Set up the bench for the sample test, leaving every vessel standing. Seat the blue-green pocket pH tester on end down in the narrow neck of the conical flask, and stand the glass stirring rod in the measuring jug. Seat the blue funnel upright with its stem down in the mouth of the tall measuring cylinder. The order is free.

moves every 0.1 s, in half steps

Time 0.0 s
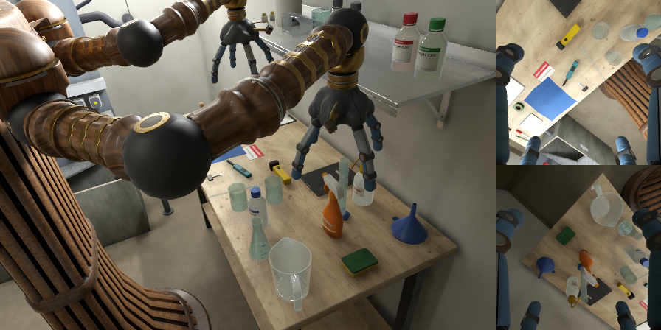C535 R539616415500600500462500592195t500390679i609500679m500609679r391500679e466556341 L483606548500600500538500408196t500610679i610500679m500390679r390500679e426550462

R496498501 L496498501
R496504501 L496504501
R496516501e505522505 L496518503e503522504
R496532503e505540505 L496536503e503540506
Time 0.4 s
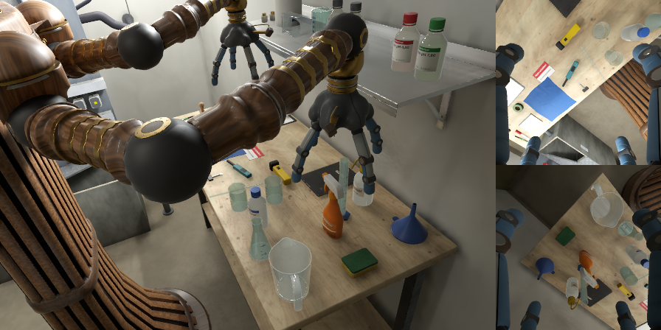C535 R539618415500600500462500592195t500390679i609500679m500609679r391500679e466558341 L483608548500600500538500408196t500610679i610500679m500390679r390500679e426552462

R496544503e505550505 L496544503e503550504
R498544502e505548505 L498544500e503548504
R496538501e505544505 L496538501e503544504
R496522501e505532505 L496524501e503532504
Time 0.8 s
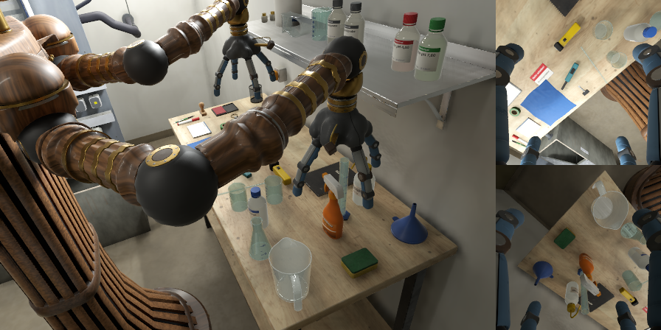C535 R539629415500600500462500592195t500390679i609500679m500609679r391500679e466568341 L483618548500600500538500408196t500610679i610500679m500390679r390500679e426562462

L494508501
hold
hold
hold
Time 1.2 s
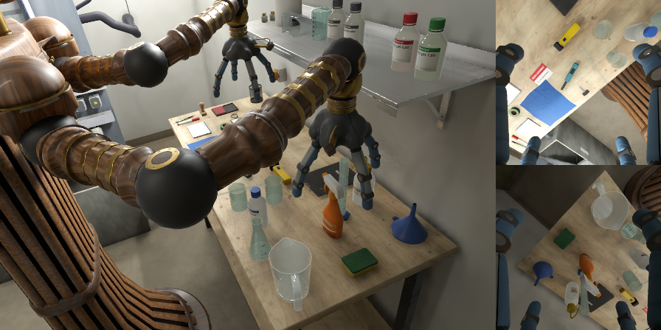C535 R539629415500600500462500592195t500390679i609500679m500609679r391500679e466569341 L483619548500600500538500408196t500610679i610500679m500390679r390500679e426564462

L498500502
R495502507t500504500i496500500m500496500r504500500 L495498507
R486510521500502500500t500509500i491500500m500491500r509500500 L484496521
R477518541500504500500t500512500i489500500m500489500r511500500 L471492540
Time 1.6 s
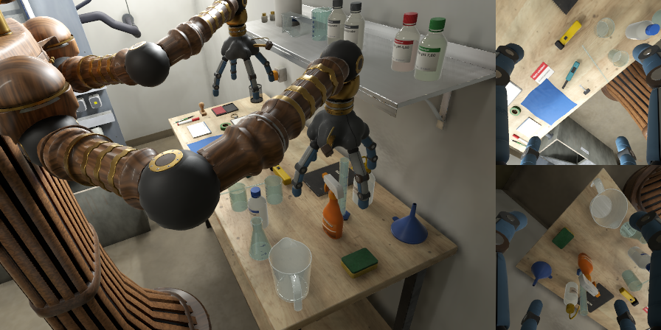C535 R538631418500600500463500593186t500397679i603500679m500603679r397500679e466570341 L481618551500600500538500408196t500610679i610500679m500390679r390500679e427564463

R469528563500506498500t500510500i489500500m500489500r511500500 L458486559498500500500e518490533
R460538581500508498500t500507500i489500500m500489500r511500500e526518530 L449482576498500502500e522482545
R454546592500508500500t500505500i489500500m500489500r511500500e531522539 L441478590e526482554
R451550598500510500500t500505500i489500500m500489500r511500500e535528547 L436474595e525478557
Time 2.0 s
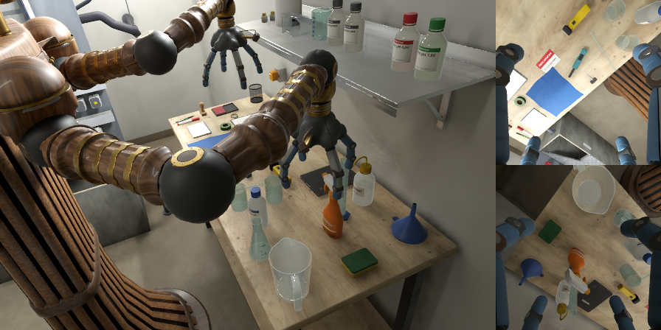C535 R530639433500600500468500595165t500406679i591500679m500591679r409500679e471573347 L472615565499600499538500408196t500610679i610500679m500390679r390500679e431560472

R450552596500510500500t500506500i489500500m500489500r511500500e536530550 L434472595e523476561
R450550596502510500500t500507500i489500500m500489500r511500500e536530554 L434470595502500498500e524480567
R451550598502510502500t500508500i489500500m500489500r511500500e537532560 L434470593e523480571
R451550598500508500500t500509500i489500500m500489500r511500500e537532567 L437472591e520478574
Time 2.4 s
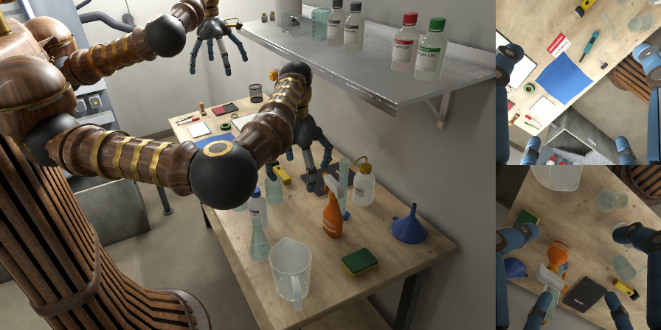C535 R519652458500600500477500597140t500416679i576500679m500576679r424500679e479579359 L456608589500600499538499407196t500610679i610500679m500390679r390500679e436553486

R449550599500508500500t500509500i489500500m500489500r511500500e535534571 L444476581e517484570
R451552598502510500500t500509500i488500500m500488500r512500500e532536575 L453482567e513488559
R451550598502510500500t500509500i488500500m500488500r512500500e531536580 L466486549
R450550596502510500500t500509500i488500500m500488500r512500500e528536584 L477490531e507502529
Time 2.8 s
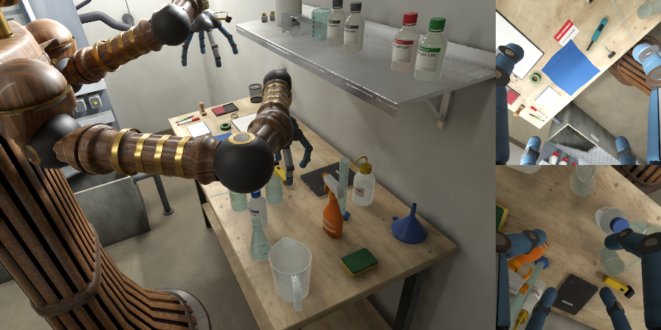C535 R508664480500600499484501599115t500427679i562500679m500562679r438500679e486586376 L448605602500600499538499407196t500610679i610500679m500390679r390500679e438550499

R450550596502510500500t500511500i487500500m500487500r512500500e524536589 L488494512e506498513
R451550598502510500500t500512500i487500500m500487500r513500500e520536596
R449554599500510500500t500512500i487500500m500487500r513500500e516540597
R451550598500508500500t500513500i493500500m500493500r511500500e510540600
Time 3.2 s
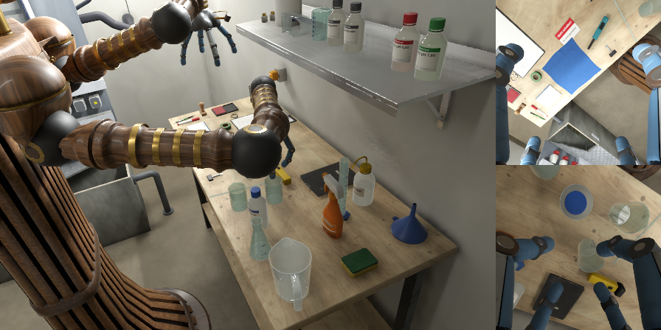C535 R498676502500600499492501600086t500442679i547500679m500547679r453500679e491593396 L447604603500600500538500407196t500610679i610500679m500390679r390500679e438549500

R451552598502508500500t500513500i494500500m500494500r506500500e504542599
R451552598502510500500t500513500i496500500m500496500r504500500e499536596
R451550598502510498500t500505498i491500497m500491497r509500497e494536601
R450550596502510498500t500502500i498500500m500498500r501500500e488538602
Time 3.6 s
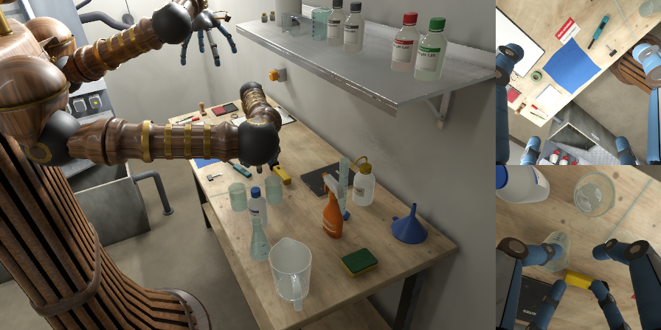C535 R489686521499600499498501600067t500455679i542500679m500542679r459500679e491601418 L447604603500600500538500407196t500610679i610500679m500390679r390500679e438549500

R450550596502510498500t500503499i497500499m500497499r503500499e482538601 L496498501
R451552598502510500500t500513497i486500495m500486495r514500495e474538604
R453550598502510500500t500502500i501500500m500501500r498500500e469534599
R454548594502508498500t500499501e464534594
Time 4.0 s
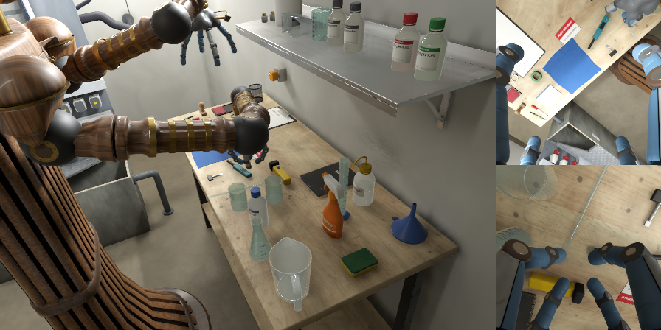C535 R478698543499600499507501600051t500463677i533500676m500533676r468500676e485609441 L447604603500600500538500407196t500610679i610500679m500390679r390500679e438549500

R458544583504508497500i509500503m500509503e463532588
R466536569504508499500t500499501e466524571
R476524549
R485514529502502500500
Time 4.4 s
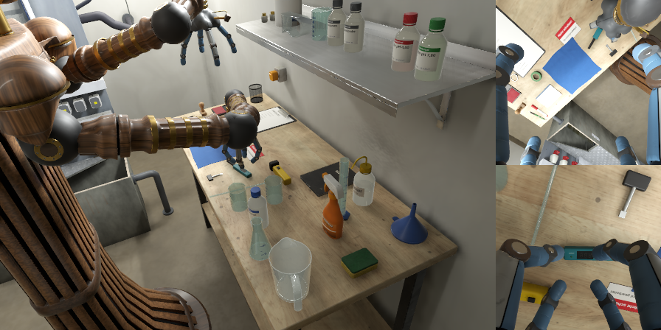C535 R470707559500600499512501599063t500458679i541500679m500541679r459500678e478614457 L447604604500600500538500407196t500610679i610500679m500390679r390500679e438549500

R494504511
R498498500
hold
hold
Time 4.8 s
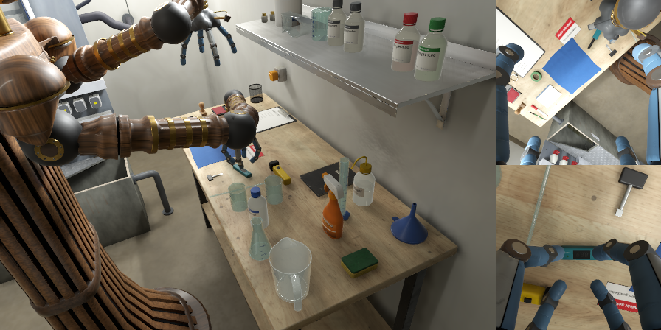C535 R470708561500600500512500599063t500458679i541500679m500541679r459500678e477615459 L447604603500600500538500407196t500610679i610500679m500390679r390500679e438549500

hold
hold
R497496496 L495496497
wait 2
R498498498
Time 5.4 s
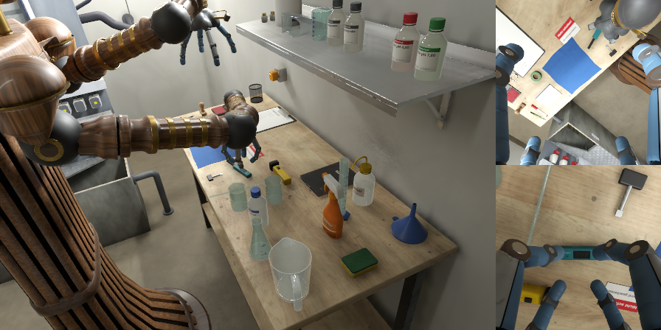C535 R470708560500600500512500599063t500458679i541500679m500541679r459500678e477615459 L447604603500600500538500407196t500610679i610500679m500390679r390500679e438549500

hold
hold
R500514498
R500536498
R498552498
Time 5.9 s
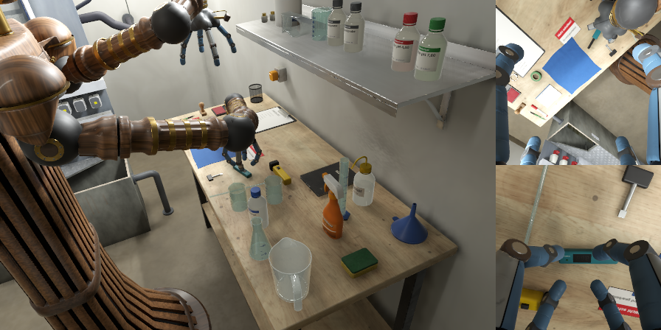C535 R470713560500600500512500599063t500458679i541500679m500541679r459500678e476617459 L447604603500600500538500407196t500610679i610500679m500390679r390500679e438549500

R500558498e484528511
R500550498e486522511
R500536498
R498520498
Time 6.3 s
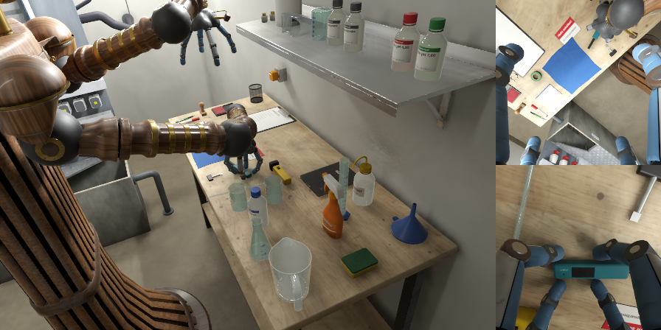C535 R470723561500600499512501599063t500458679i541500679m500541679r459500678e473622461 L447604603500600500538500407196t500610679i610500679m500390679r390500679e438549500

hold
R497500496
Rt500501500i499500501
Rt500505500i496500500m500496500r504500500
Ri495500500
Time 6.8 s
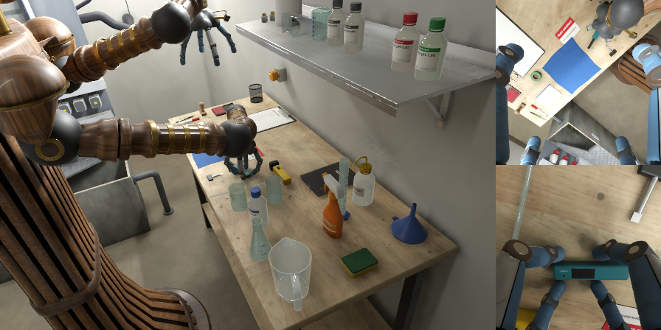C535 R470723561500600500512500599059t500461679i540500679m500540679r460500678e473622461 L447604603500600500538500407196t500610679i610500679m500390679r390500679e438549500

Rt500505500i495500500m500495500
Rt500505500i495500500m500496500r504500500
Rt500505500i495500500m500496500
Rt500505500i495500500m500496500r504500500
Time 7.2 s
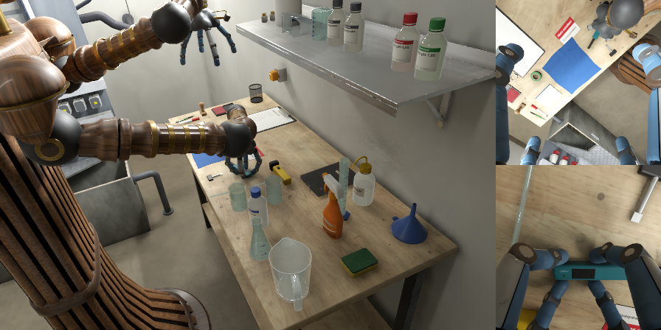C535 R470723560500600500512500599049t500467679i534500679m500535679r464500678e473622461 L447604603500600500538500407196t500610679i610500679m500390679r390500679e438549500

Rt500505500i495500500m500496500r504500500
Rt500505500i495500500m500496500r504500500
Rt500501500i495500500m500495500r504500500
Rt500503499i497500499m500497499r502500499
Rt500510495i486500493m500486493r513499494
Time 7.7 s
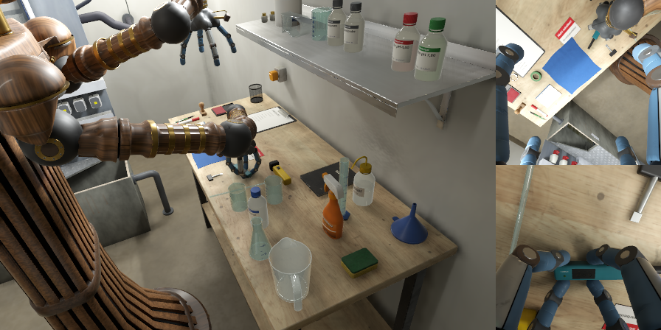C535 R470723561500600500512500599043t500470679i530499679m499532679r467501679e473622461 L447604603500600500538500407196t500610679i610500679m500390679r390500679e438549500

Rt500518491i477501487m501477488r523499488
Rt500520489i473501484m501473485r527499485
Ri477504487m503476487r526496486
R498486498t500516491i480507489m505477488r525493487
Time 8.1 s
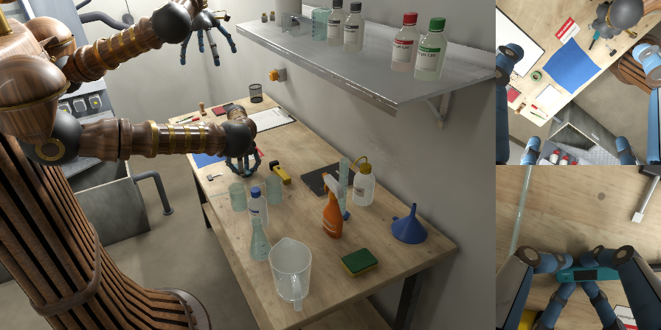C535 R470724560500600500512500599030t500475677i523495675m494525675r475508675e473623461 L447604603500600500538500407196t500610679i610500679m500390679r390500679e438549500

R498470498i482509490m509481490r519488490
R498454498i481510490r517485491
R500446498i481511489m511482490r517484491e512472498
R500450498i481512489r517483490
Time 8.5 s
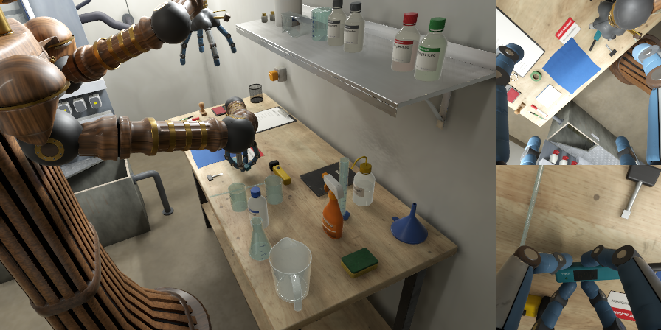C535 R470715561500600500512500599030t500475677i523495675m494524675r475508675e475618459 L447604603500600500538500407196t500610679i610500679m500390679r390500679e438549500

R498462498i480513489m512482490r518482490
R498476498t500517491m513482490r518481490
Ri480514488r518479490
hold
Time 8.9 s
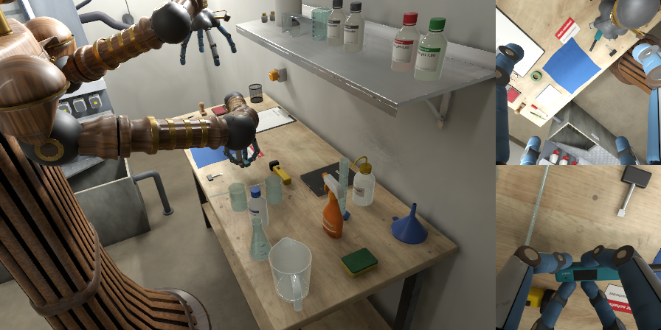C535 R470710560500600500512500599031t500474677i523495675m494524675r475507675e477616459 L447604603500600500538500407196t500610679i610500679m500390679r390500679e438549500

Rt499517491i480516489m515483491r518479490
hold
R500492488503494495500i480517488m516483491
R501486473508488490500
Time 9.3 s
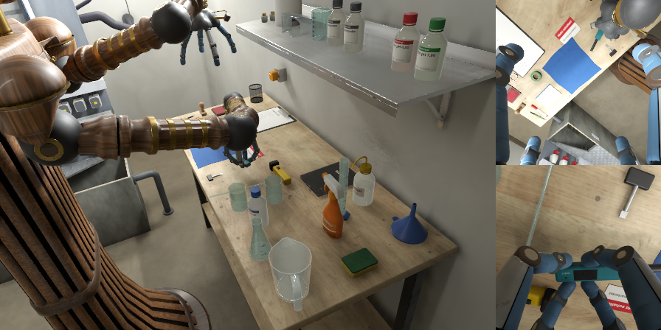C535 R470709559502600502509498600031t500474677i523496676m494525675r475507675e477615458 L447604604500600500538500407196t500610679i610500679m500390679r390500679e438549500

R504476453515480483500t499517490i479518487m517482489
R504468434522470476500e543476401
R508462421525464471500t499517490i480519487m519482489e543470380
R509460413527460469500e536472365
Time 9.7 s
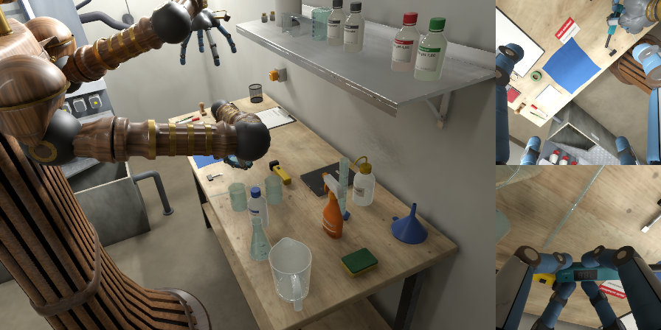C535 R473702545520596521483482597031t500475677i524496676m495525675r475507675e486610437 L447604603500600500538500407196t500610679i610500679m500390679r390500679e438549500

R508458411529456468500e527474357
R506456411529456468500t499517490m520481489r517479490e516474351
R505454416527456469500t499517490
R506452420527456469500t499517490
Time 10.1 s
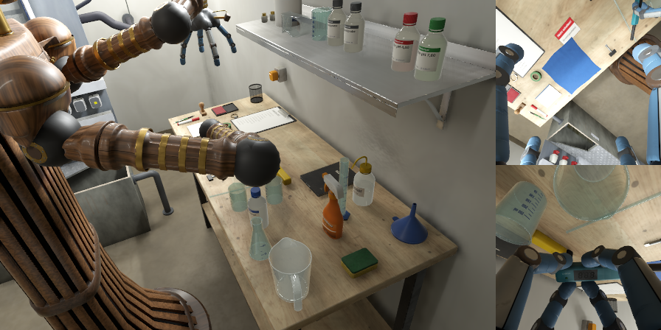C535 R475693529529583547450472582031t500475677i524496676m495525676r475507675e490604403 L447604603500600500538500407196t500610679i610500679m500390679r390500679e438549500

R506450422527456469500t499517490
R508446423525454469500t499517490
R507444428525454469500t499517490e455458354
R507442430525454469500t498517490
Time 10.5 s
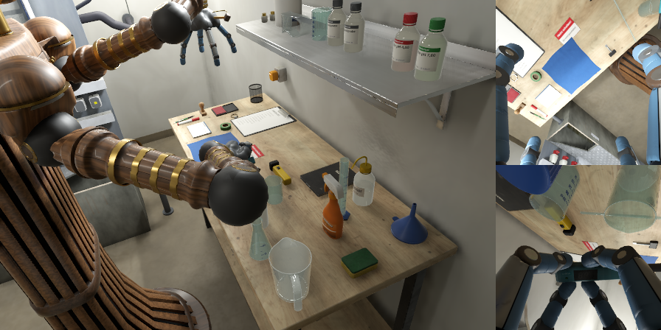C535 R477680512527564572419474553031t500475677i524496676m495525676r475507675e482598368 L447604603500600500538500407196t500610679i610500679m500390679r390500679e438549501

R508440431524452467500t498517490
R508438433524452467500t498517490
R510442431524454467500t498517490
R513446426524456467500t498517490
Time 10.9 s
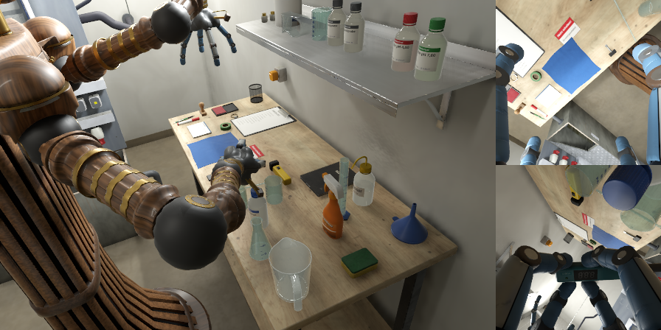C535 R478665495509542590401494512031t500475677i524496676m495525676r475507675e466591340 L447604603500600500538500407196t500610679i610500679m500390679r390500679e438549501

R514452422526456465500t498517490
R516460418528458462500t498517490
R516466412530462462500t498517490
R520472407532464462500t498517490
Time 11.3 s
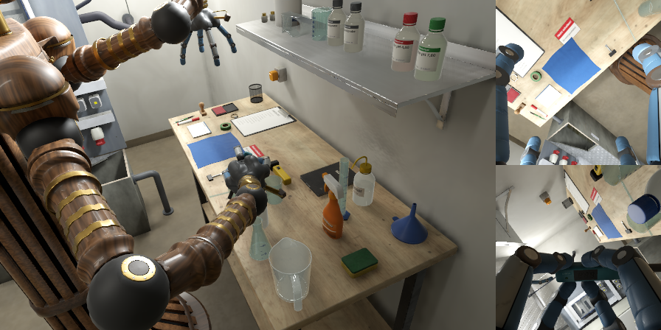C535 R480656476489523597404524483031t500475677i524496676m495525676r475507675e445600322 L447604603500600500538500407196t500610679i610500679m500390679r390500679e438549501

R521480405534464461500t498517490
R521486403536466461500t498518490r518479490e448592495
R520490407534472465500t498518490e467576506
R519492417531476470500t498518490
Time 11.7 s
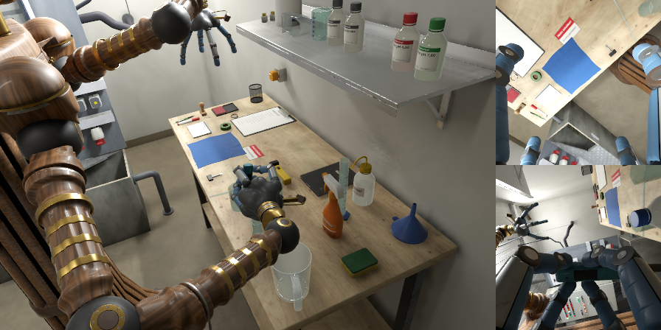C535 R483653454470505595422556472031t500475677i524496676m495525676r475507675e431618318 L447604603500600500538500407196t500610679i610500679m500390679r390500679e438549501

R515492436524480475500t498518490
R511494457517486483500t498518490
R509494480511492492500t498518490
R506494497t498518490
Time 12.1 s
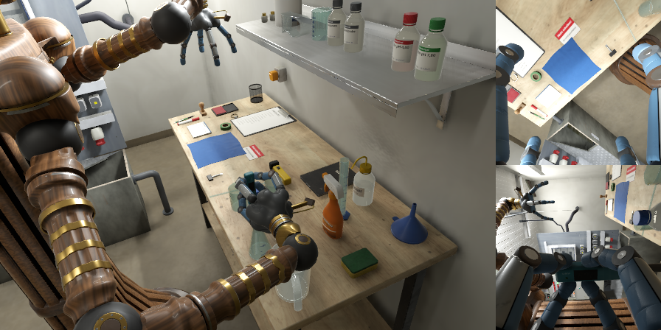C535 R485652445462499592431567472031t500475677i524496676m495525676r475507675e430625320 L447604603500600500538500407196t500610679i610500679m500390679r390500679e438549501

Rt498518489
Rt498518489
R498498502t498518489
Rt498518489r518478489
Rt498518489
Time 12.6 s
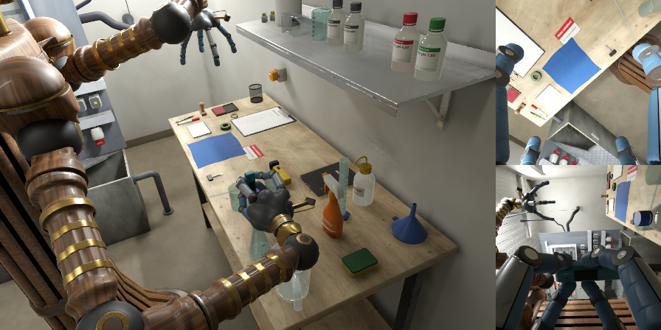C535 R485652445462498592431567472031t500475677i524496676m495525676r475507675e430625321 L447604603500600500538500407196t500610679i610500679m500390679r390500679e438549501

R497498505t498518489
Rt498518490i480518488
Rt498518490
Rt498518489
Rt498518489
R498504500t498518489
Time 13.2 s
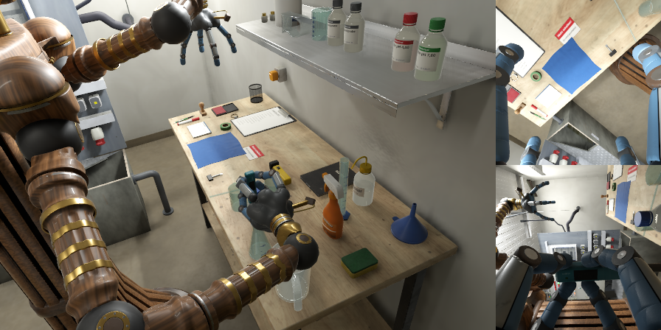C535 R485652446462498592431567473031t500475677i524496676m495525676r475507675e430625321 L447604603500600500538500407196t500610679i610500679m500390679r390500679e438549501

R498522500500500498500t498518489
R498540502t498518489
R498552502t497518489
R496556503t497518489
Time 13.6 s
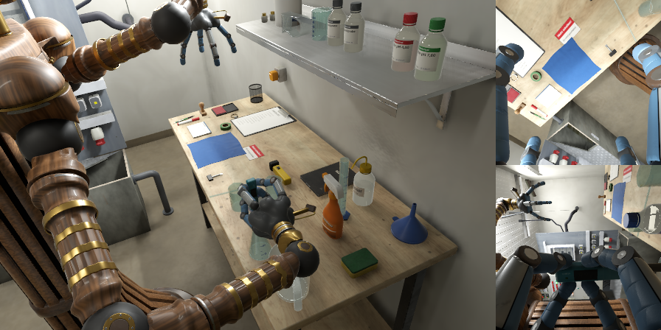C535 R486660446462499592431567473031t500475677i524496676m495525676r475507675e430630323 L447604603500600500538500407196t500610679i610500679m500390679r390500679e438549501

R496550501t497518489e509522517
R496540501t497518489e511516514
R496530501t497518489e508512513
R496520503t497518489
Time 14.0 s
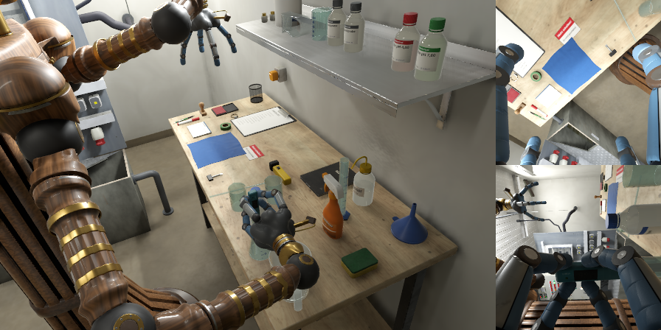C535 R485670446462498592431567473031t500475677i524496676m495525676r475507675e431634326 L447604603500600500538500407196t500610679i610500679m500390679r390500679e438549501

R496508503t497518489
Rt497518489
R496498501t497518489
Rt497518489
Rt497518489
Rt498517491i481513489m514481490r518484491
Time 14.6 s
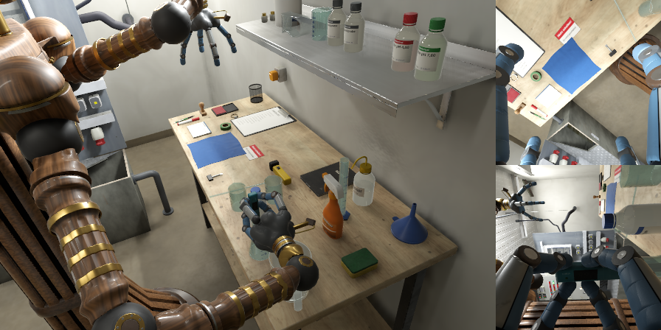C535 R485672446462499592431567472031t500475677i524496676m495525676r475507675e431634326 L447604603500600500538500407196t500610679i610500679m500390679r390500679e438549501

Rt499508496i491508496m504492496r508496497
Rt500499500i500501500m501500500r500499500
Ri501500500m501501500r499499500
Rt500498500i502500500m501501500r499498500
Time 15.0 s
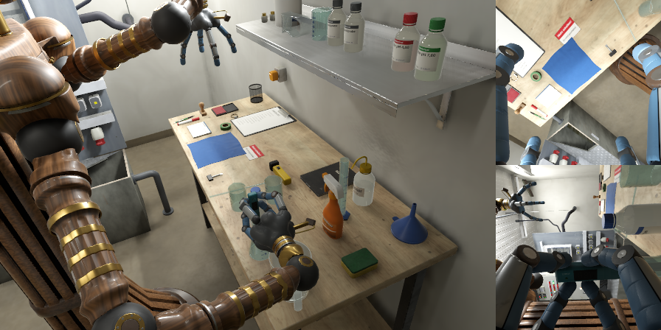C535 R485672446462499592431567472034t500473677i524495676m493527676r473509676e431634326 L447604603500600500538500407196t500610679i610500679m500390679r390500679e438549501

Rt500498500i502501500m501502500r498498500
Rt500496500i504502500m501504500r496498500
Rt500491501i512504502m504510502r490495502
Rt500490501i514505502m505510502r487495502
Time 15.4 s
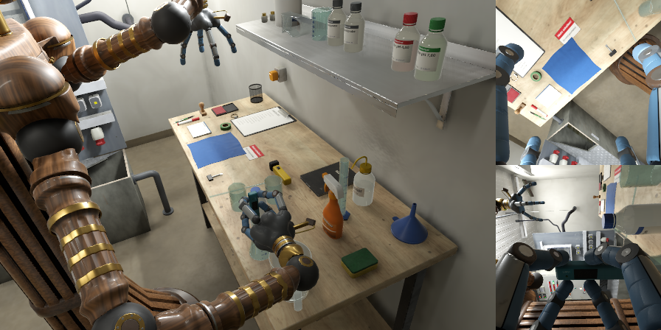C535 R485672446462499592431567472043t500468677i529496676m495531676r469506676e431634326 L447604603500600500538500407196t500610679i610500679m500390679r390500679e438549501

Rt500493501i509503502r492494502
R498498500t500497501m503504501r497496502
R502492489t500494501i506501501m501507501r494498501
R508482476t500491501i509501501m501510501r491499501
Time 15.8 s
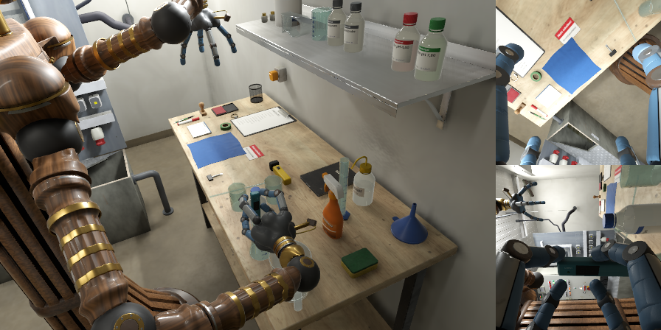C535 R486671445462499592431567472059t500460679i539499678m499539678r460501679e431634326 L447604603500600500538500407196t500610679i610500679m500390679r390500679e438549501

R513472461t500492500
R517466450i505500500
R516468454
R512474467
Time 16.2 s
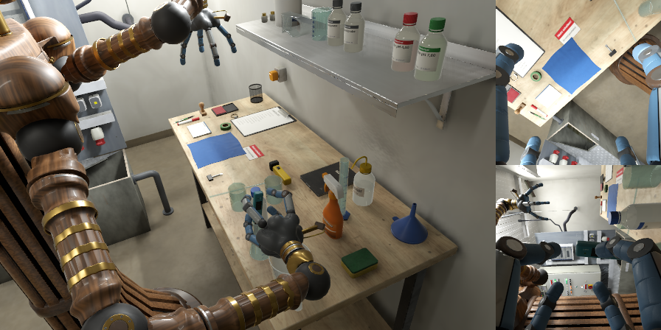C535 R490664434462499593431567473076t500452679i547500679m500548679r452500679e430629323 L447604603500600500538500407196t500610679i610500679m500390679r390500679e438549501

R505484481
hold
hold
hold
hold
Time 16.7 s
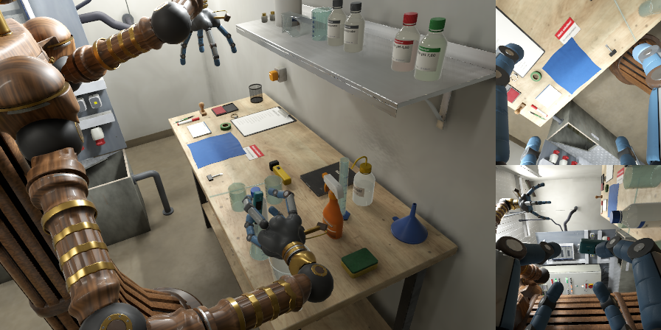C535 R491663432462499592431567472076t500452679i547500679m500548679r452500679e430628322 L447604603500600500538500407196t500610679i610500679m500390679r390500679e438549501

R519502505495498493500t500504500i496500500m500496500r505500500
R544506506487498482500t500509500i490500500m500490500r510500500
R569510512481496473500t500512500i488500500m500487500r513500500e572456526
R590514516475496466500t500512500i488500500m500487500r513500500
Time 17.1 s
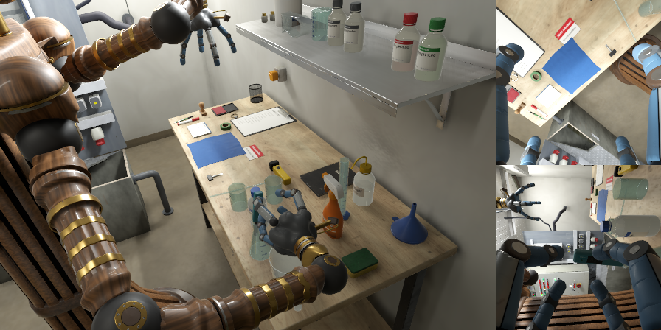C535 R500665433461511591440572465060t500460679i540500679m500540679r460500679e439623325 L447604603500600500538500407196t500610679i610500679m500390679r390500679e438549501

R605516518468496457500t500504499i494500498m500494498r506500498
R611518516463496452500t500514494i479500491m500479491r521500491
R606518515462496450500t500503500i497500500m500497500r503500500e580426546
R596520513462496448500t500509497i487500495m500486495r514500495
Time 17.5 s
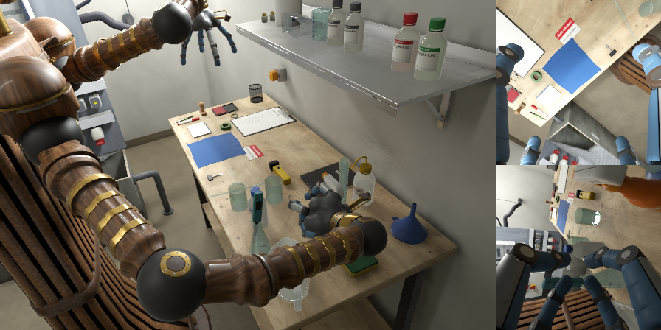C535 R525671436467546582468577444031t500473676i524500674m500524675r476500675e457609335 L447604603500600500538500407196t500610679i610500679m500390679r390500679e438549501

R583524507460500446500t500495503i507500504m500507504r493500504
R574528503460502446500t500502499i496500499m500496499r504500499
R572528505460500448500t500496503i508500504m500508504r491500504
R577528510460500448500
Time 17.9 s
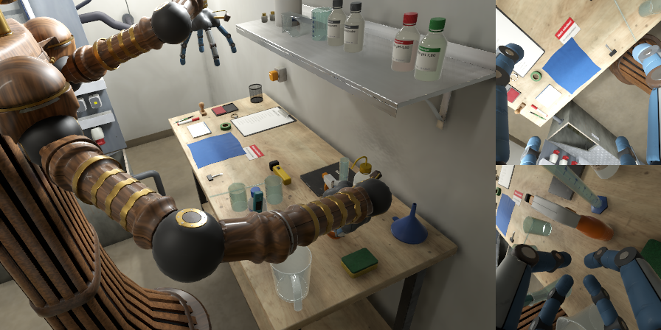C535 R544679437490577563497564423033t500472677i525500676m500525677r475500677e466594340 L447604603500600500538500407196t500610679i610500679m500390679r390500679e438549501

R592524524459500453500m500506502r494500502
R606520534460500459500
R611516543463500464500
R612514547466500470500e566466628
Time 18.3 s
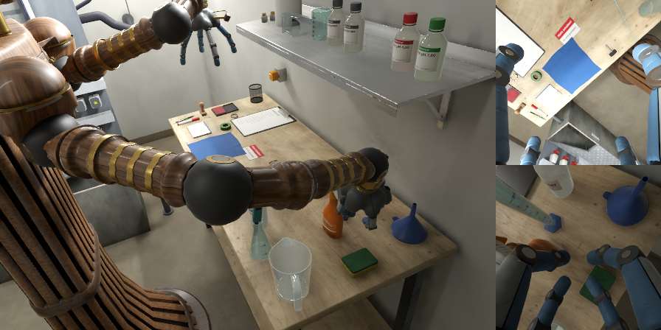C535 R565684442512590542513541410041t500470679i531500679m500530679r470500679e478582358 L447604603500600500538500407196t500610679i610500679m500390679r390500679e438549501

R610512547466502472500e562482639
R608508545467502474500e550504641
R597508541471500475500e541518637
R584508536474500478500
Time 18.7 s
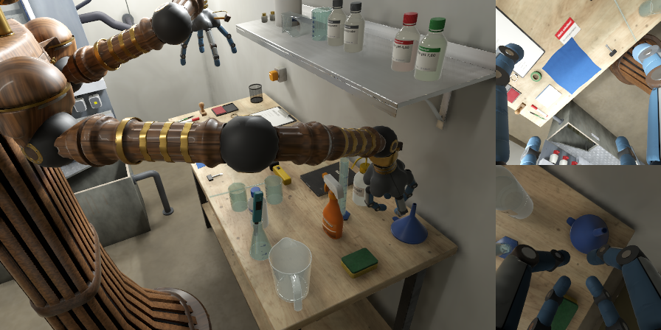C535 R593688453531593518520513403041t500470679i531500679m500531679r469500679e489581387 L447604603500600500538500407196t500610679i610500679m500390679r390500679e438549500

R562504525480502481500
R537508516487502486500
R517502505493500493500
L496498499
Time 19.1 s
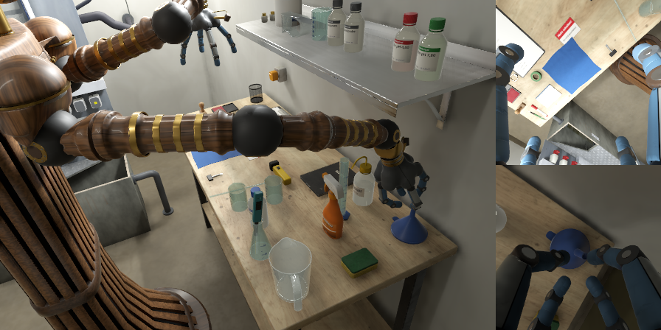C535 R604689457539592509520501402042t500470679i531500679m500531679r469500679e492584401 L447604603500600500538500407196t500610679i610500679m500390679r390500679e438549500

hold
hold
hold
hold
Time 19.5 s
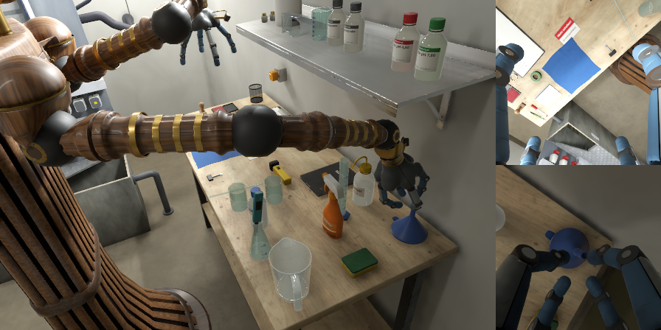C535 R604689456539591509520500402042t500470679i531500679m500531679r469500679e492584401 L447604603500600500538500407196t500610679i610500679m500390679r390500679e438549500

hold
hold
hold
R504514499
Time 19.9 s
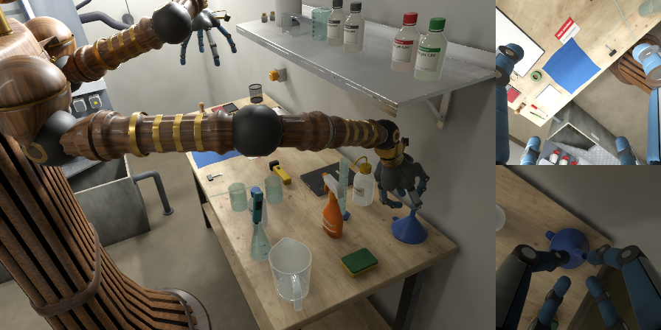C535 R604689456539591509520500402042t500470679i531500679m500531679r469500679e492584401 L447604603500600500538500408196t500610679i610500679m500390679r390500679e438549500

R514534501
R517546505 L496500503
R519546505
R515538503
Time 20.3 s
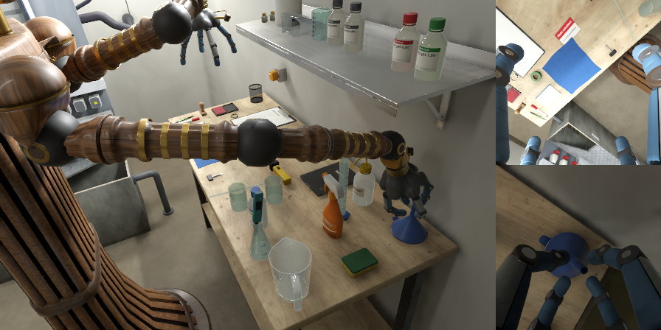C535 R610700457539592509520501402042t500470679i531500679m500531679r469500679e491596410 L447604603500600500538500407196t500610679i610500679m500390679r390500679e438549500

R507524503
R500508500
hold
hold
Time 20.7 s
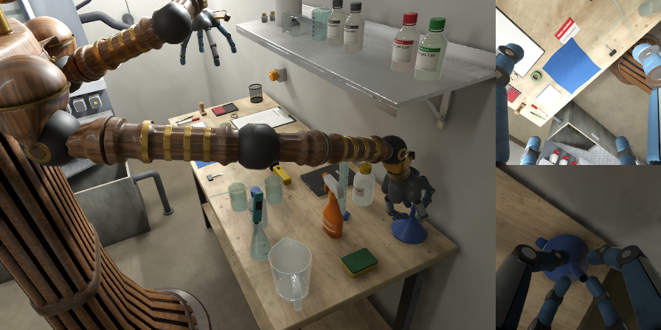C535 R611702457539592509520500402042t500470679i531500679m500531679r469500679e491602414 L447604603500600500538500407196t500610679i610500679m500390679r390500679e438549500

R492496501500500498500t500503500i498500500m500498500r502500500
Rt500506500i495500500m500496500r504500500
Rm500496500r504500500
Rt500506500i495500500m500495500r505500500
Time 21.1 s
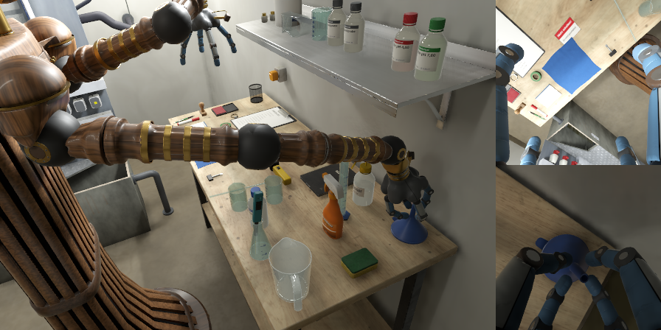C535 R611703457540591508520500402033t500475679i527500679m500527679r473500679e491601414 L447604603500600500538500407196t500610679i610500679m500390679r390500679e438549500

Rt500506500i495500500m500495500r505500500
Rt500506500i495500500m500495500r505500500
Rt500506500i495500500m500495500r505500500
Rt500506500i495500500m500495500r505500500
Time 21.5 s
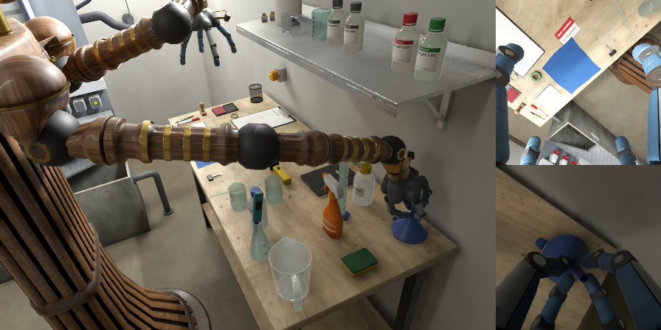C535 R611703457540591508520500402021t500481679i522500679m500522679r478500679e491601414 L447604603500600500538500407196t500610679i610500679m500390679r390500679e438549500

Rt500506500i495500500m500495500r505500500
Rt500506500i494500500m500495500r505500500
Rt500501500i494500500m500499500r506500500
Rt500504497i495500497m500495497r505500497
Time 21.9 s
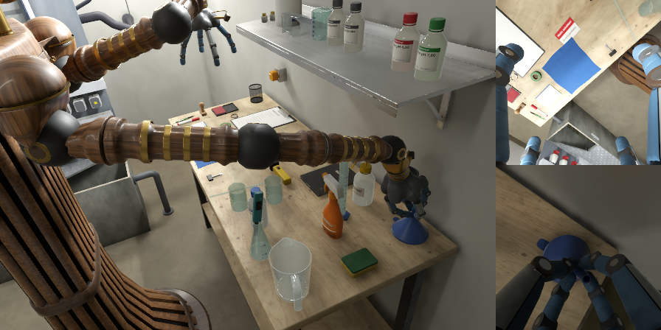C535 R611702457540591508520500402014t500486680i518500680m500520680r481500680e491601414 L447604603500600500538500407196t500610679i610500679m500390679r390500679e438549500

Rt500510494i487500492m500486492r513500492
Rt500515491i480500487m500478487r520500487
R494494501t500516490i478500486m500477486r521500486
R494480501t500515491r520499488
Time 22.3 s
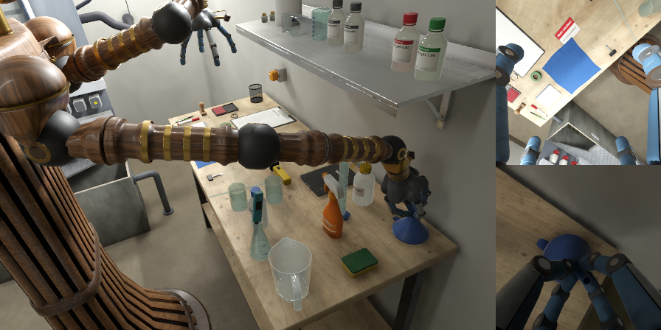C535 R611702457540591508520500402011t500488678i516499678m500518679r484501678e491601414 L447604603500600500538500407196t500610679i610500679m500390679r390500679e438549500

R492464501i479501487
R492448499i480501488
R494442499r519500489
R494448501
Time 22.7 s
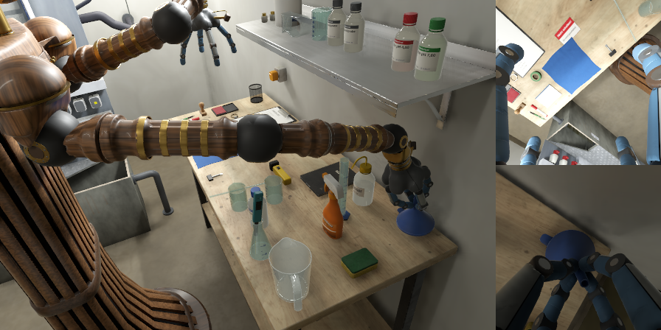C535 R611693457540591508520500402011t500488678i515499678m500518679r484500678e492593409 L447604603500600500538500407196t500610679i610500679m500390679r390500679e438549500

R494464503
R494480503i481502489
hold
hold
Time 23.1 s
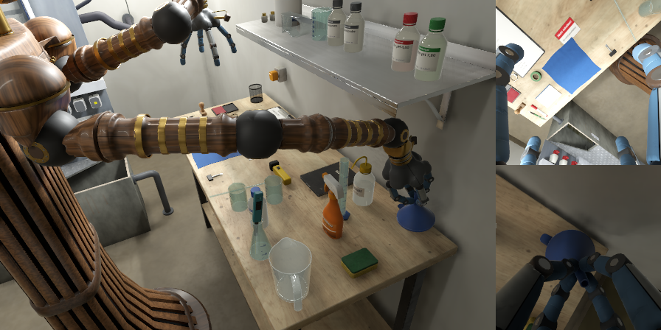C535 R611689457540591508520500402011t500488678i515500678m500518679r484500678e492590408 L447604603500600500538500407196t500610679i610500679m500390679r390500679e438549500

hold
hold
hold
R494494499
hold
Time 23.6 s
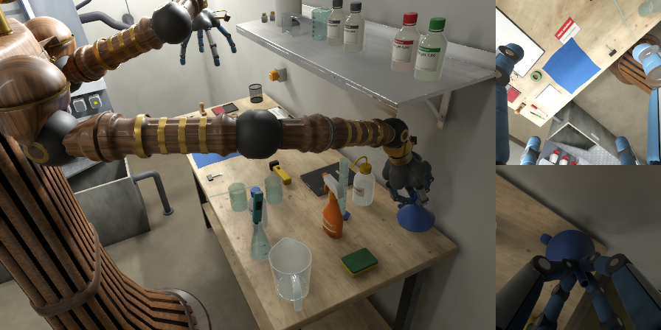C535 R610689457540591508520500402011t500488678i515500678m500518679r484500678e492590408 L447604603500600500538500407196t500610679i610500679m500390679r390500679e438549500

R494494501
hold
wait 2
R483484495505496493500i481503489m500477486 L502498498507502505500t500494500i494500500m500506500r506500500
R470474489512492488500 L507498493514506510500t500489500i489500500m500511500r511500500
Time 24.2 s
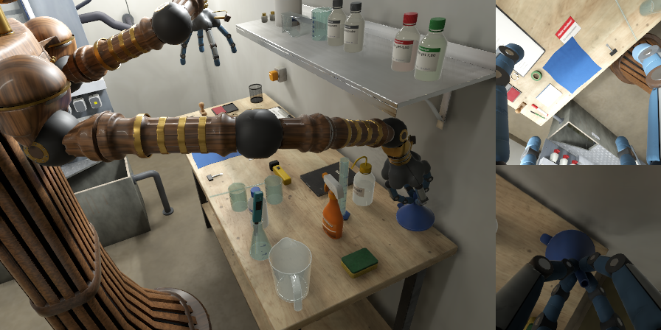C535 R609688457542590510521501402011t500488678i515500678m500518679r484500678e492587403 L447604603498600502537502407196t500608679i608500679m500392679r392500679e438550499

R460466481516488485500 L510498486521508513500t500489500i488500500m500512500r512500500
R452464482519484482500 L512498486525510516500t500491500i489500500m500511500r511500500
R448460483521482480500 L512500488526510518500t500494500i489500500m500511500r511500500e497554450
R444458484524480477500 L514500489528510519500t500495500i489500500m500511500r511500500
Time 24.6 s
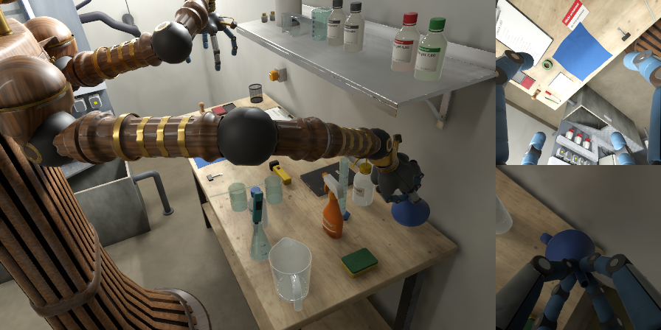C535 R601680453551582526532510406011t500488678i515500678m499518679r484500678e487575380 L450603600488597520529523407169t500595679i593500679m500407679r407500679e438560488

R438450485526478475500 L518500489532512521500t500495500i489500500m500511500r511500500
R432448482528478473500t500514492i482502489m501476486r519501489 L519502484535514524500t500493500i489500500m500511500r511500500
R426448483530476472500 L519502482535516524500t500492500i489500500m500511500r511500500
R424450485532474474500 L521502482535516524500t500491500i489500500m500511500r511500500
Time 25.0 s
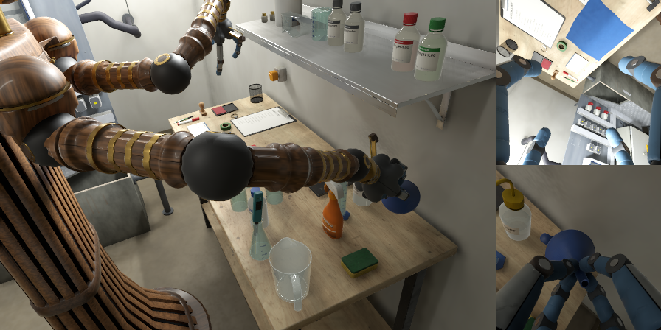C535 R588668450560563550550519416011t500488678i515500678m499519679r484500678e475575353 L455603598475585546513550414147t500587679i580500679m500420679r420500679e435579475

R423448488531472472500 L521500482537514524500t500491500i488500500m500512500r512500500e479594461
R415440491533470468500 L521504484542516527500t500491500i488500500m500512500r512500500e470606461
R406430495538466463500 L523506482547518532500t500491500i488500500m500512500r512500500e461624462
R402424498540464460500e446520447 L525506479549520534500t500491500i488500500m500512500r512500500e454634472
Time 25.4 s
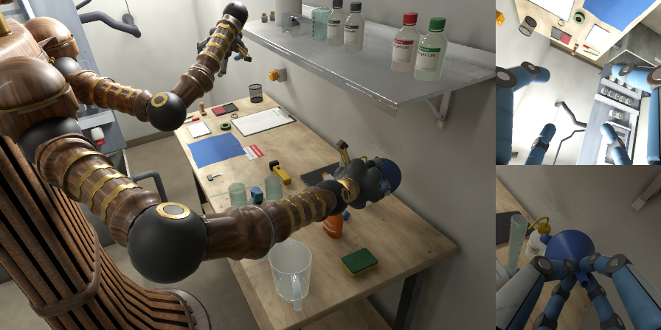C535 R573656447559538571569522431011t500488678i515500678m499519679r484501678e458587331 L459603594467564569494572430125t500577679i567500679m500432679r433500679e428602465

R402420498540462460500e457518463 L527504481549520534500t500491500i488500500m500512500r512500500e448636485
R402420499540462462500i482503489m501475485e469524475 L527506481551520533500t500489500i488500500m500512500r512500500e443638498
R405420501540462462500e479532486 L527508479551522533500t500488500i487500500m500513500r513500500e436636506
R407420503538464463500 L525508471550524528500t500488500i487500500m500513500r513500500e425624501
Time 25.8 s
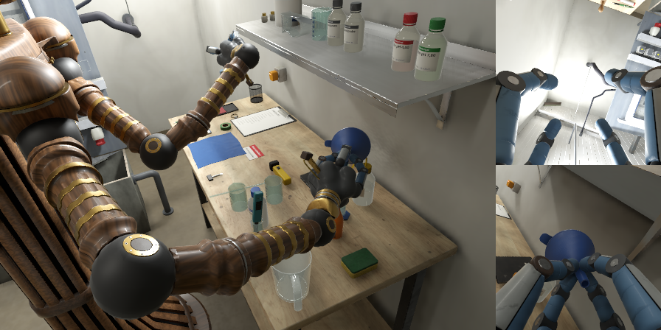C535 R549635447539494592591513462011t500488678i515501678m499519679r484501678e448592323 L467603590470518593460587470095t500563679i551500679m500448679r449500679e415632463

R411420504538466465500 L522508464547528522500t500487500i487500500m500513500r513500500e415616503
R420426504535470467500 L519510450543534514500t500487500i487500500m500513500r513500500e402616508
R430434505530472472500 L518512440540540505500t500487500i487500500m500513500r513500500e391616516
R444446504524478477500 L515514428531548494500t500487500i494500500m500506500r506500500e384608521
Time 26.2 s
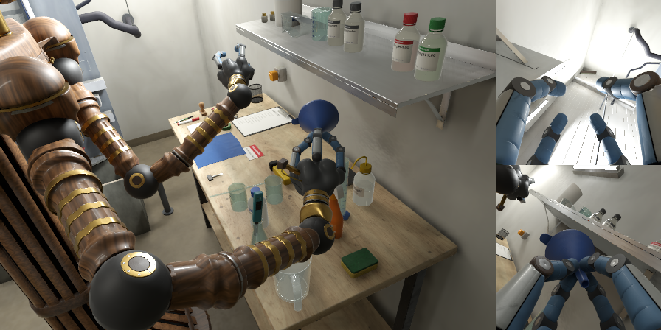C535 R531619448514465593599497484011t500488678i515501678m499519679r484501678e447599323 L474604578495483598449585512063t500546679i536500679m500464679r464500679e393658465

R458462506519484484500 L514518418524552486500t500487499i494500499m500506499r506500499e379598530
R474476505512490490500 L510518411516554479500t500490499i498500499m500502499r502500499e383584538
R488488502 L508518409508556476500t500492496i484500494m500516494r516500494e392570544
L507518407500558476500t500498500i498500500m500502500r502500500e402562554
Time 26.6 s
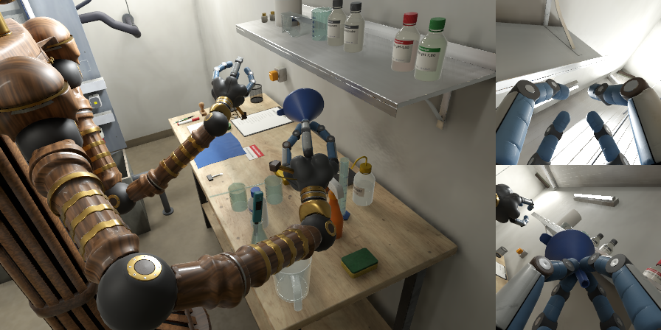C535 R525613448504456590599490491011t500488678i515501678m499519679r484501678e447602324 L478607558531468589473587541042t500532678i529500678m500471678r471500678e366678473

L509516405498558476500t500498500i497500499m500503499r503500499e415556566
Rm502475484r519502489 L512516400496558478500t500488495i486500492m500514492r514500492e427548578
L516516396495558485500t500500501i503500502m500497502r497500502e439540588
L519512391496558491500t500499500i499500500m500501500r501500500e459534601
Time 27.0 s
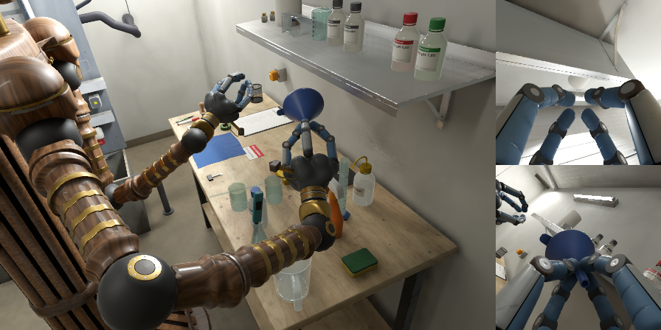C535 R525613448504456590599490491011t500488678i515501678m500519679r484501678e448602324 L483611534563462568508590543024t500525675i519500673m500481673r481500673e348690491

L521510391497558494500t500495498i493500497m500507497r507500497e481528607
L525510392498556498500t500502501i506500502m500494502r494500502e494518591
R498498502 L529510389497554505500t500503502e501508559
L527510393497552509500t500506504e505502526
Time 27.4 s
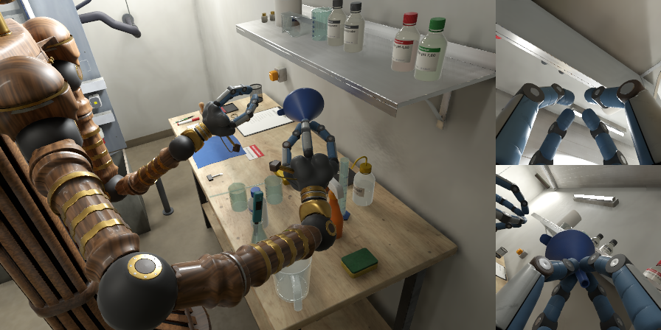C535 R525613448504456590599491491011t500488678i515501678m500519679r484501678e448602324 L490613508585463537525591532033t500528677i524500677m500475677r476500677e346694511

L527506402500548510500m500495502
L526504410502542510500i502500501r498500501
Rt499513492i482503489m501474483r518501489 L524502420502538510500
L524500429500536510500
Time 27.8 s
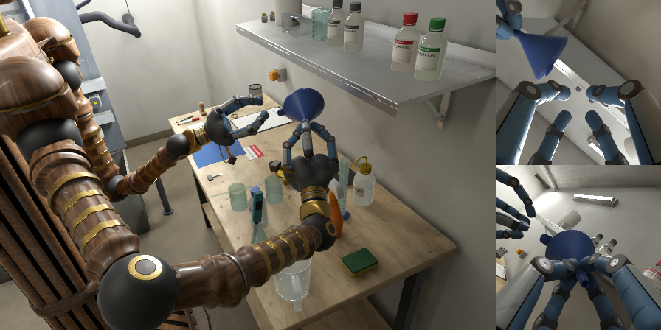C535 R525613448504456590599491491011t500488678i515501678m500519679r484501678e448602324 L496615486595470508528593523040t500530679i529500679m500471679r471500679e347694510

L520498441499530508500
L513500457501522506500
L506500477502514502500
L501498494
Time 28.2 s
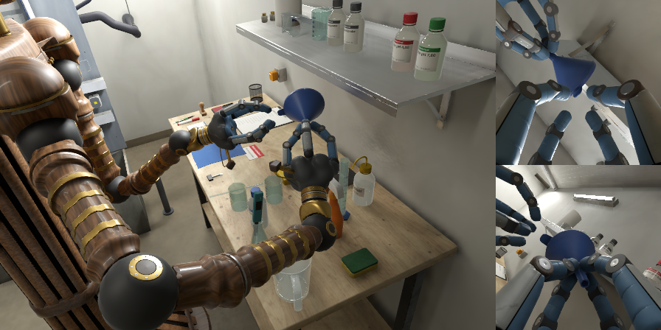C535 R525613448504456590599491491011t500488678i515501678m500518679r484501678e448602324 L499615475596474492527594518040t500530679i529500679m500471679r471500679e350693507

hold
hold
hold
hold
L498498502
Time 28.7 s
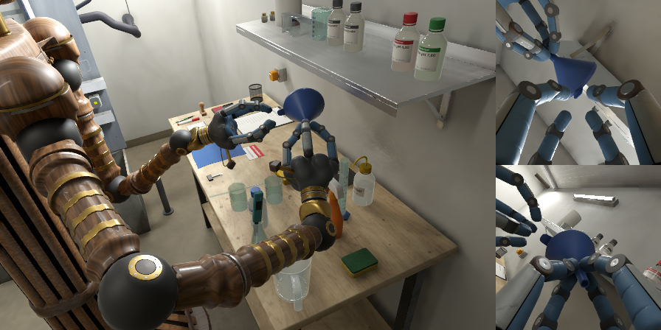C535 R525613448504456590599491491011t500488678i515501678m500518679r484501678e448602324 L500615475596474490528594519040t500530679i529500679m500471679r471500679e350693507

R498500502 L497498505
hold
hold
hold
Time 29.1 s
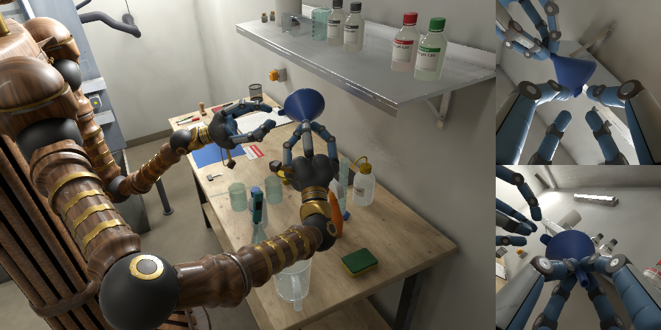C535 R525613448504456590599491491011t500488678i515501678m500518679r484501678e448602325 L500615475596474490528594519040t500530679i529500679m500471679r471500679e350693507

L510496498
L524492498498498500500
L528490497
L526492497
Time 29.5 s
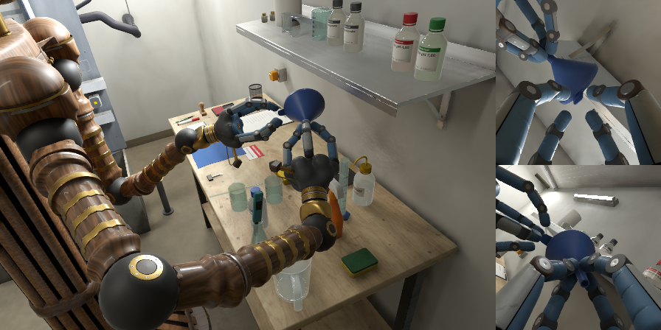C535 R525613448504456590599491491011t500488678i515501678m500518679r484501678e448602325 L506614474596474491527594518040t500530679i529500679m500471679r471500679e353692502

L522492500
L517492503
L508494501
Ri483504490m500473483
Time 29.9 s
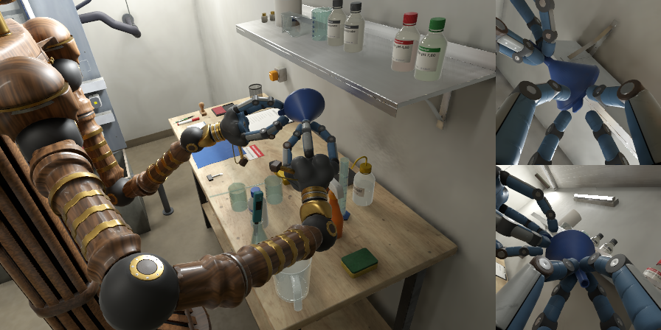C535 R525613448504456590599491491011t500488678i515501678m500518679r484501678e448602325 L510613474596474491527595518040t500530679i529500679m500471679r471500679e357690499

hold
Lt500496500i497500500m500502500r503500500
Lt500494500i495500500m500504500r505500500
Lt500494500i495500500
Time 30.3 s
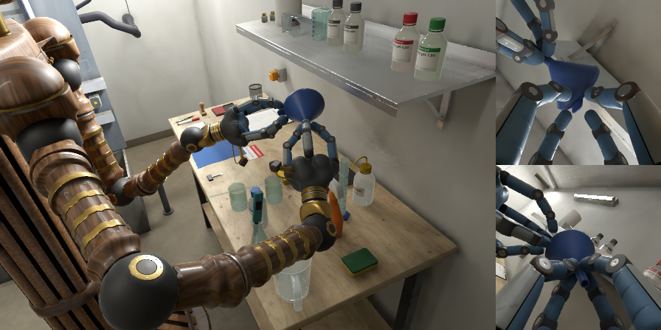C535 R525613448504456590599491491011t500488678i515501678m499518679r484501678e448602325 L509613474596474491527595518033t500526679i527500679m500473679r474500679e357690499

Lt500494500i495500500m500505500r505500500
Lt500494500i495500500m500505500r505500500
Lt500494500i495500500m500505500r505500500
Lt500494500i494500500m500505500r505500500
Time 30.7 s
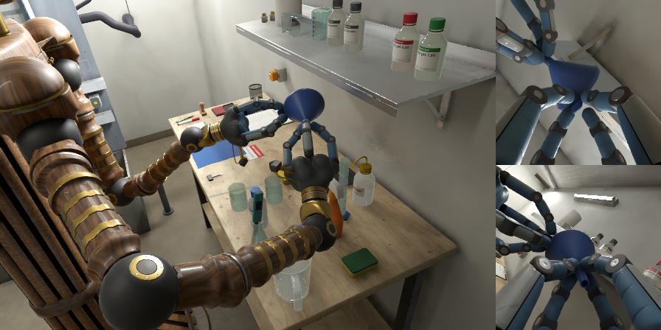C535 R525613448504456590599491491011t500488678i515501678m499518679r484501678e448602325 L509613474596474491527595518021t500519679i521500679m500478679r479500679e357690499

Lt500494500i494500500m500505500r505500500
Lt500499500i494500500m500501500r506500500
Rt499513493m501473482r518502490 Lt500500499i494500500m500500499r506500500
Li494500500r506500500
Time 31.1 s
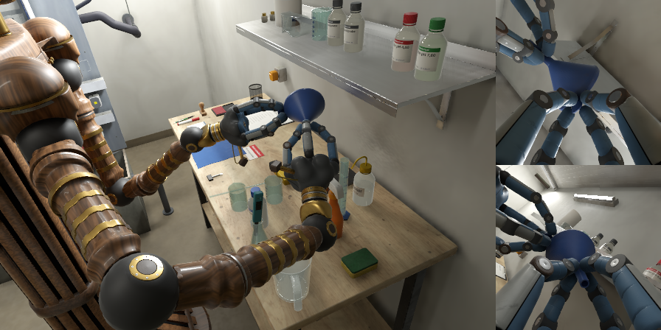C535 R525613448504456590599491491011t500488678i515501678m499518679r484501678e448602325 L509613474596474491527595518020t500518680i515500680m500478680r484500679e357690499

Li494500499r506500499
Li493500499r506500499
Li499500499r506500499
Lt500498499i498500499m500502499r501500499
Lt500491495i488500492m500513493r512500492
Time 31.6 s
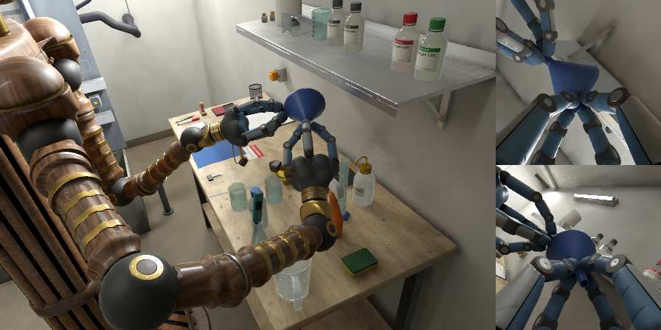C535 R525613448504456590599491491011t500488679i515501678m499518679r484501678e448602325 L509613474596474491527595518021t500518679i510500679m500478679r490500680e357690499

Lt500485492i479500487m500521489r519500487
Lt500485492i479500487m500521489r520500487
Lt500486492m500520489r520500487
Lm501520488r521500486
Lt500486491i481500487m501521487
Lt500485491i480500487r522500485
Li480500486m500522487
Rt499510494i487502493m501479487r514502492 Lt500484491i479500486r523500484
Rt500503498i496501498m500492496r505501498 Lt500484490i478500485m500523486r524500483
Rt500499500i501500500m500501500r499500500 Lm501524486
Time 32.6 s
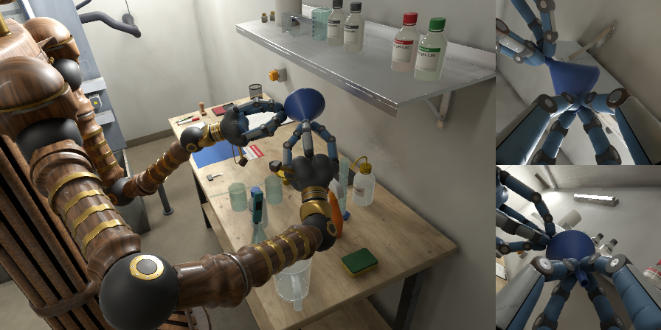C535 R525613448504456590599491491011t500488679i515501678m499519679r484501678e448602325 L509613474596474491527595518016t500515678i508500678m499480678r491500678e357690499

Rt500499500m500501500r499500500 Lt500483489m501524485r525500482
Rt500498500i501500500m500501500r498500500 Li477501484m501525485
Rt500498499i502500499m500501499r498500499
Rt500493500i506500500m500504499r494500500 Lt500482489i476501483m501526484r526500481
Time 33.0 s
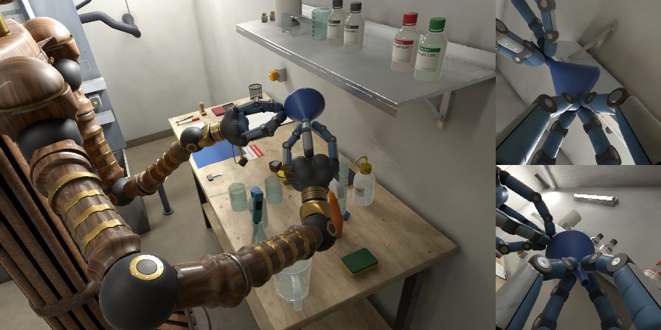C535 R525613448504456590599491491017t500485679i518501679m499522680r481501679e448602325 L509613474596474491527595518016t500515678i508500678m499480678r491500678e357690499

Rt500491500i507500500m501506499r494500500 Lr527500481
Ri506499501m501506499r496499501 Lm501527483r527500480
Ri502499500 Lt500481488i475501482
R495498497t500496500i502499500m500503500r498499500
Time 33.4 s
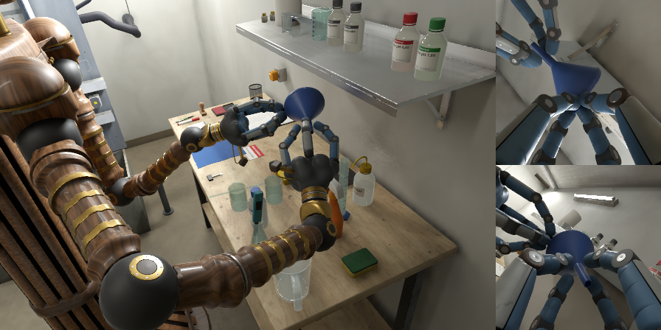C535 R525613448504456590599491491031t500477679i524500679m500528678r476500679e448602325 L509613474596474491527595518016t500515678i508500678m500480678r491500678e357690499

R494502481t500491500i508500500m500507501r492500500
R494506458
R495510430m500503500
R495514405m500499500 L496498503
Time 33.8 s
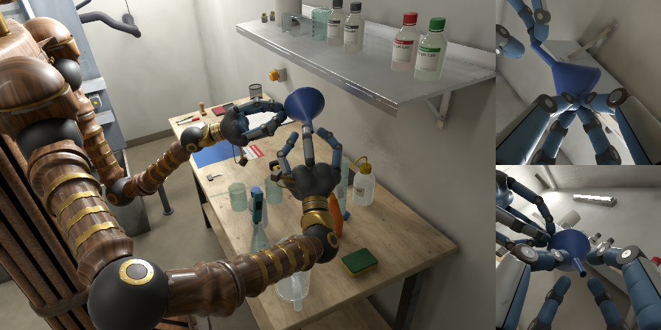C535 R525615439504456590599491491046t500468679i531500679m500534679r469500679e444601322 L509613474596474491527595518015t500515678i508500678m500480678r491500678e357690499

R494512391 L505502505507502507500
R497510383 L516508509517506515500
R499506380 L528510517526508522500
R499506384 L536514522535512526500
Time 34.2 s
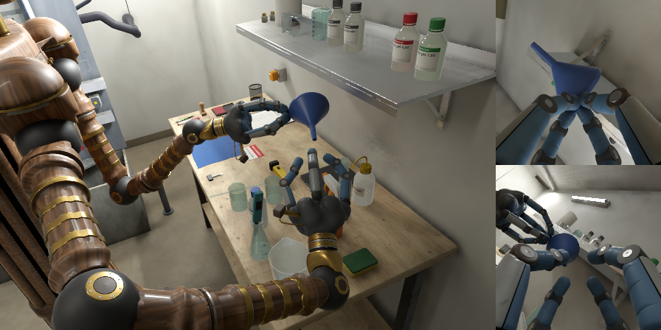C535 R525618413504456590599491491045t500468679i532500679m500532679r468500679e436599316 L513615476598485486518594529015t500515678i508500678m500480678r491500678e363689499

R499504392 L541514525545514524500
R499502405 L544512529555516521500
R497502429 L542508531559516512500i476501483m499527483
R498500454 L541506533561514501500
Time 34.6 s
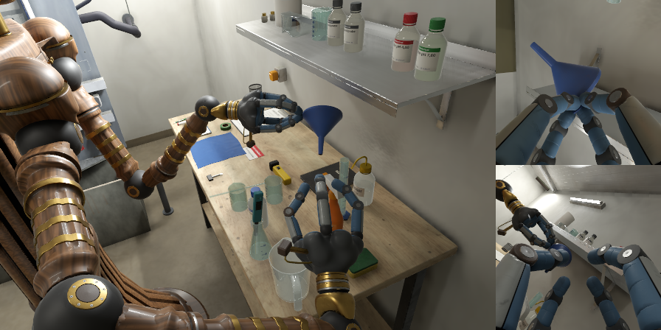C535 R525619391504457590599491491045t500468679i532500679m500532679r468500679e432598314 L524619481596508474510578562015t500515678i508500678m500480678r491500678e378684500

R496498476 L540508531561514491500
L540512529560514483500
L542522527557514477500
L541528525552512472500
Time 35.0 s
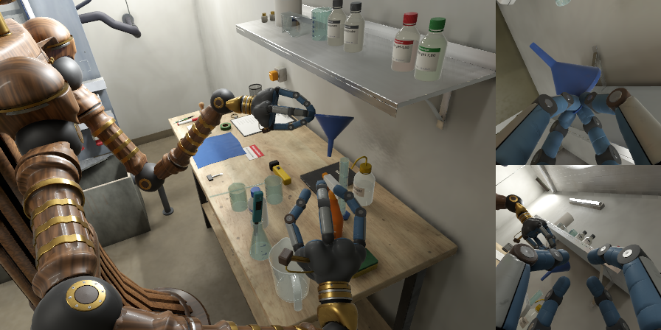C535 R525620388504456590599491491045t500468679i532500679m500532679r468500679e431599313 L534623487594511469525540588015t500515678i508500678m499480678r491500678e386681507

L538528521545512469500
L533526516539512470500
L523520514530508476500
L514514510519504484500e506498509
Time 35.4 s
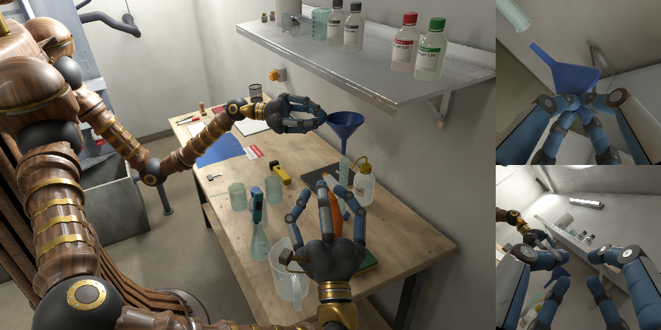C535 R525620388504456590599491491045t500468679i532500679m500532679r468500679e431599313 L542629490593502463537505593015t500515678i508500678m499480678r491500678e387681514

L505506505509502492500e504498499
hold
L496498501500500498500t499481488m500528482
hold
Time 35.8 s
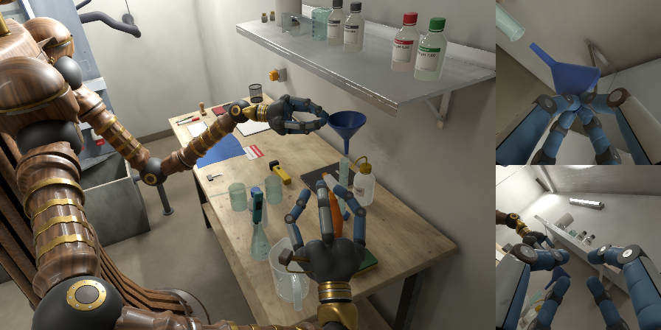C535 R525620388504456590599490491045t500468679i532500679m500532679r468500679e431599313 L543629491593500462538500593015t500515678i508500678m499480678r491500678e387681514

hold
L498516500503500506500
L498534498506500511500
L498546498
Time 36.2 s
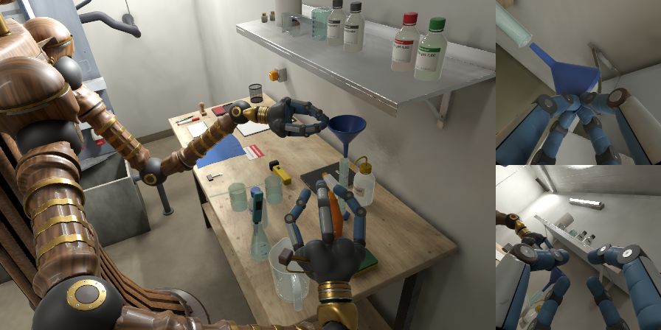C535 R525620388504456590599490491045t500468679i532500679m500532679r468500679e431599313 L543634490592505462538499593015t500515678i508500678m499480678r491500678e387682514

L496554501
L496552503
L496542503
L496532501
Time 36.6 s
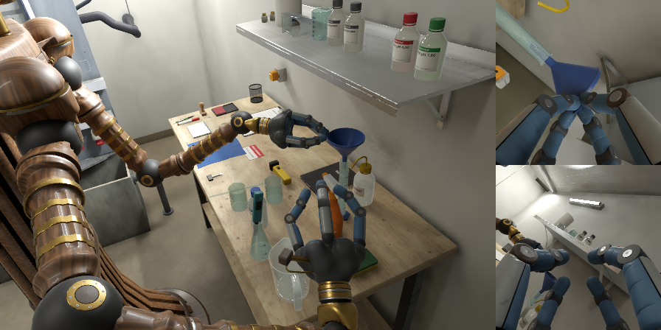C535 R525620388504456590599490491045t500468679i532500679m500532679r468500679e431599313 L543645490592505462538499593015t500515678i508500678m499480678r491500678e383684516

L496522501
L496510501
hold
hold
hold
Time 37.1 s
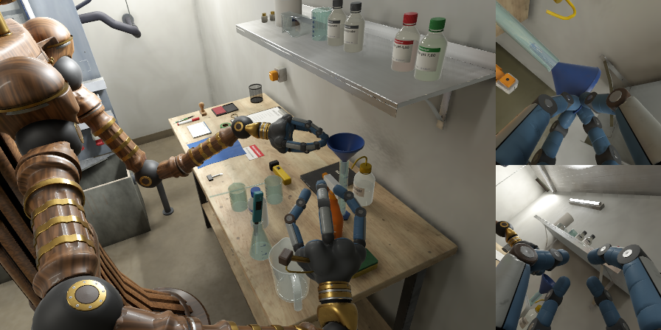C535 R525620388504456590599490491045t500468679i532500679m500532679r468500679e431599313 L543649490592505462538499593015t500515678i508500678m499480678r491500678e381685516

Lt499490495i488501493m500515492r515500491
Lt500499500i499500500m500501500r501500500
Lt500501500i501500500m500499500r499500500
Lt500501499i501500499m500498499r499500499
Lt500502499i502500499m500498499r498500499
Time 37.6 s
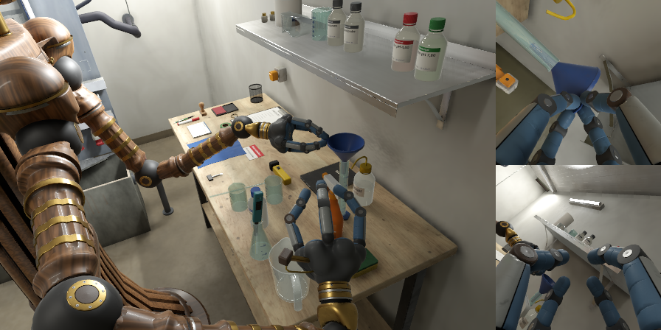C535 R525620388504456590599490491045t500468679i532500679m500532679r468500679e431599313 L543648490592505462538499593020t500517679i510500678m500478679r489500678e381685516

Lt500502499i502500499r498500499
Lt500507500i512500500m500493500r488500500
Lt500505501i512500501m500495501
Lm500497501
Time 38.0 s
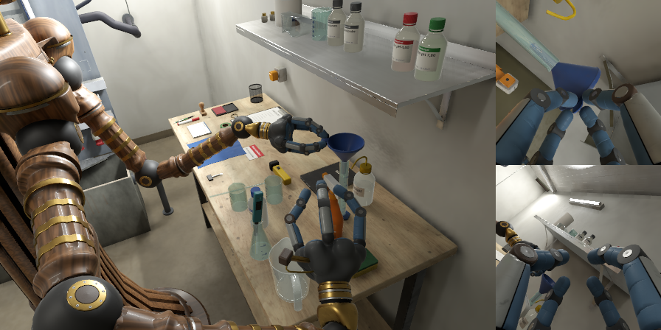C535 R525620388504456590599490491045t500468679i532500679m500532679r468500679e431599313 L543649490592505462538499593030t500523678i518500677m500473678r481500677e381685516

Li506500501m500501500r495500501
L489498504t500504500i507500501m500498500r494500501
L475496511m500499500
L457494518
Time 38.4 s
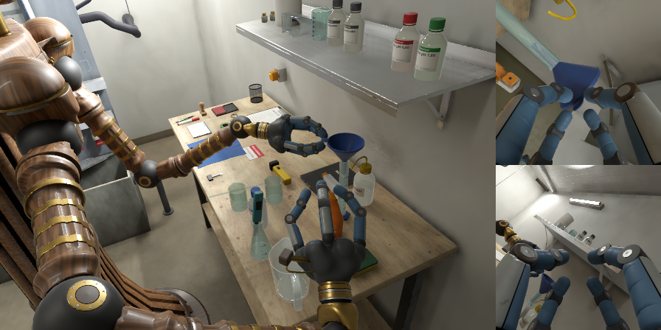C535 R525620388504456590599491491045t500468679i532500679m500532679r468500679e431599313 L541649491592506462538499593035t500526679i526500679m500472679r474500678e379685517

L440492525
L430494529
L432494529
L443494523
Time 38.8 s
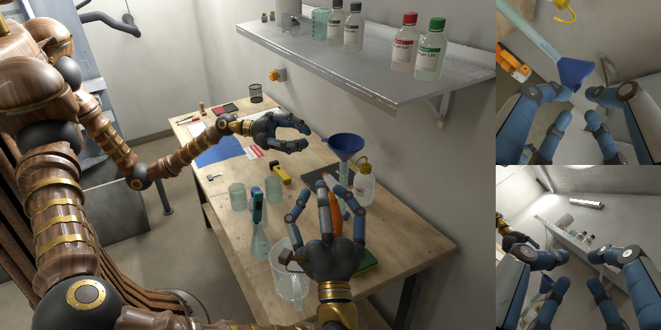C535 R525619388504456590599490491045t500468679i532500679m500532679r468500679e431599313 L527647497593506463538499593036t500527679i528500679m500472679r473500679e368690520

L458496516
L475498511
L489498506
hold
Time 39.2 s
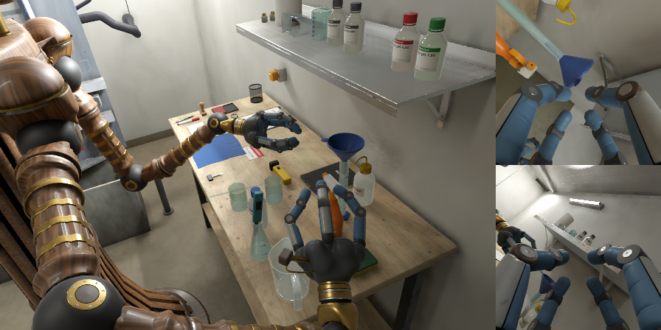C535 R525620388504456590599490491045t500468679i532500679m500532679r468500679e432599314 L521647499592506462538499593036t500527679i528500679m500472679r473500679e364691521

hold
hold
Rt500496502i506500502m500504502r494500502 L496498501
Rt500477507i525500506m500522506r466500507
Rt500451507i575500501m500550506r431500503
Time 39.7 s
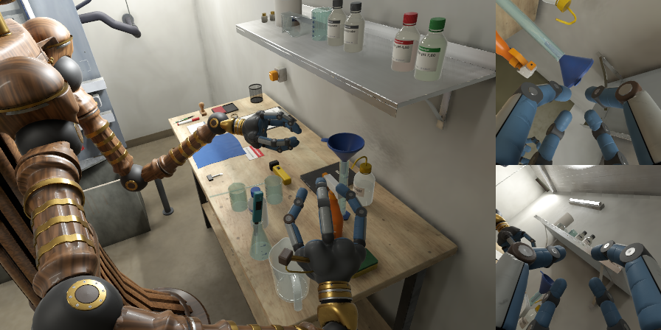C535 R525620388504456590599490491070t500454684i547500683m500544683r450500684e432599314 L521647499592506462538499593036t500527679i528500679m500472679r473500679e364691521

Rt500438500i599500483m500566499r411500488
Rt500447494i584500474m500557494r427500479
Rt500469493
Rt500486496i518500487r482500489
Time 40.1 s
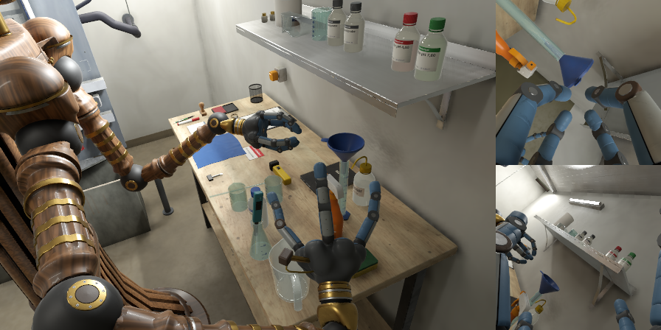C535 R525620388504456590599490491195t500393680i641500662m500607680r367500668e432599314 L521647499592506462538499593036t500527679i528500679m500472679r473500679e364691521

Rt500495498i508500493r485500488
hold
Rt500500499i501500499
R490500510498498502500t500509500m500495500 L492496512
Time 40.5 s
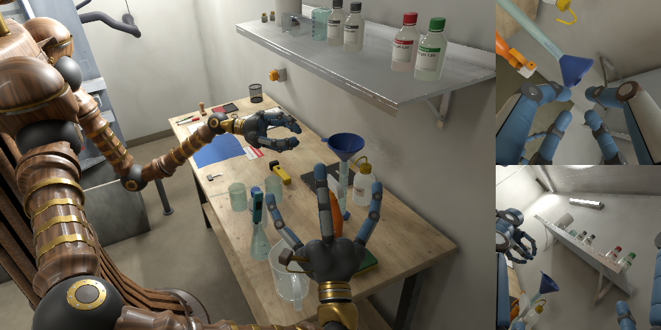C535 R525620389504456590599491492195t500390679i643500660m500609679r355500658e432599314 L521647499592506462538499593036t500527679i528500679m500472679r473500679e364691521

R478506524495498507500t500513500m500489500 L483492528
R461510544488500512500t500512500m500489500e483464487 L471486552
R444516563483500517500t500508500m500490499e490424488 L459478575500502498500
R435522577480500522500t500505500m500490499e490416490 L448474593497502496500
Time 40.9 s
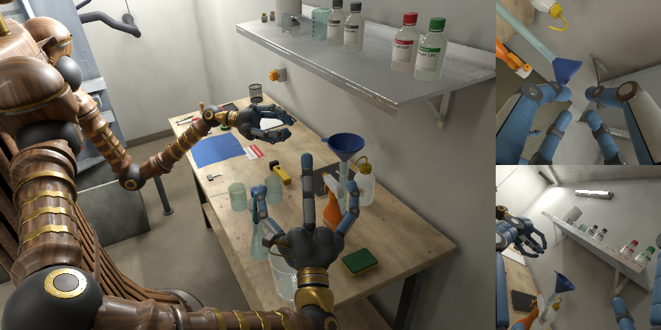C535 R516624400508465593600501492171t500405679i644500659m500595679r354500657e428590311 L514644512592505462538499592036t500527679i528500679m500472679r473500679e361692523

R429526588474500523500t500504500m500489500 L443474602497500496500
R427530593472498523500t500505500m500488500 L444472608497500496500
R428530594471498521500t500507500m500488500 L442472608
R432532596469498520500t500508500m500488500 L445474601499500496500
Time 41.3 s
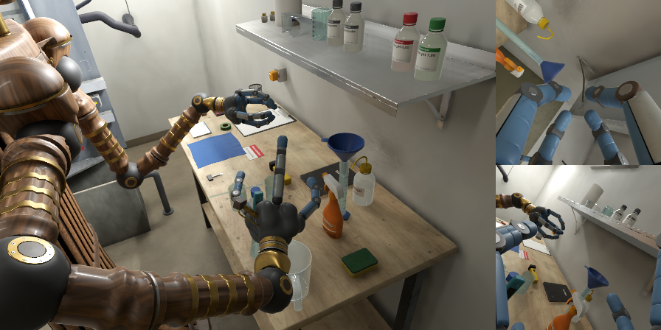C535 R503630418512483598598515491152t500411679i644500659m500583679r354500657e425575309 L504638533592502462538500592036t500527679i528500679m500472679r473500679e357693528

R432532598467496518500t500508500m500488500 L451476590
R433532600466494516500t500507500m500488500 L461480574498502498500
R437532601466494514500t500507500m500488500 L473486554
R439532603464494513500t500508500m500488500 L483492531500500498500
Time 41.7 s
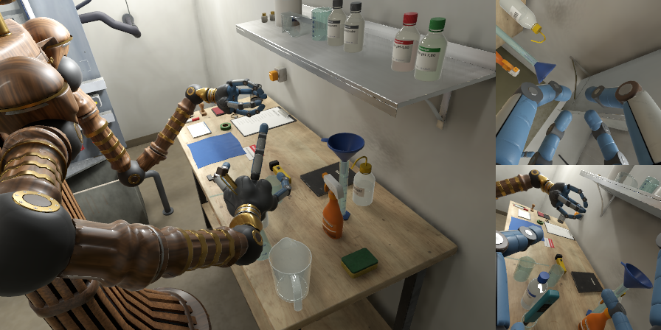C535 R487640443509512599596526488126t500422679i644500659m500567679r354500657e430562313 L495634550592501461539500592036t500527679i528500679m500472679r473500679e357693531

R439534603463492509500t500509500m500488500
R442534604463492507500t500509500m500488500
R444534606461492507500t500510500m500488500
R446534607460490505500t500512500m500488500
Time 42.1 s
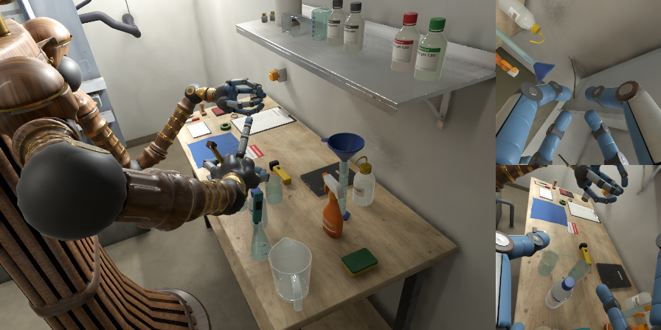C535 R475649466501540592595528486100t500434679i644500659m500553679r354500657e444554324 L495634550592500462538500592036t500527679i528500679m500472679r473500679e357693531

R448534607460488503500t500512500m500488496
R450534605462488501500t500512500m500488491
R454534602463490499500t500513500m500489489 L496498503
R455536602463492499500t500513497m500488488e597504631
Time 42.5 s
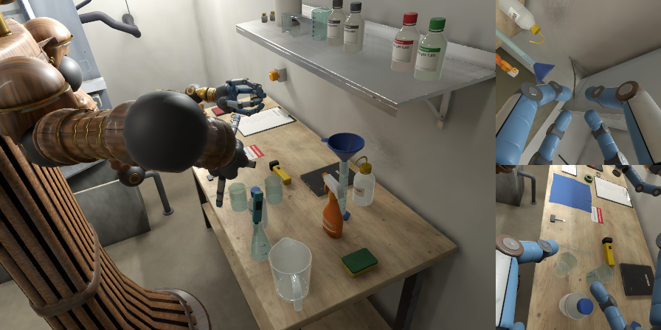C535 R465657486494561579596526487072t500447679i644500659m500539671r354500657e466552347 L495634551592500462538500592036t500527679i528500679m500472679r473500679e357693531

R454540602462492501500t500513492m500489492e594534637
R451546600460496501500t500511488m500490495e589576630
R452548594460502503500t500511487m500491498e576612628
R455550586462508503500t500512491e562614631
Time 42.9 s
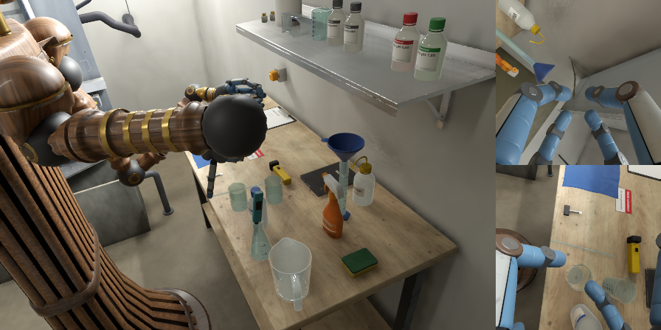C535 R455669507491582557596523482044t500464667i644500659m500527663r354500657e485567376 L495634551592500462538500592036t500527679i528500679m500472679r473500679e357693531

R457554575464516504500t500509496m500495500e545608638 Le507498495
R458558571466522504500t500506499m500495500e528618633
R460566562466530504500t500504500e513612636
R461574554464542504500t500504500e502578644
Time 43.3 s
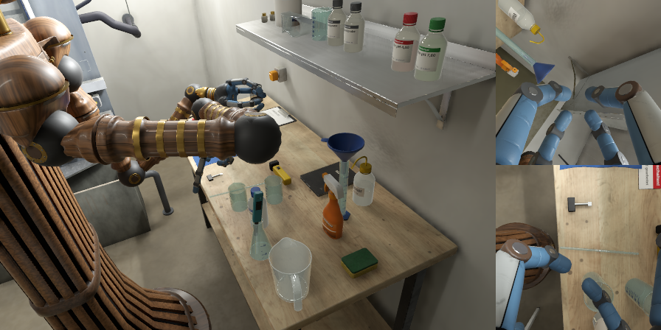C535 R446682522493594534590521461028t500473663i644500659m500521663r354500657e492592406 L494634551592500462538500592036t500527679i528500679m500472679r473500679e357693530

R465576543466550504500t500505500
R470572528472554503500t500506500
R475570511478558502500t500503498i501500499m500495497r501500502
R480566500480558502500t500502500i502500498m500500501r499500500
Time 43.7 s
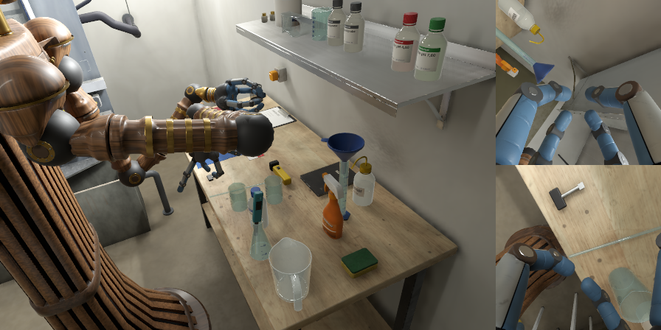C535 R439701528499599511560509421019t500479662i644500660m500518662r354500657e489604431 L494634551592500462538500592036t500527679i528500679m500472679r473500679e357693530

R485558495484554501500t500501500m500501501
R486550492488548500500i503500497
R488540492490540500500
R493528493494528499500
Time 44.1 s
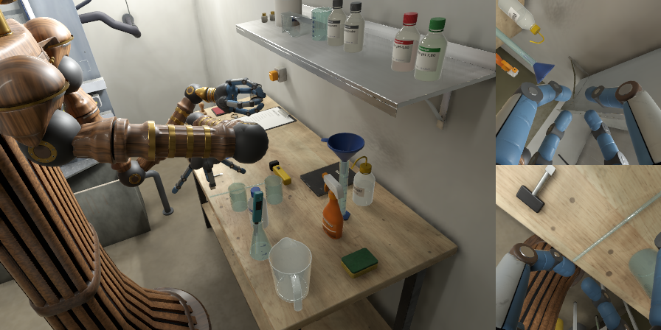C535 R437711527500600501532501405020t500480663i643500660m500520663r354500658e485613438 L494634551592500462538500592036t500527679i528500679m500472679r473500679e357693530

R495516495498516498500
Ri504500496
R498498498500500500500
hold
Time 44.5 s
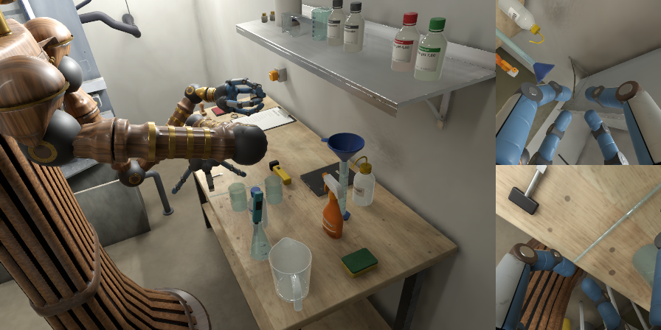C535 R436713526500600500525500403020t500480663i643500660m500520663r354500658e484615439 L494634551592500462538500592036t500527679i528500679m500472679r473500679e357693530

hold
R500500498
hold
R501500496 L499498494
R501500496
hold
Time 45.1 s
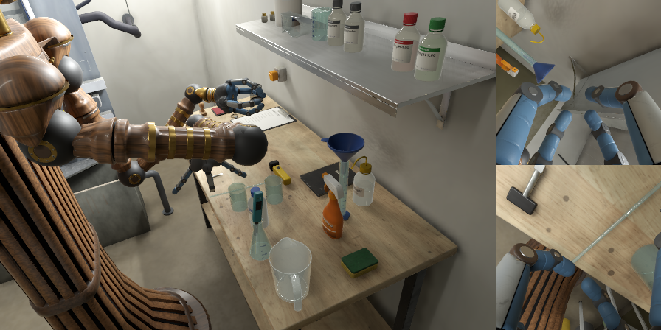C535 R437714526500600500525500403020t500480663i643500660m500520663r354500658e484615438 L495634551592500462538500592036t500527679i528500679m500472679r473500679e357693530

hold
R498520498
R497540496
R499550496
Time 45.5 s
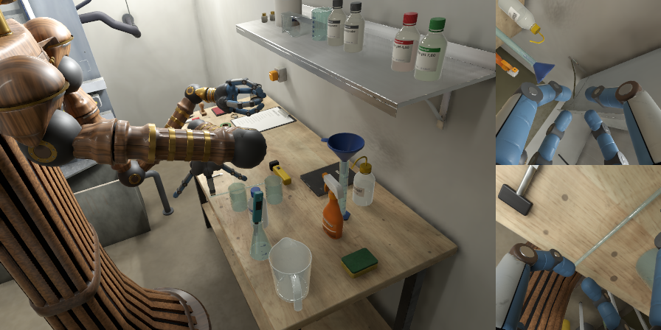C535 R437718526500600500525500403020t500480663i643500660m500520663r354500658e484617438 L494634551592500462538500592036t500527679i528500679m500472679r473500679e357693530

R499552496
R498542498
R498528498
R497514496
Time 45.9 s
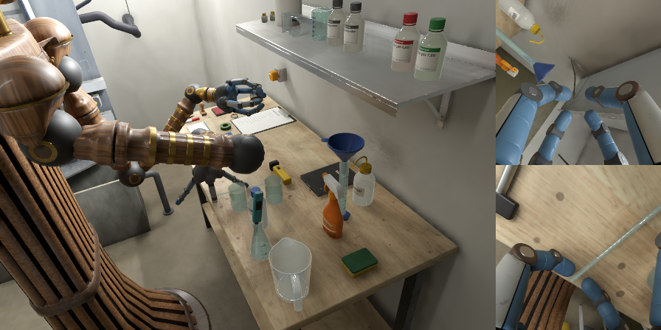C535 R437728526501600500525500403020t500480663i645500659m500520663r354500658e482622439 L494634551592500462538500592036t500527679i528500679m500472679r473500679e357693530

Ri502500498
Ri502500498
Rt500502500m500498500
Rt500504500i501500499m500496500
Rt500504501
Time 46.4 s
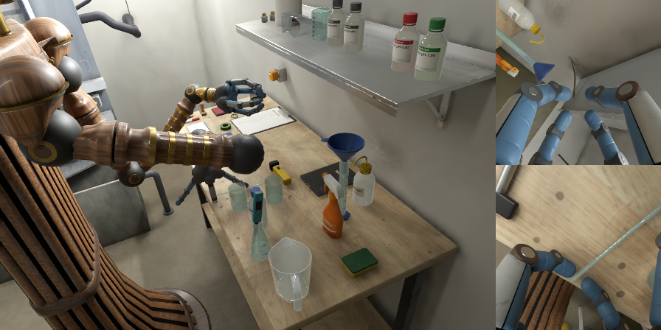C535 R437728526501600500525500403016t500482662i645500659m500518662r354500658e482622439 L494634551592500462538500592036t500527679i528500679m500472679r473500679e357693530

Rt500504501m500496501
Rt500504501m500496501
Rt500504501m500496501
Rt500504500m500496500
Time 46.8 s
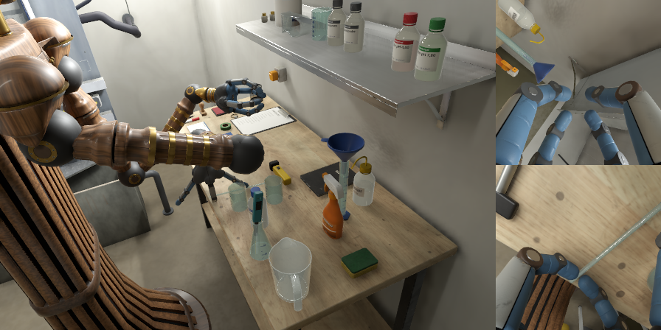C535 R437728526501600500525500403006t500487662i644500659m500513662r354500658e482622439 L494634551592500462538500592036t500527679i528500679m500472679r473500679e357693530

Rt500504500m500495500
Rt500499500m500495500
Rt500502498m500496497r501500501
R498502498i499500501r503500503
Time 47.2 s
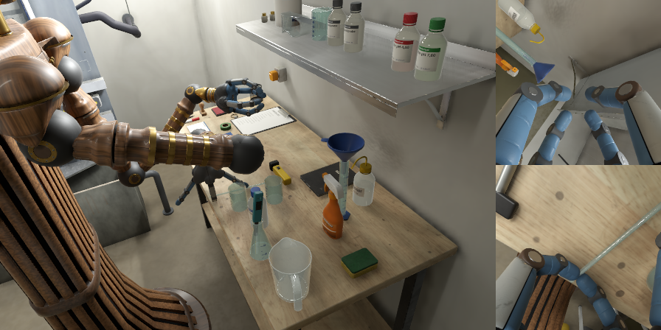C535 R437728525501600500525500403001t500489663i644500659m500510663r354500658e482622439 L494634551592500462538500592036t500527679i528500679m500472679r473500679e357693530

R498490500t500505498i497500502m500496497r504500503
R498476498i497500503r504500503
R498468498t500504498i497500502r503500502e505490493
R500466498t500504497i495500504m500494496r506500505e505490493
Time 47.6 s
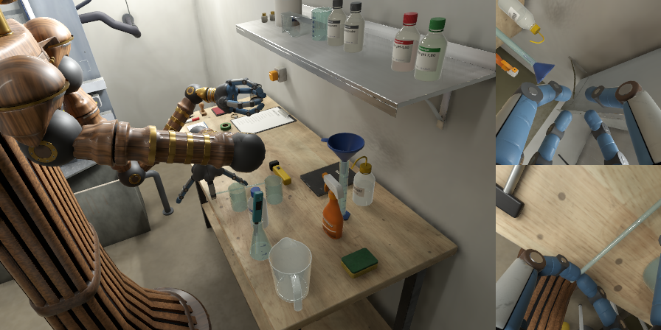C535 R437725526501600500526500403000t500491663i642500661m500510663r359500661e483620438 L495634551592500462538500592036t500527679i528500679m500472679r473500679e357693530

R500466498i495500504m500493495r507500505
R498466498t500505496i493500505m500492494r508500506
R498468498
R500474498t500506495i495500503m500490493r505500503
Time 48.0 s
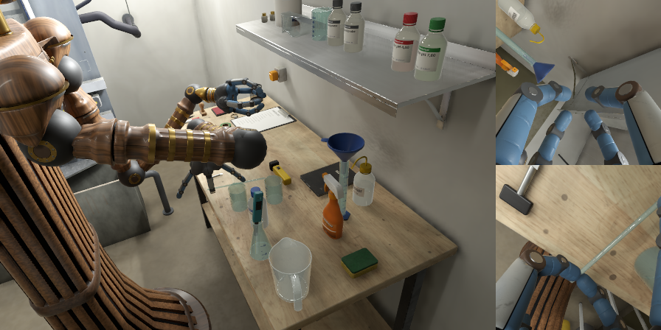C535 R437717526501600500525500403000t500491663i634500667m500510663r367500668e484617438 L494634551592500462538500592036t500527679i528500679m500472679r473500679e357693530

R500484498i494500504m500490492r505500503
Rt500507495i494500504m500489492r505500503
R498498498t500508494i494500504m500488491r504500502
Ri495500503m500487490r504500502
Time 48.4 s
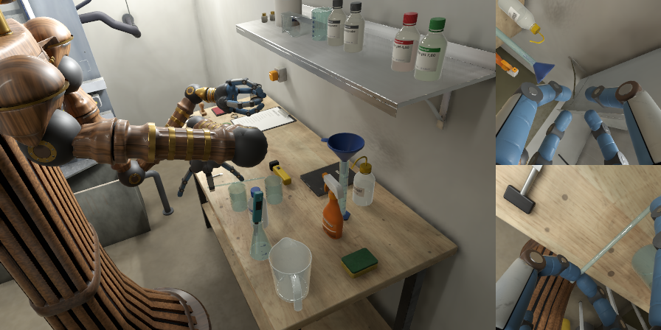C535 R437715525500600500525500403000t500491663i628500671m500510663r373500671e484616438 L494634551592500462538500592036t500527679i528500679m500472679r473500679e357693530

Rt500508493i496500502r504500502
Rt500509493i496500502m500486489r504500502
R500488498500498500500t500509492i495500502m500485488r504500503
R501468496t500510491i495500503m500484487r504500503
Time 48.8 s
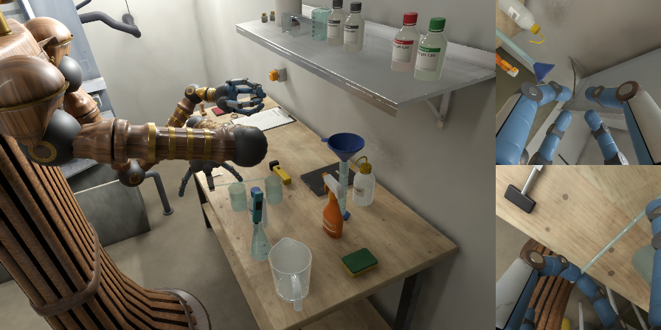C535 R437714525500600500526500403000t500491663i624500673m500510663r377500673e484615438 L494634551592500462538500592036t500527679i528500679m500472679r473500679e357693530

R509446484496492501500i495500503r504500502
R521434462490480502500t500511491i495500502m500483486r504500502
R536428441486466503500
R549430422484458501500i496500502r503500501
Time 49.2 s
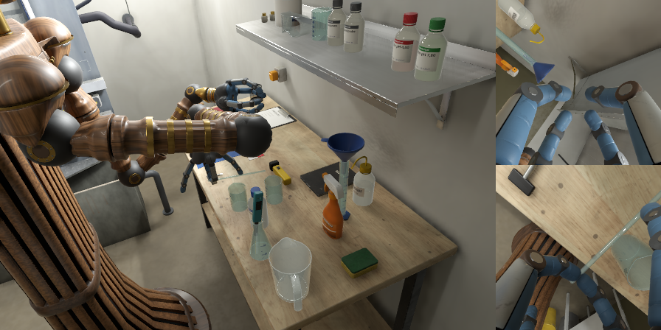C535 R442700518500600494540495409000t500491663i618500676m500510663r381500676e488604432 L494634551592500462538500592036t500527679i528500679m500472679r473500679e357693530

R556432415480454502500e519430448
R557432410478452504500e514434445
R555432411478452504500
R555432413480456502500
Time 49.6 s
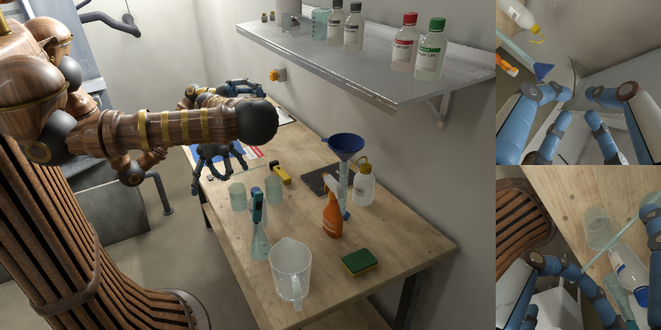C535 R453687501502598483567486427000t500491663i618500676m500510663r384500677e492588420 L495634550592500462538500592036t500527679i528500679m500472679r473500679e357693530

R555432413480460502500 L498498498
R557432412480464500500
R559432412482468499500
R560432414482472501500
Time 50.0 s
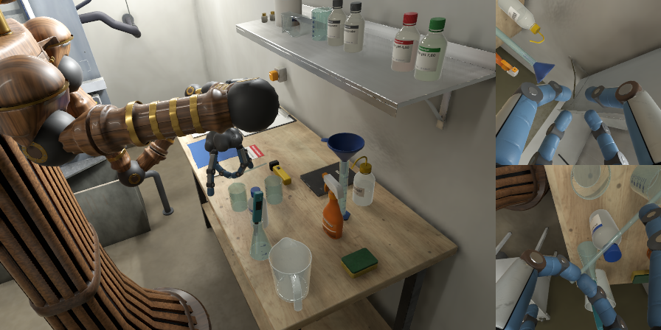C535 R468670479509595470587478456000t500491663i617500676m500510663r384500677e491571405 L495634550592500462538500592036t500527679i528500679m500472679r473500679e357693530

R560434414482476501500e486444435
R558432414482478499500
R558434414482478499500
R559438412482476499500
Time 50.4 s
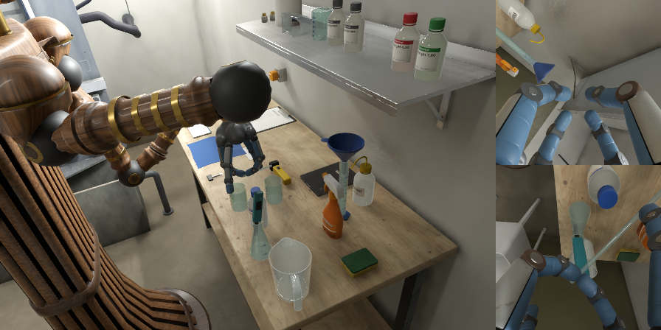C535 R482656460515591461593474475000t500491663i617500677m500510663r384500677e487558390 L495634550592500462538500592036t500527679i528500679m500472679r473500679e357692530

R561442410482472499500
R561448410480468500500
R562454407476464500500
R562460403474460503500
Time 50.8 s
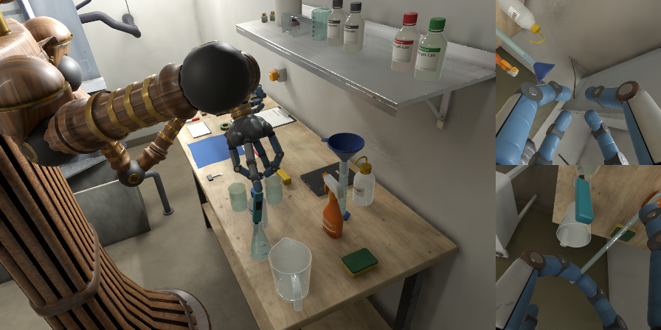C535 R496644439525585453596473503000t500491663i617500677m500510663r384500677e479545375 L495634550592500462538500592036t500527679i528500679m500472679r473500679e357692530

R562468403472454503500
R562476403472448503500e462484434
R560482404470446503500e461506422
R558488404470446503500e456514416
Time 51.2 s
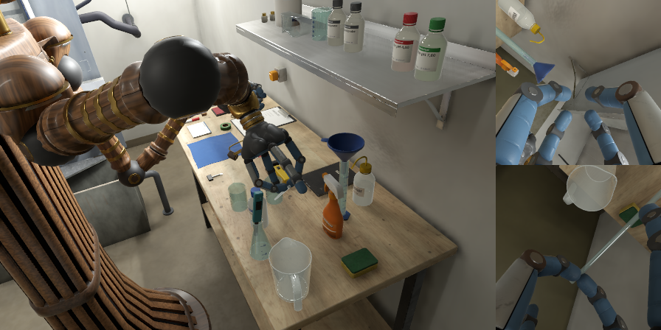C535 R511638417541575449588482544000t500491663i617500677m500510663r384500677e469540359 L495634550592500462538500592036t500527679i528500679m500472679r473500679e357693530

R551492411472448503500e452516417
R545492425476452502500e453526423
R534494443480462502500e460524434
R523496461486474501500e469518453
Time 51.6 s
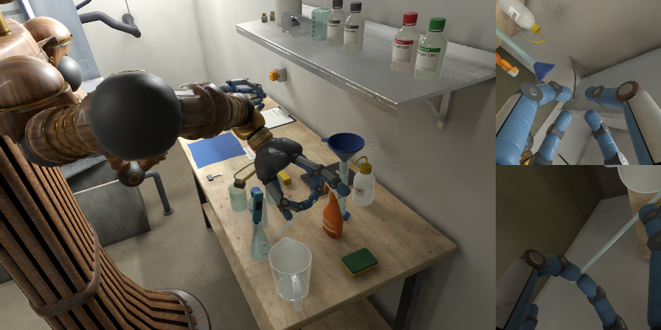C535 R523637399556568453567496574000t500491663i617500677m500510663r384500677e458543342 L495634550592500462538500592036t500527679i528500679m500472679r473500679e357693530

R514496479491484497500e483518473
hold
R498498500
hold
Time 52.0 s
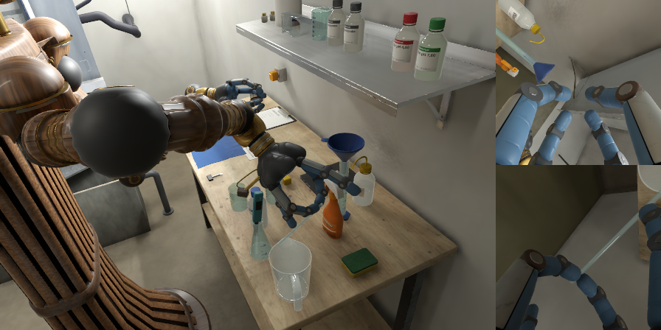C535 R525636396560566454561499579000t500491663i617500677m500510663r384500677e456545338 L495634550592500462538500592036t500527679i528500679m500472679r473500679e357693530

R496498501
hold
hold
R495496505
hold
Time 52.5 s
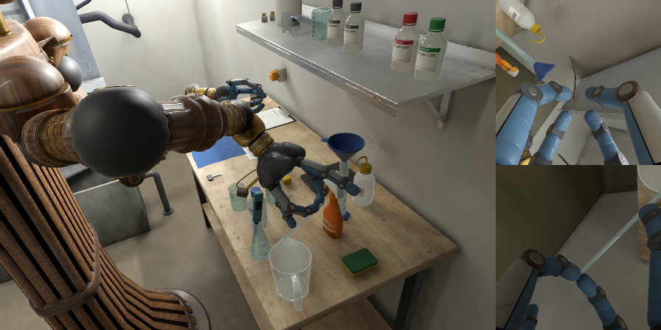C535 R525636397560566454562499579000t500491663i617500677m500510663r384500677e456545338 L495634550592500462538500592036t500527679i528500679m500472679r473500679e357693530

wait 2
R496498501
hold
R496514501
R496534503
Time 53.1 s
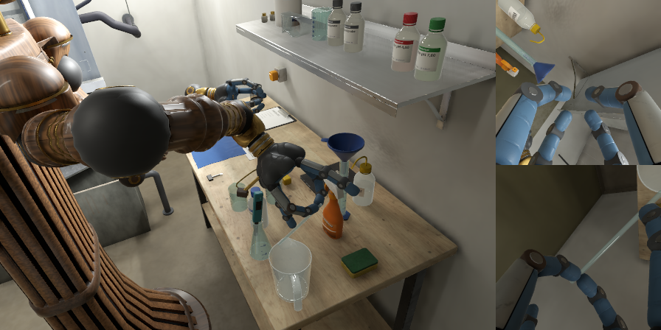C535 R525637397560566454562499579000t500491663i617500677m500510663r384500677e456546338 L495634550592500462538500592036t500527679i528500679m500472679r473500679e357693530

R496556503e525546506
R498574500e527558503
R496588501e530566507
R496590503e530568511
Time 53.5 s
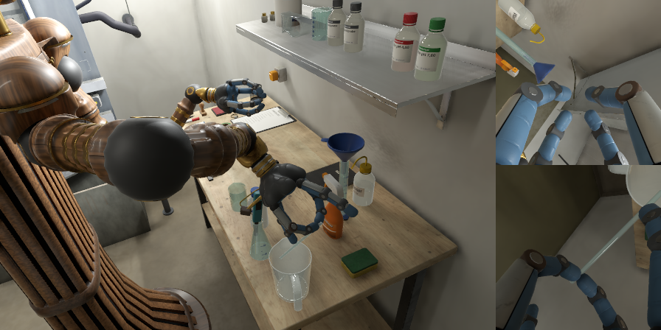C535 R525654397560566454562499579000t500491663i617500677m500510663r384500677e462558339 L495634550592500462538500592036t500527679i528500679m500472679r473500679e357693530

R494586503e526566509
R494580503e522564510
R494564501e516552509
R496546501e509538503
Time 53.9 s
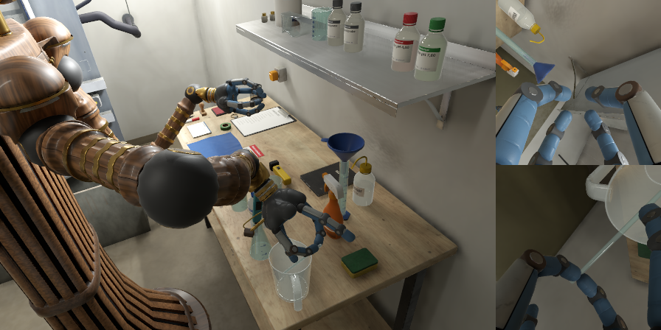C535 R525672397560565454562499579000t500491663i617500677m500510663r384500677e467571342 L495634550592500462538500592036t500527679i528500679m500472679r473500679e357693530

R496532501500498502500
R496522501
R496510503
hold
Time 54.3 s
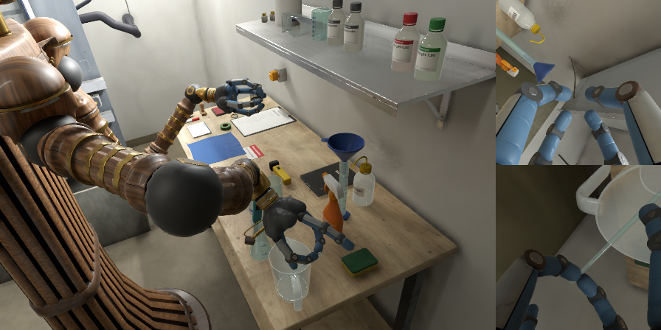C535 R525678397560566455561499579000t500491663i617500677m500510663r384500677e468575342 L495634550592500462538500592036t500527679i528500679m500472679r473500679e357693530

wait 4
R498496500
hold
hold
Rt500509492m499486489
Rt500504497i499500500m500494496
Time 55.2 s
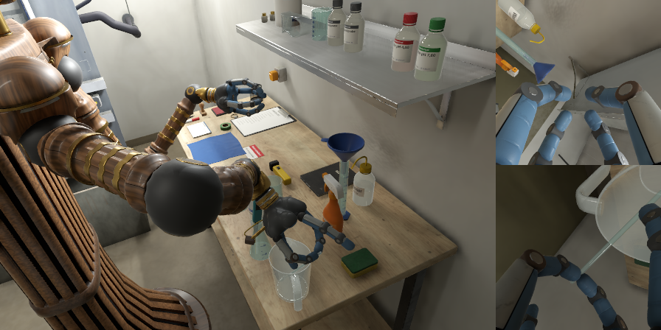C535 R525677397560566455561499579000t500491663i617500677m500510663r384500677e467575342 L495634550592500462538500592036t500527679i528500679m500472679r473500679e357693530

Rt500499500i500499500m500501500
Ri501500500
Rt500498500i501500500m500502500
Rt500495500i507500497m500505500r493500497
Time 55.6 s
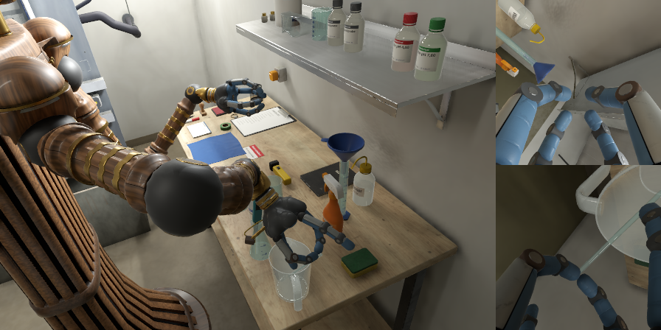C535 R525677397560566455561499579002t500489663i618500676m500511663r384500677e467575342 L495634550592500462538500592036t500527679i528500679m500472679r473500679e357693530

Rt500492500i516500491m500507500r482500490
Rt500494500i521500487r480500488
Ri517500488r482500488
Ri512500490r487500491
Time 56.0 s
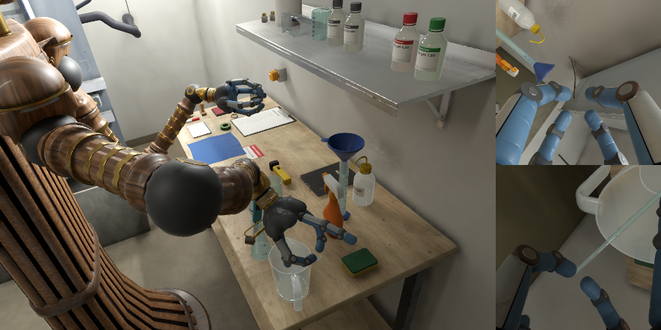C535 R525677397560566455561499579015t500483663i639500664m500518663r362500664e467575342 L495634550592500462538500592036t500527679i528500679m500472679r473500679e357693530

Rt500498500i507500493m500502500r491500493
R498484500t500497500i505500495m500503500r494500495
R498464500t500497500i504500497
R496442501r495500496e491462496
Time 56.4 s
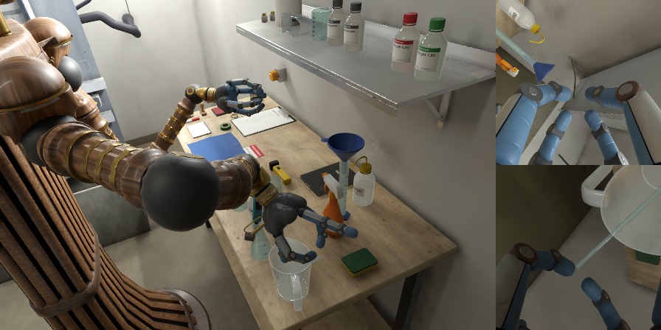C535 R525672397560566455561499579021t500480663i646500657m500520663r357500661e467572342 L495634550592500462538500592036t500527679i528500679m500472679r473500679e357693530

R496424501e487454494
R496406501r497500497e480438493
R498392500e475428494
R498396502e473430495
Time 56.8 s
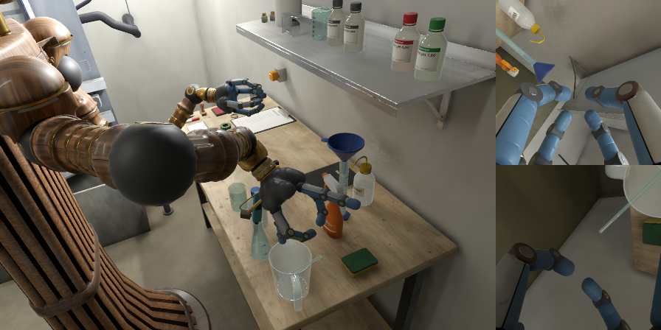C535 R525651397560566455561499579022t500479663i646500657m500521663r354500657e462558339 L495634550592500462538500592036t500527679i528500679m500472679r473500679e357693530

R498408502e475440498
R496430501
R498452500
R498474500
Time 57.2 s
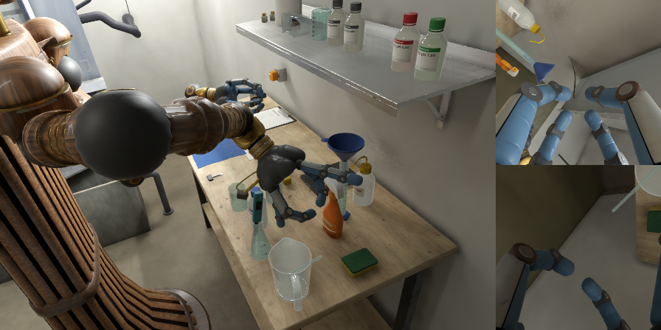C535 R525638397560566455561499579022t500479663i646500657m500521663r354500657e456546338 L495634550592500462538500592036t500527679i528500679m500472679r473500679e357693530

hold
hold
hold
hold
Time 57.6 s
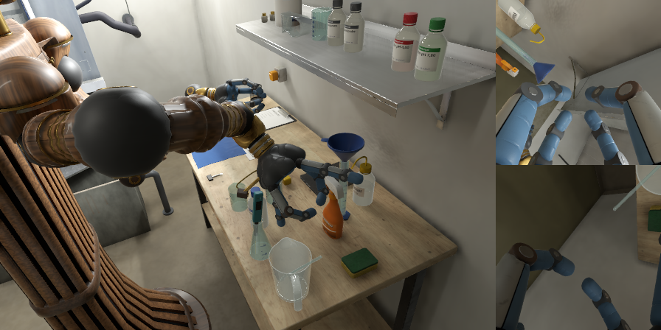C535 R525637397560566455561499579022t500479663i646500657m500521663r354500657e456546338 L495634550592500462538500592036t500527679i528500679m500472679r473500679e357693530

hold
hold
hold
hold
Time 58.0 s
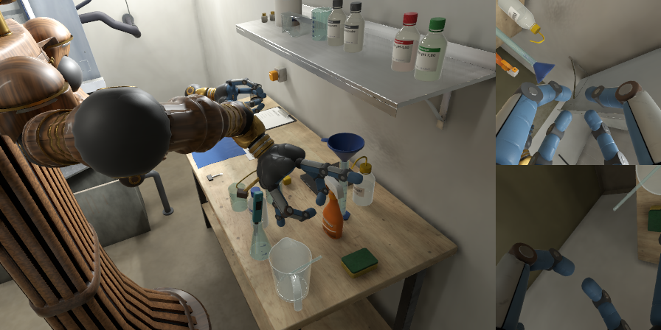C535 R525637397560566455561499579022t500479663i646500657m500521663r354500657e456546338 L495634550592500462538500592036t500527679i528500679m500472679r473500679e357693530

hold
hold
hold
hold
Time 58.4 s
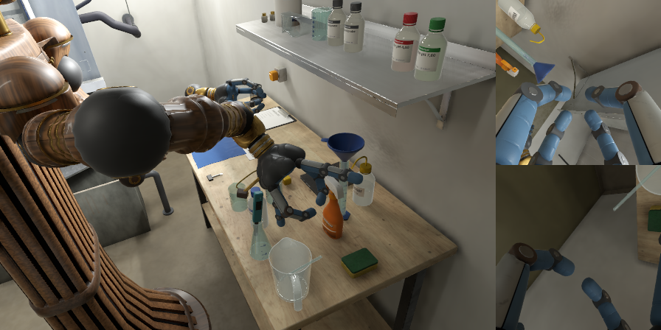C535 R525637397560566455561499579022t500479663i646500657m500521663r354500657e456546338 L495634550592500462538500592036t500527679i528500679m500472679r473500679e357693530

done
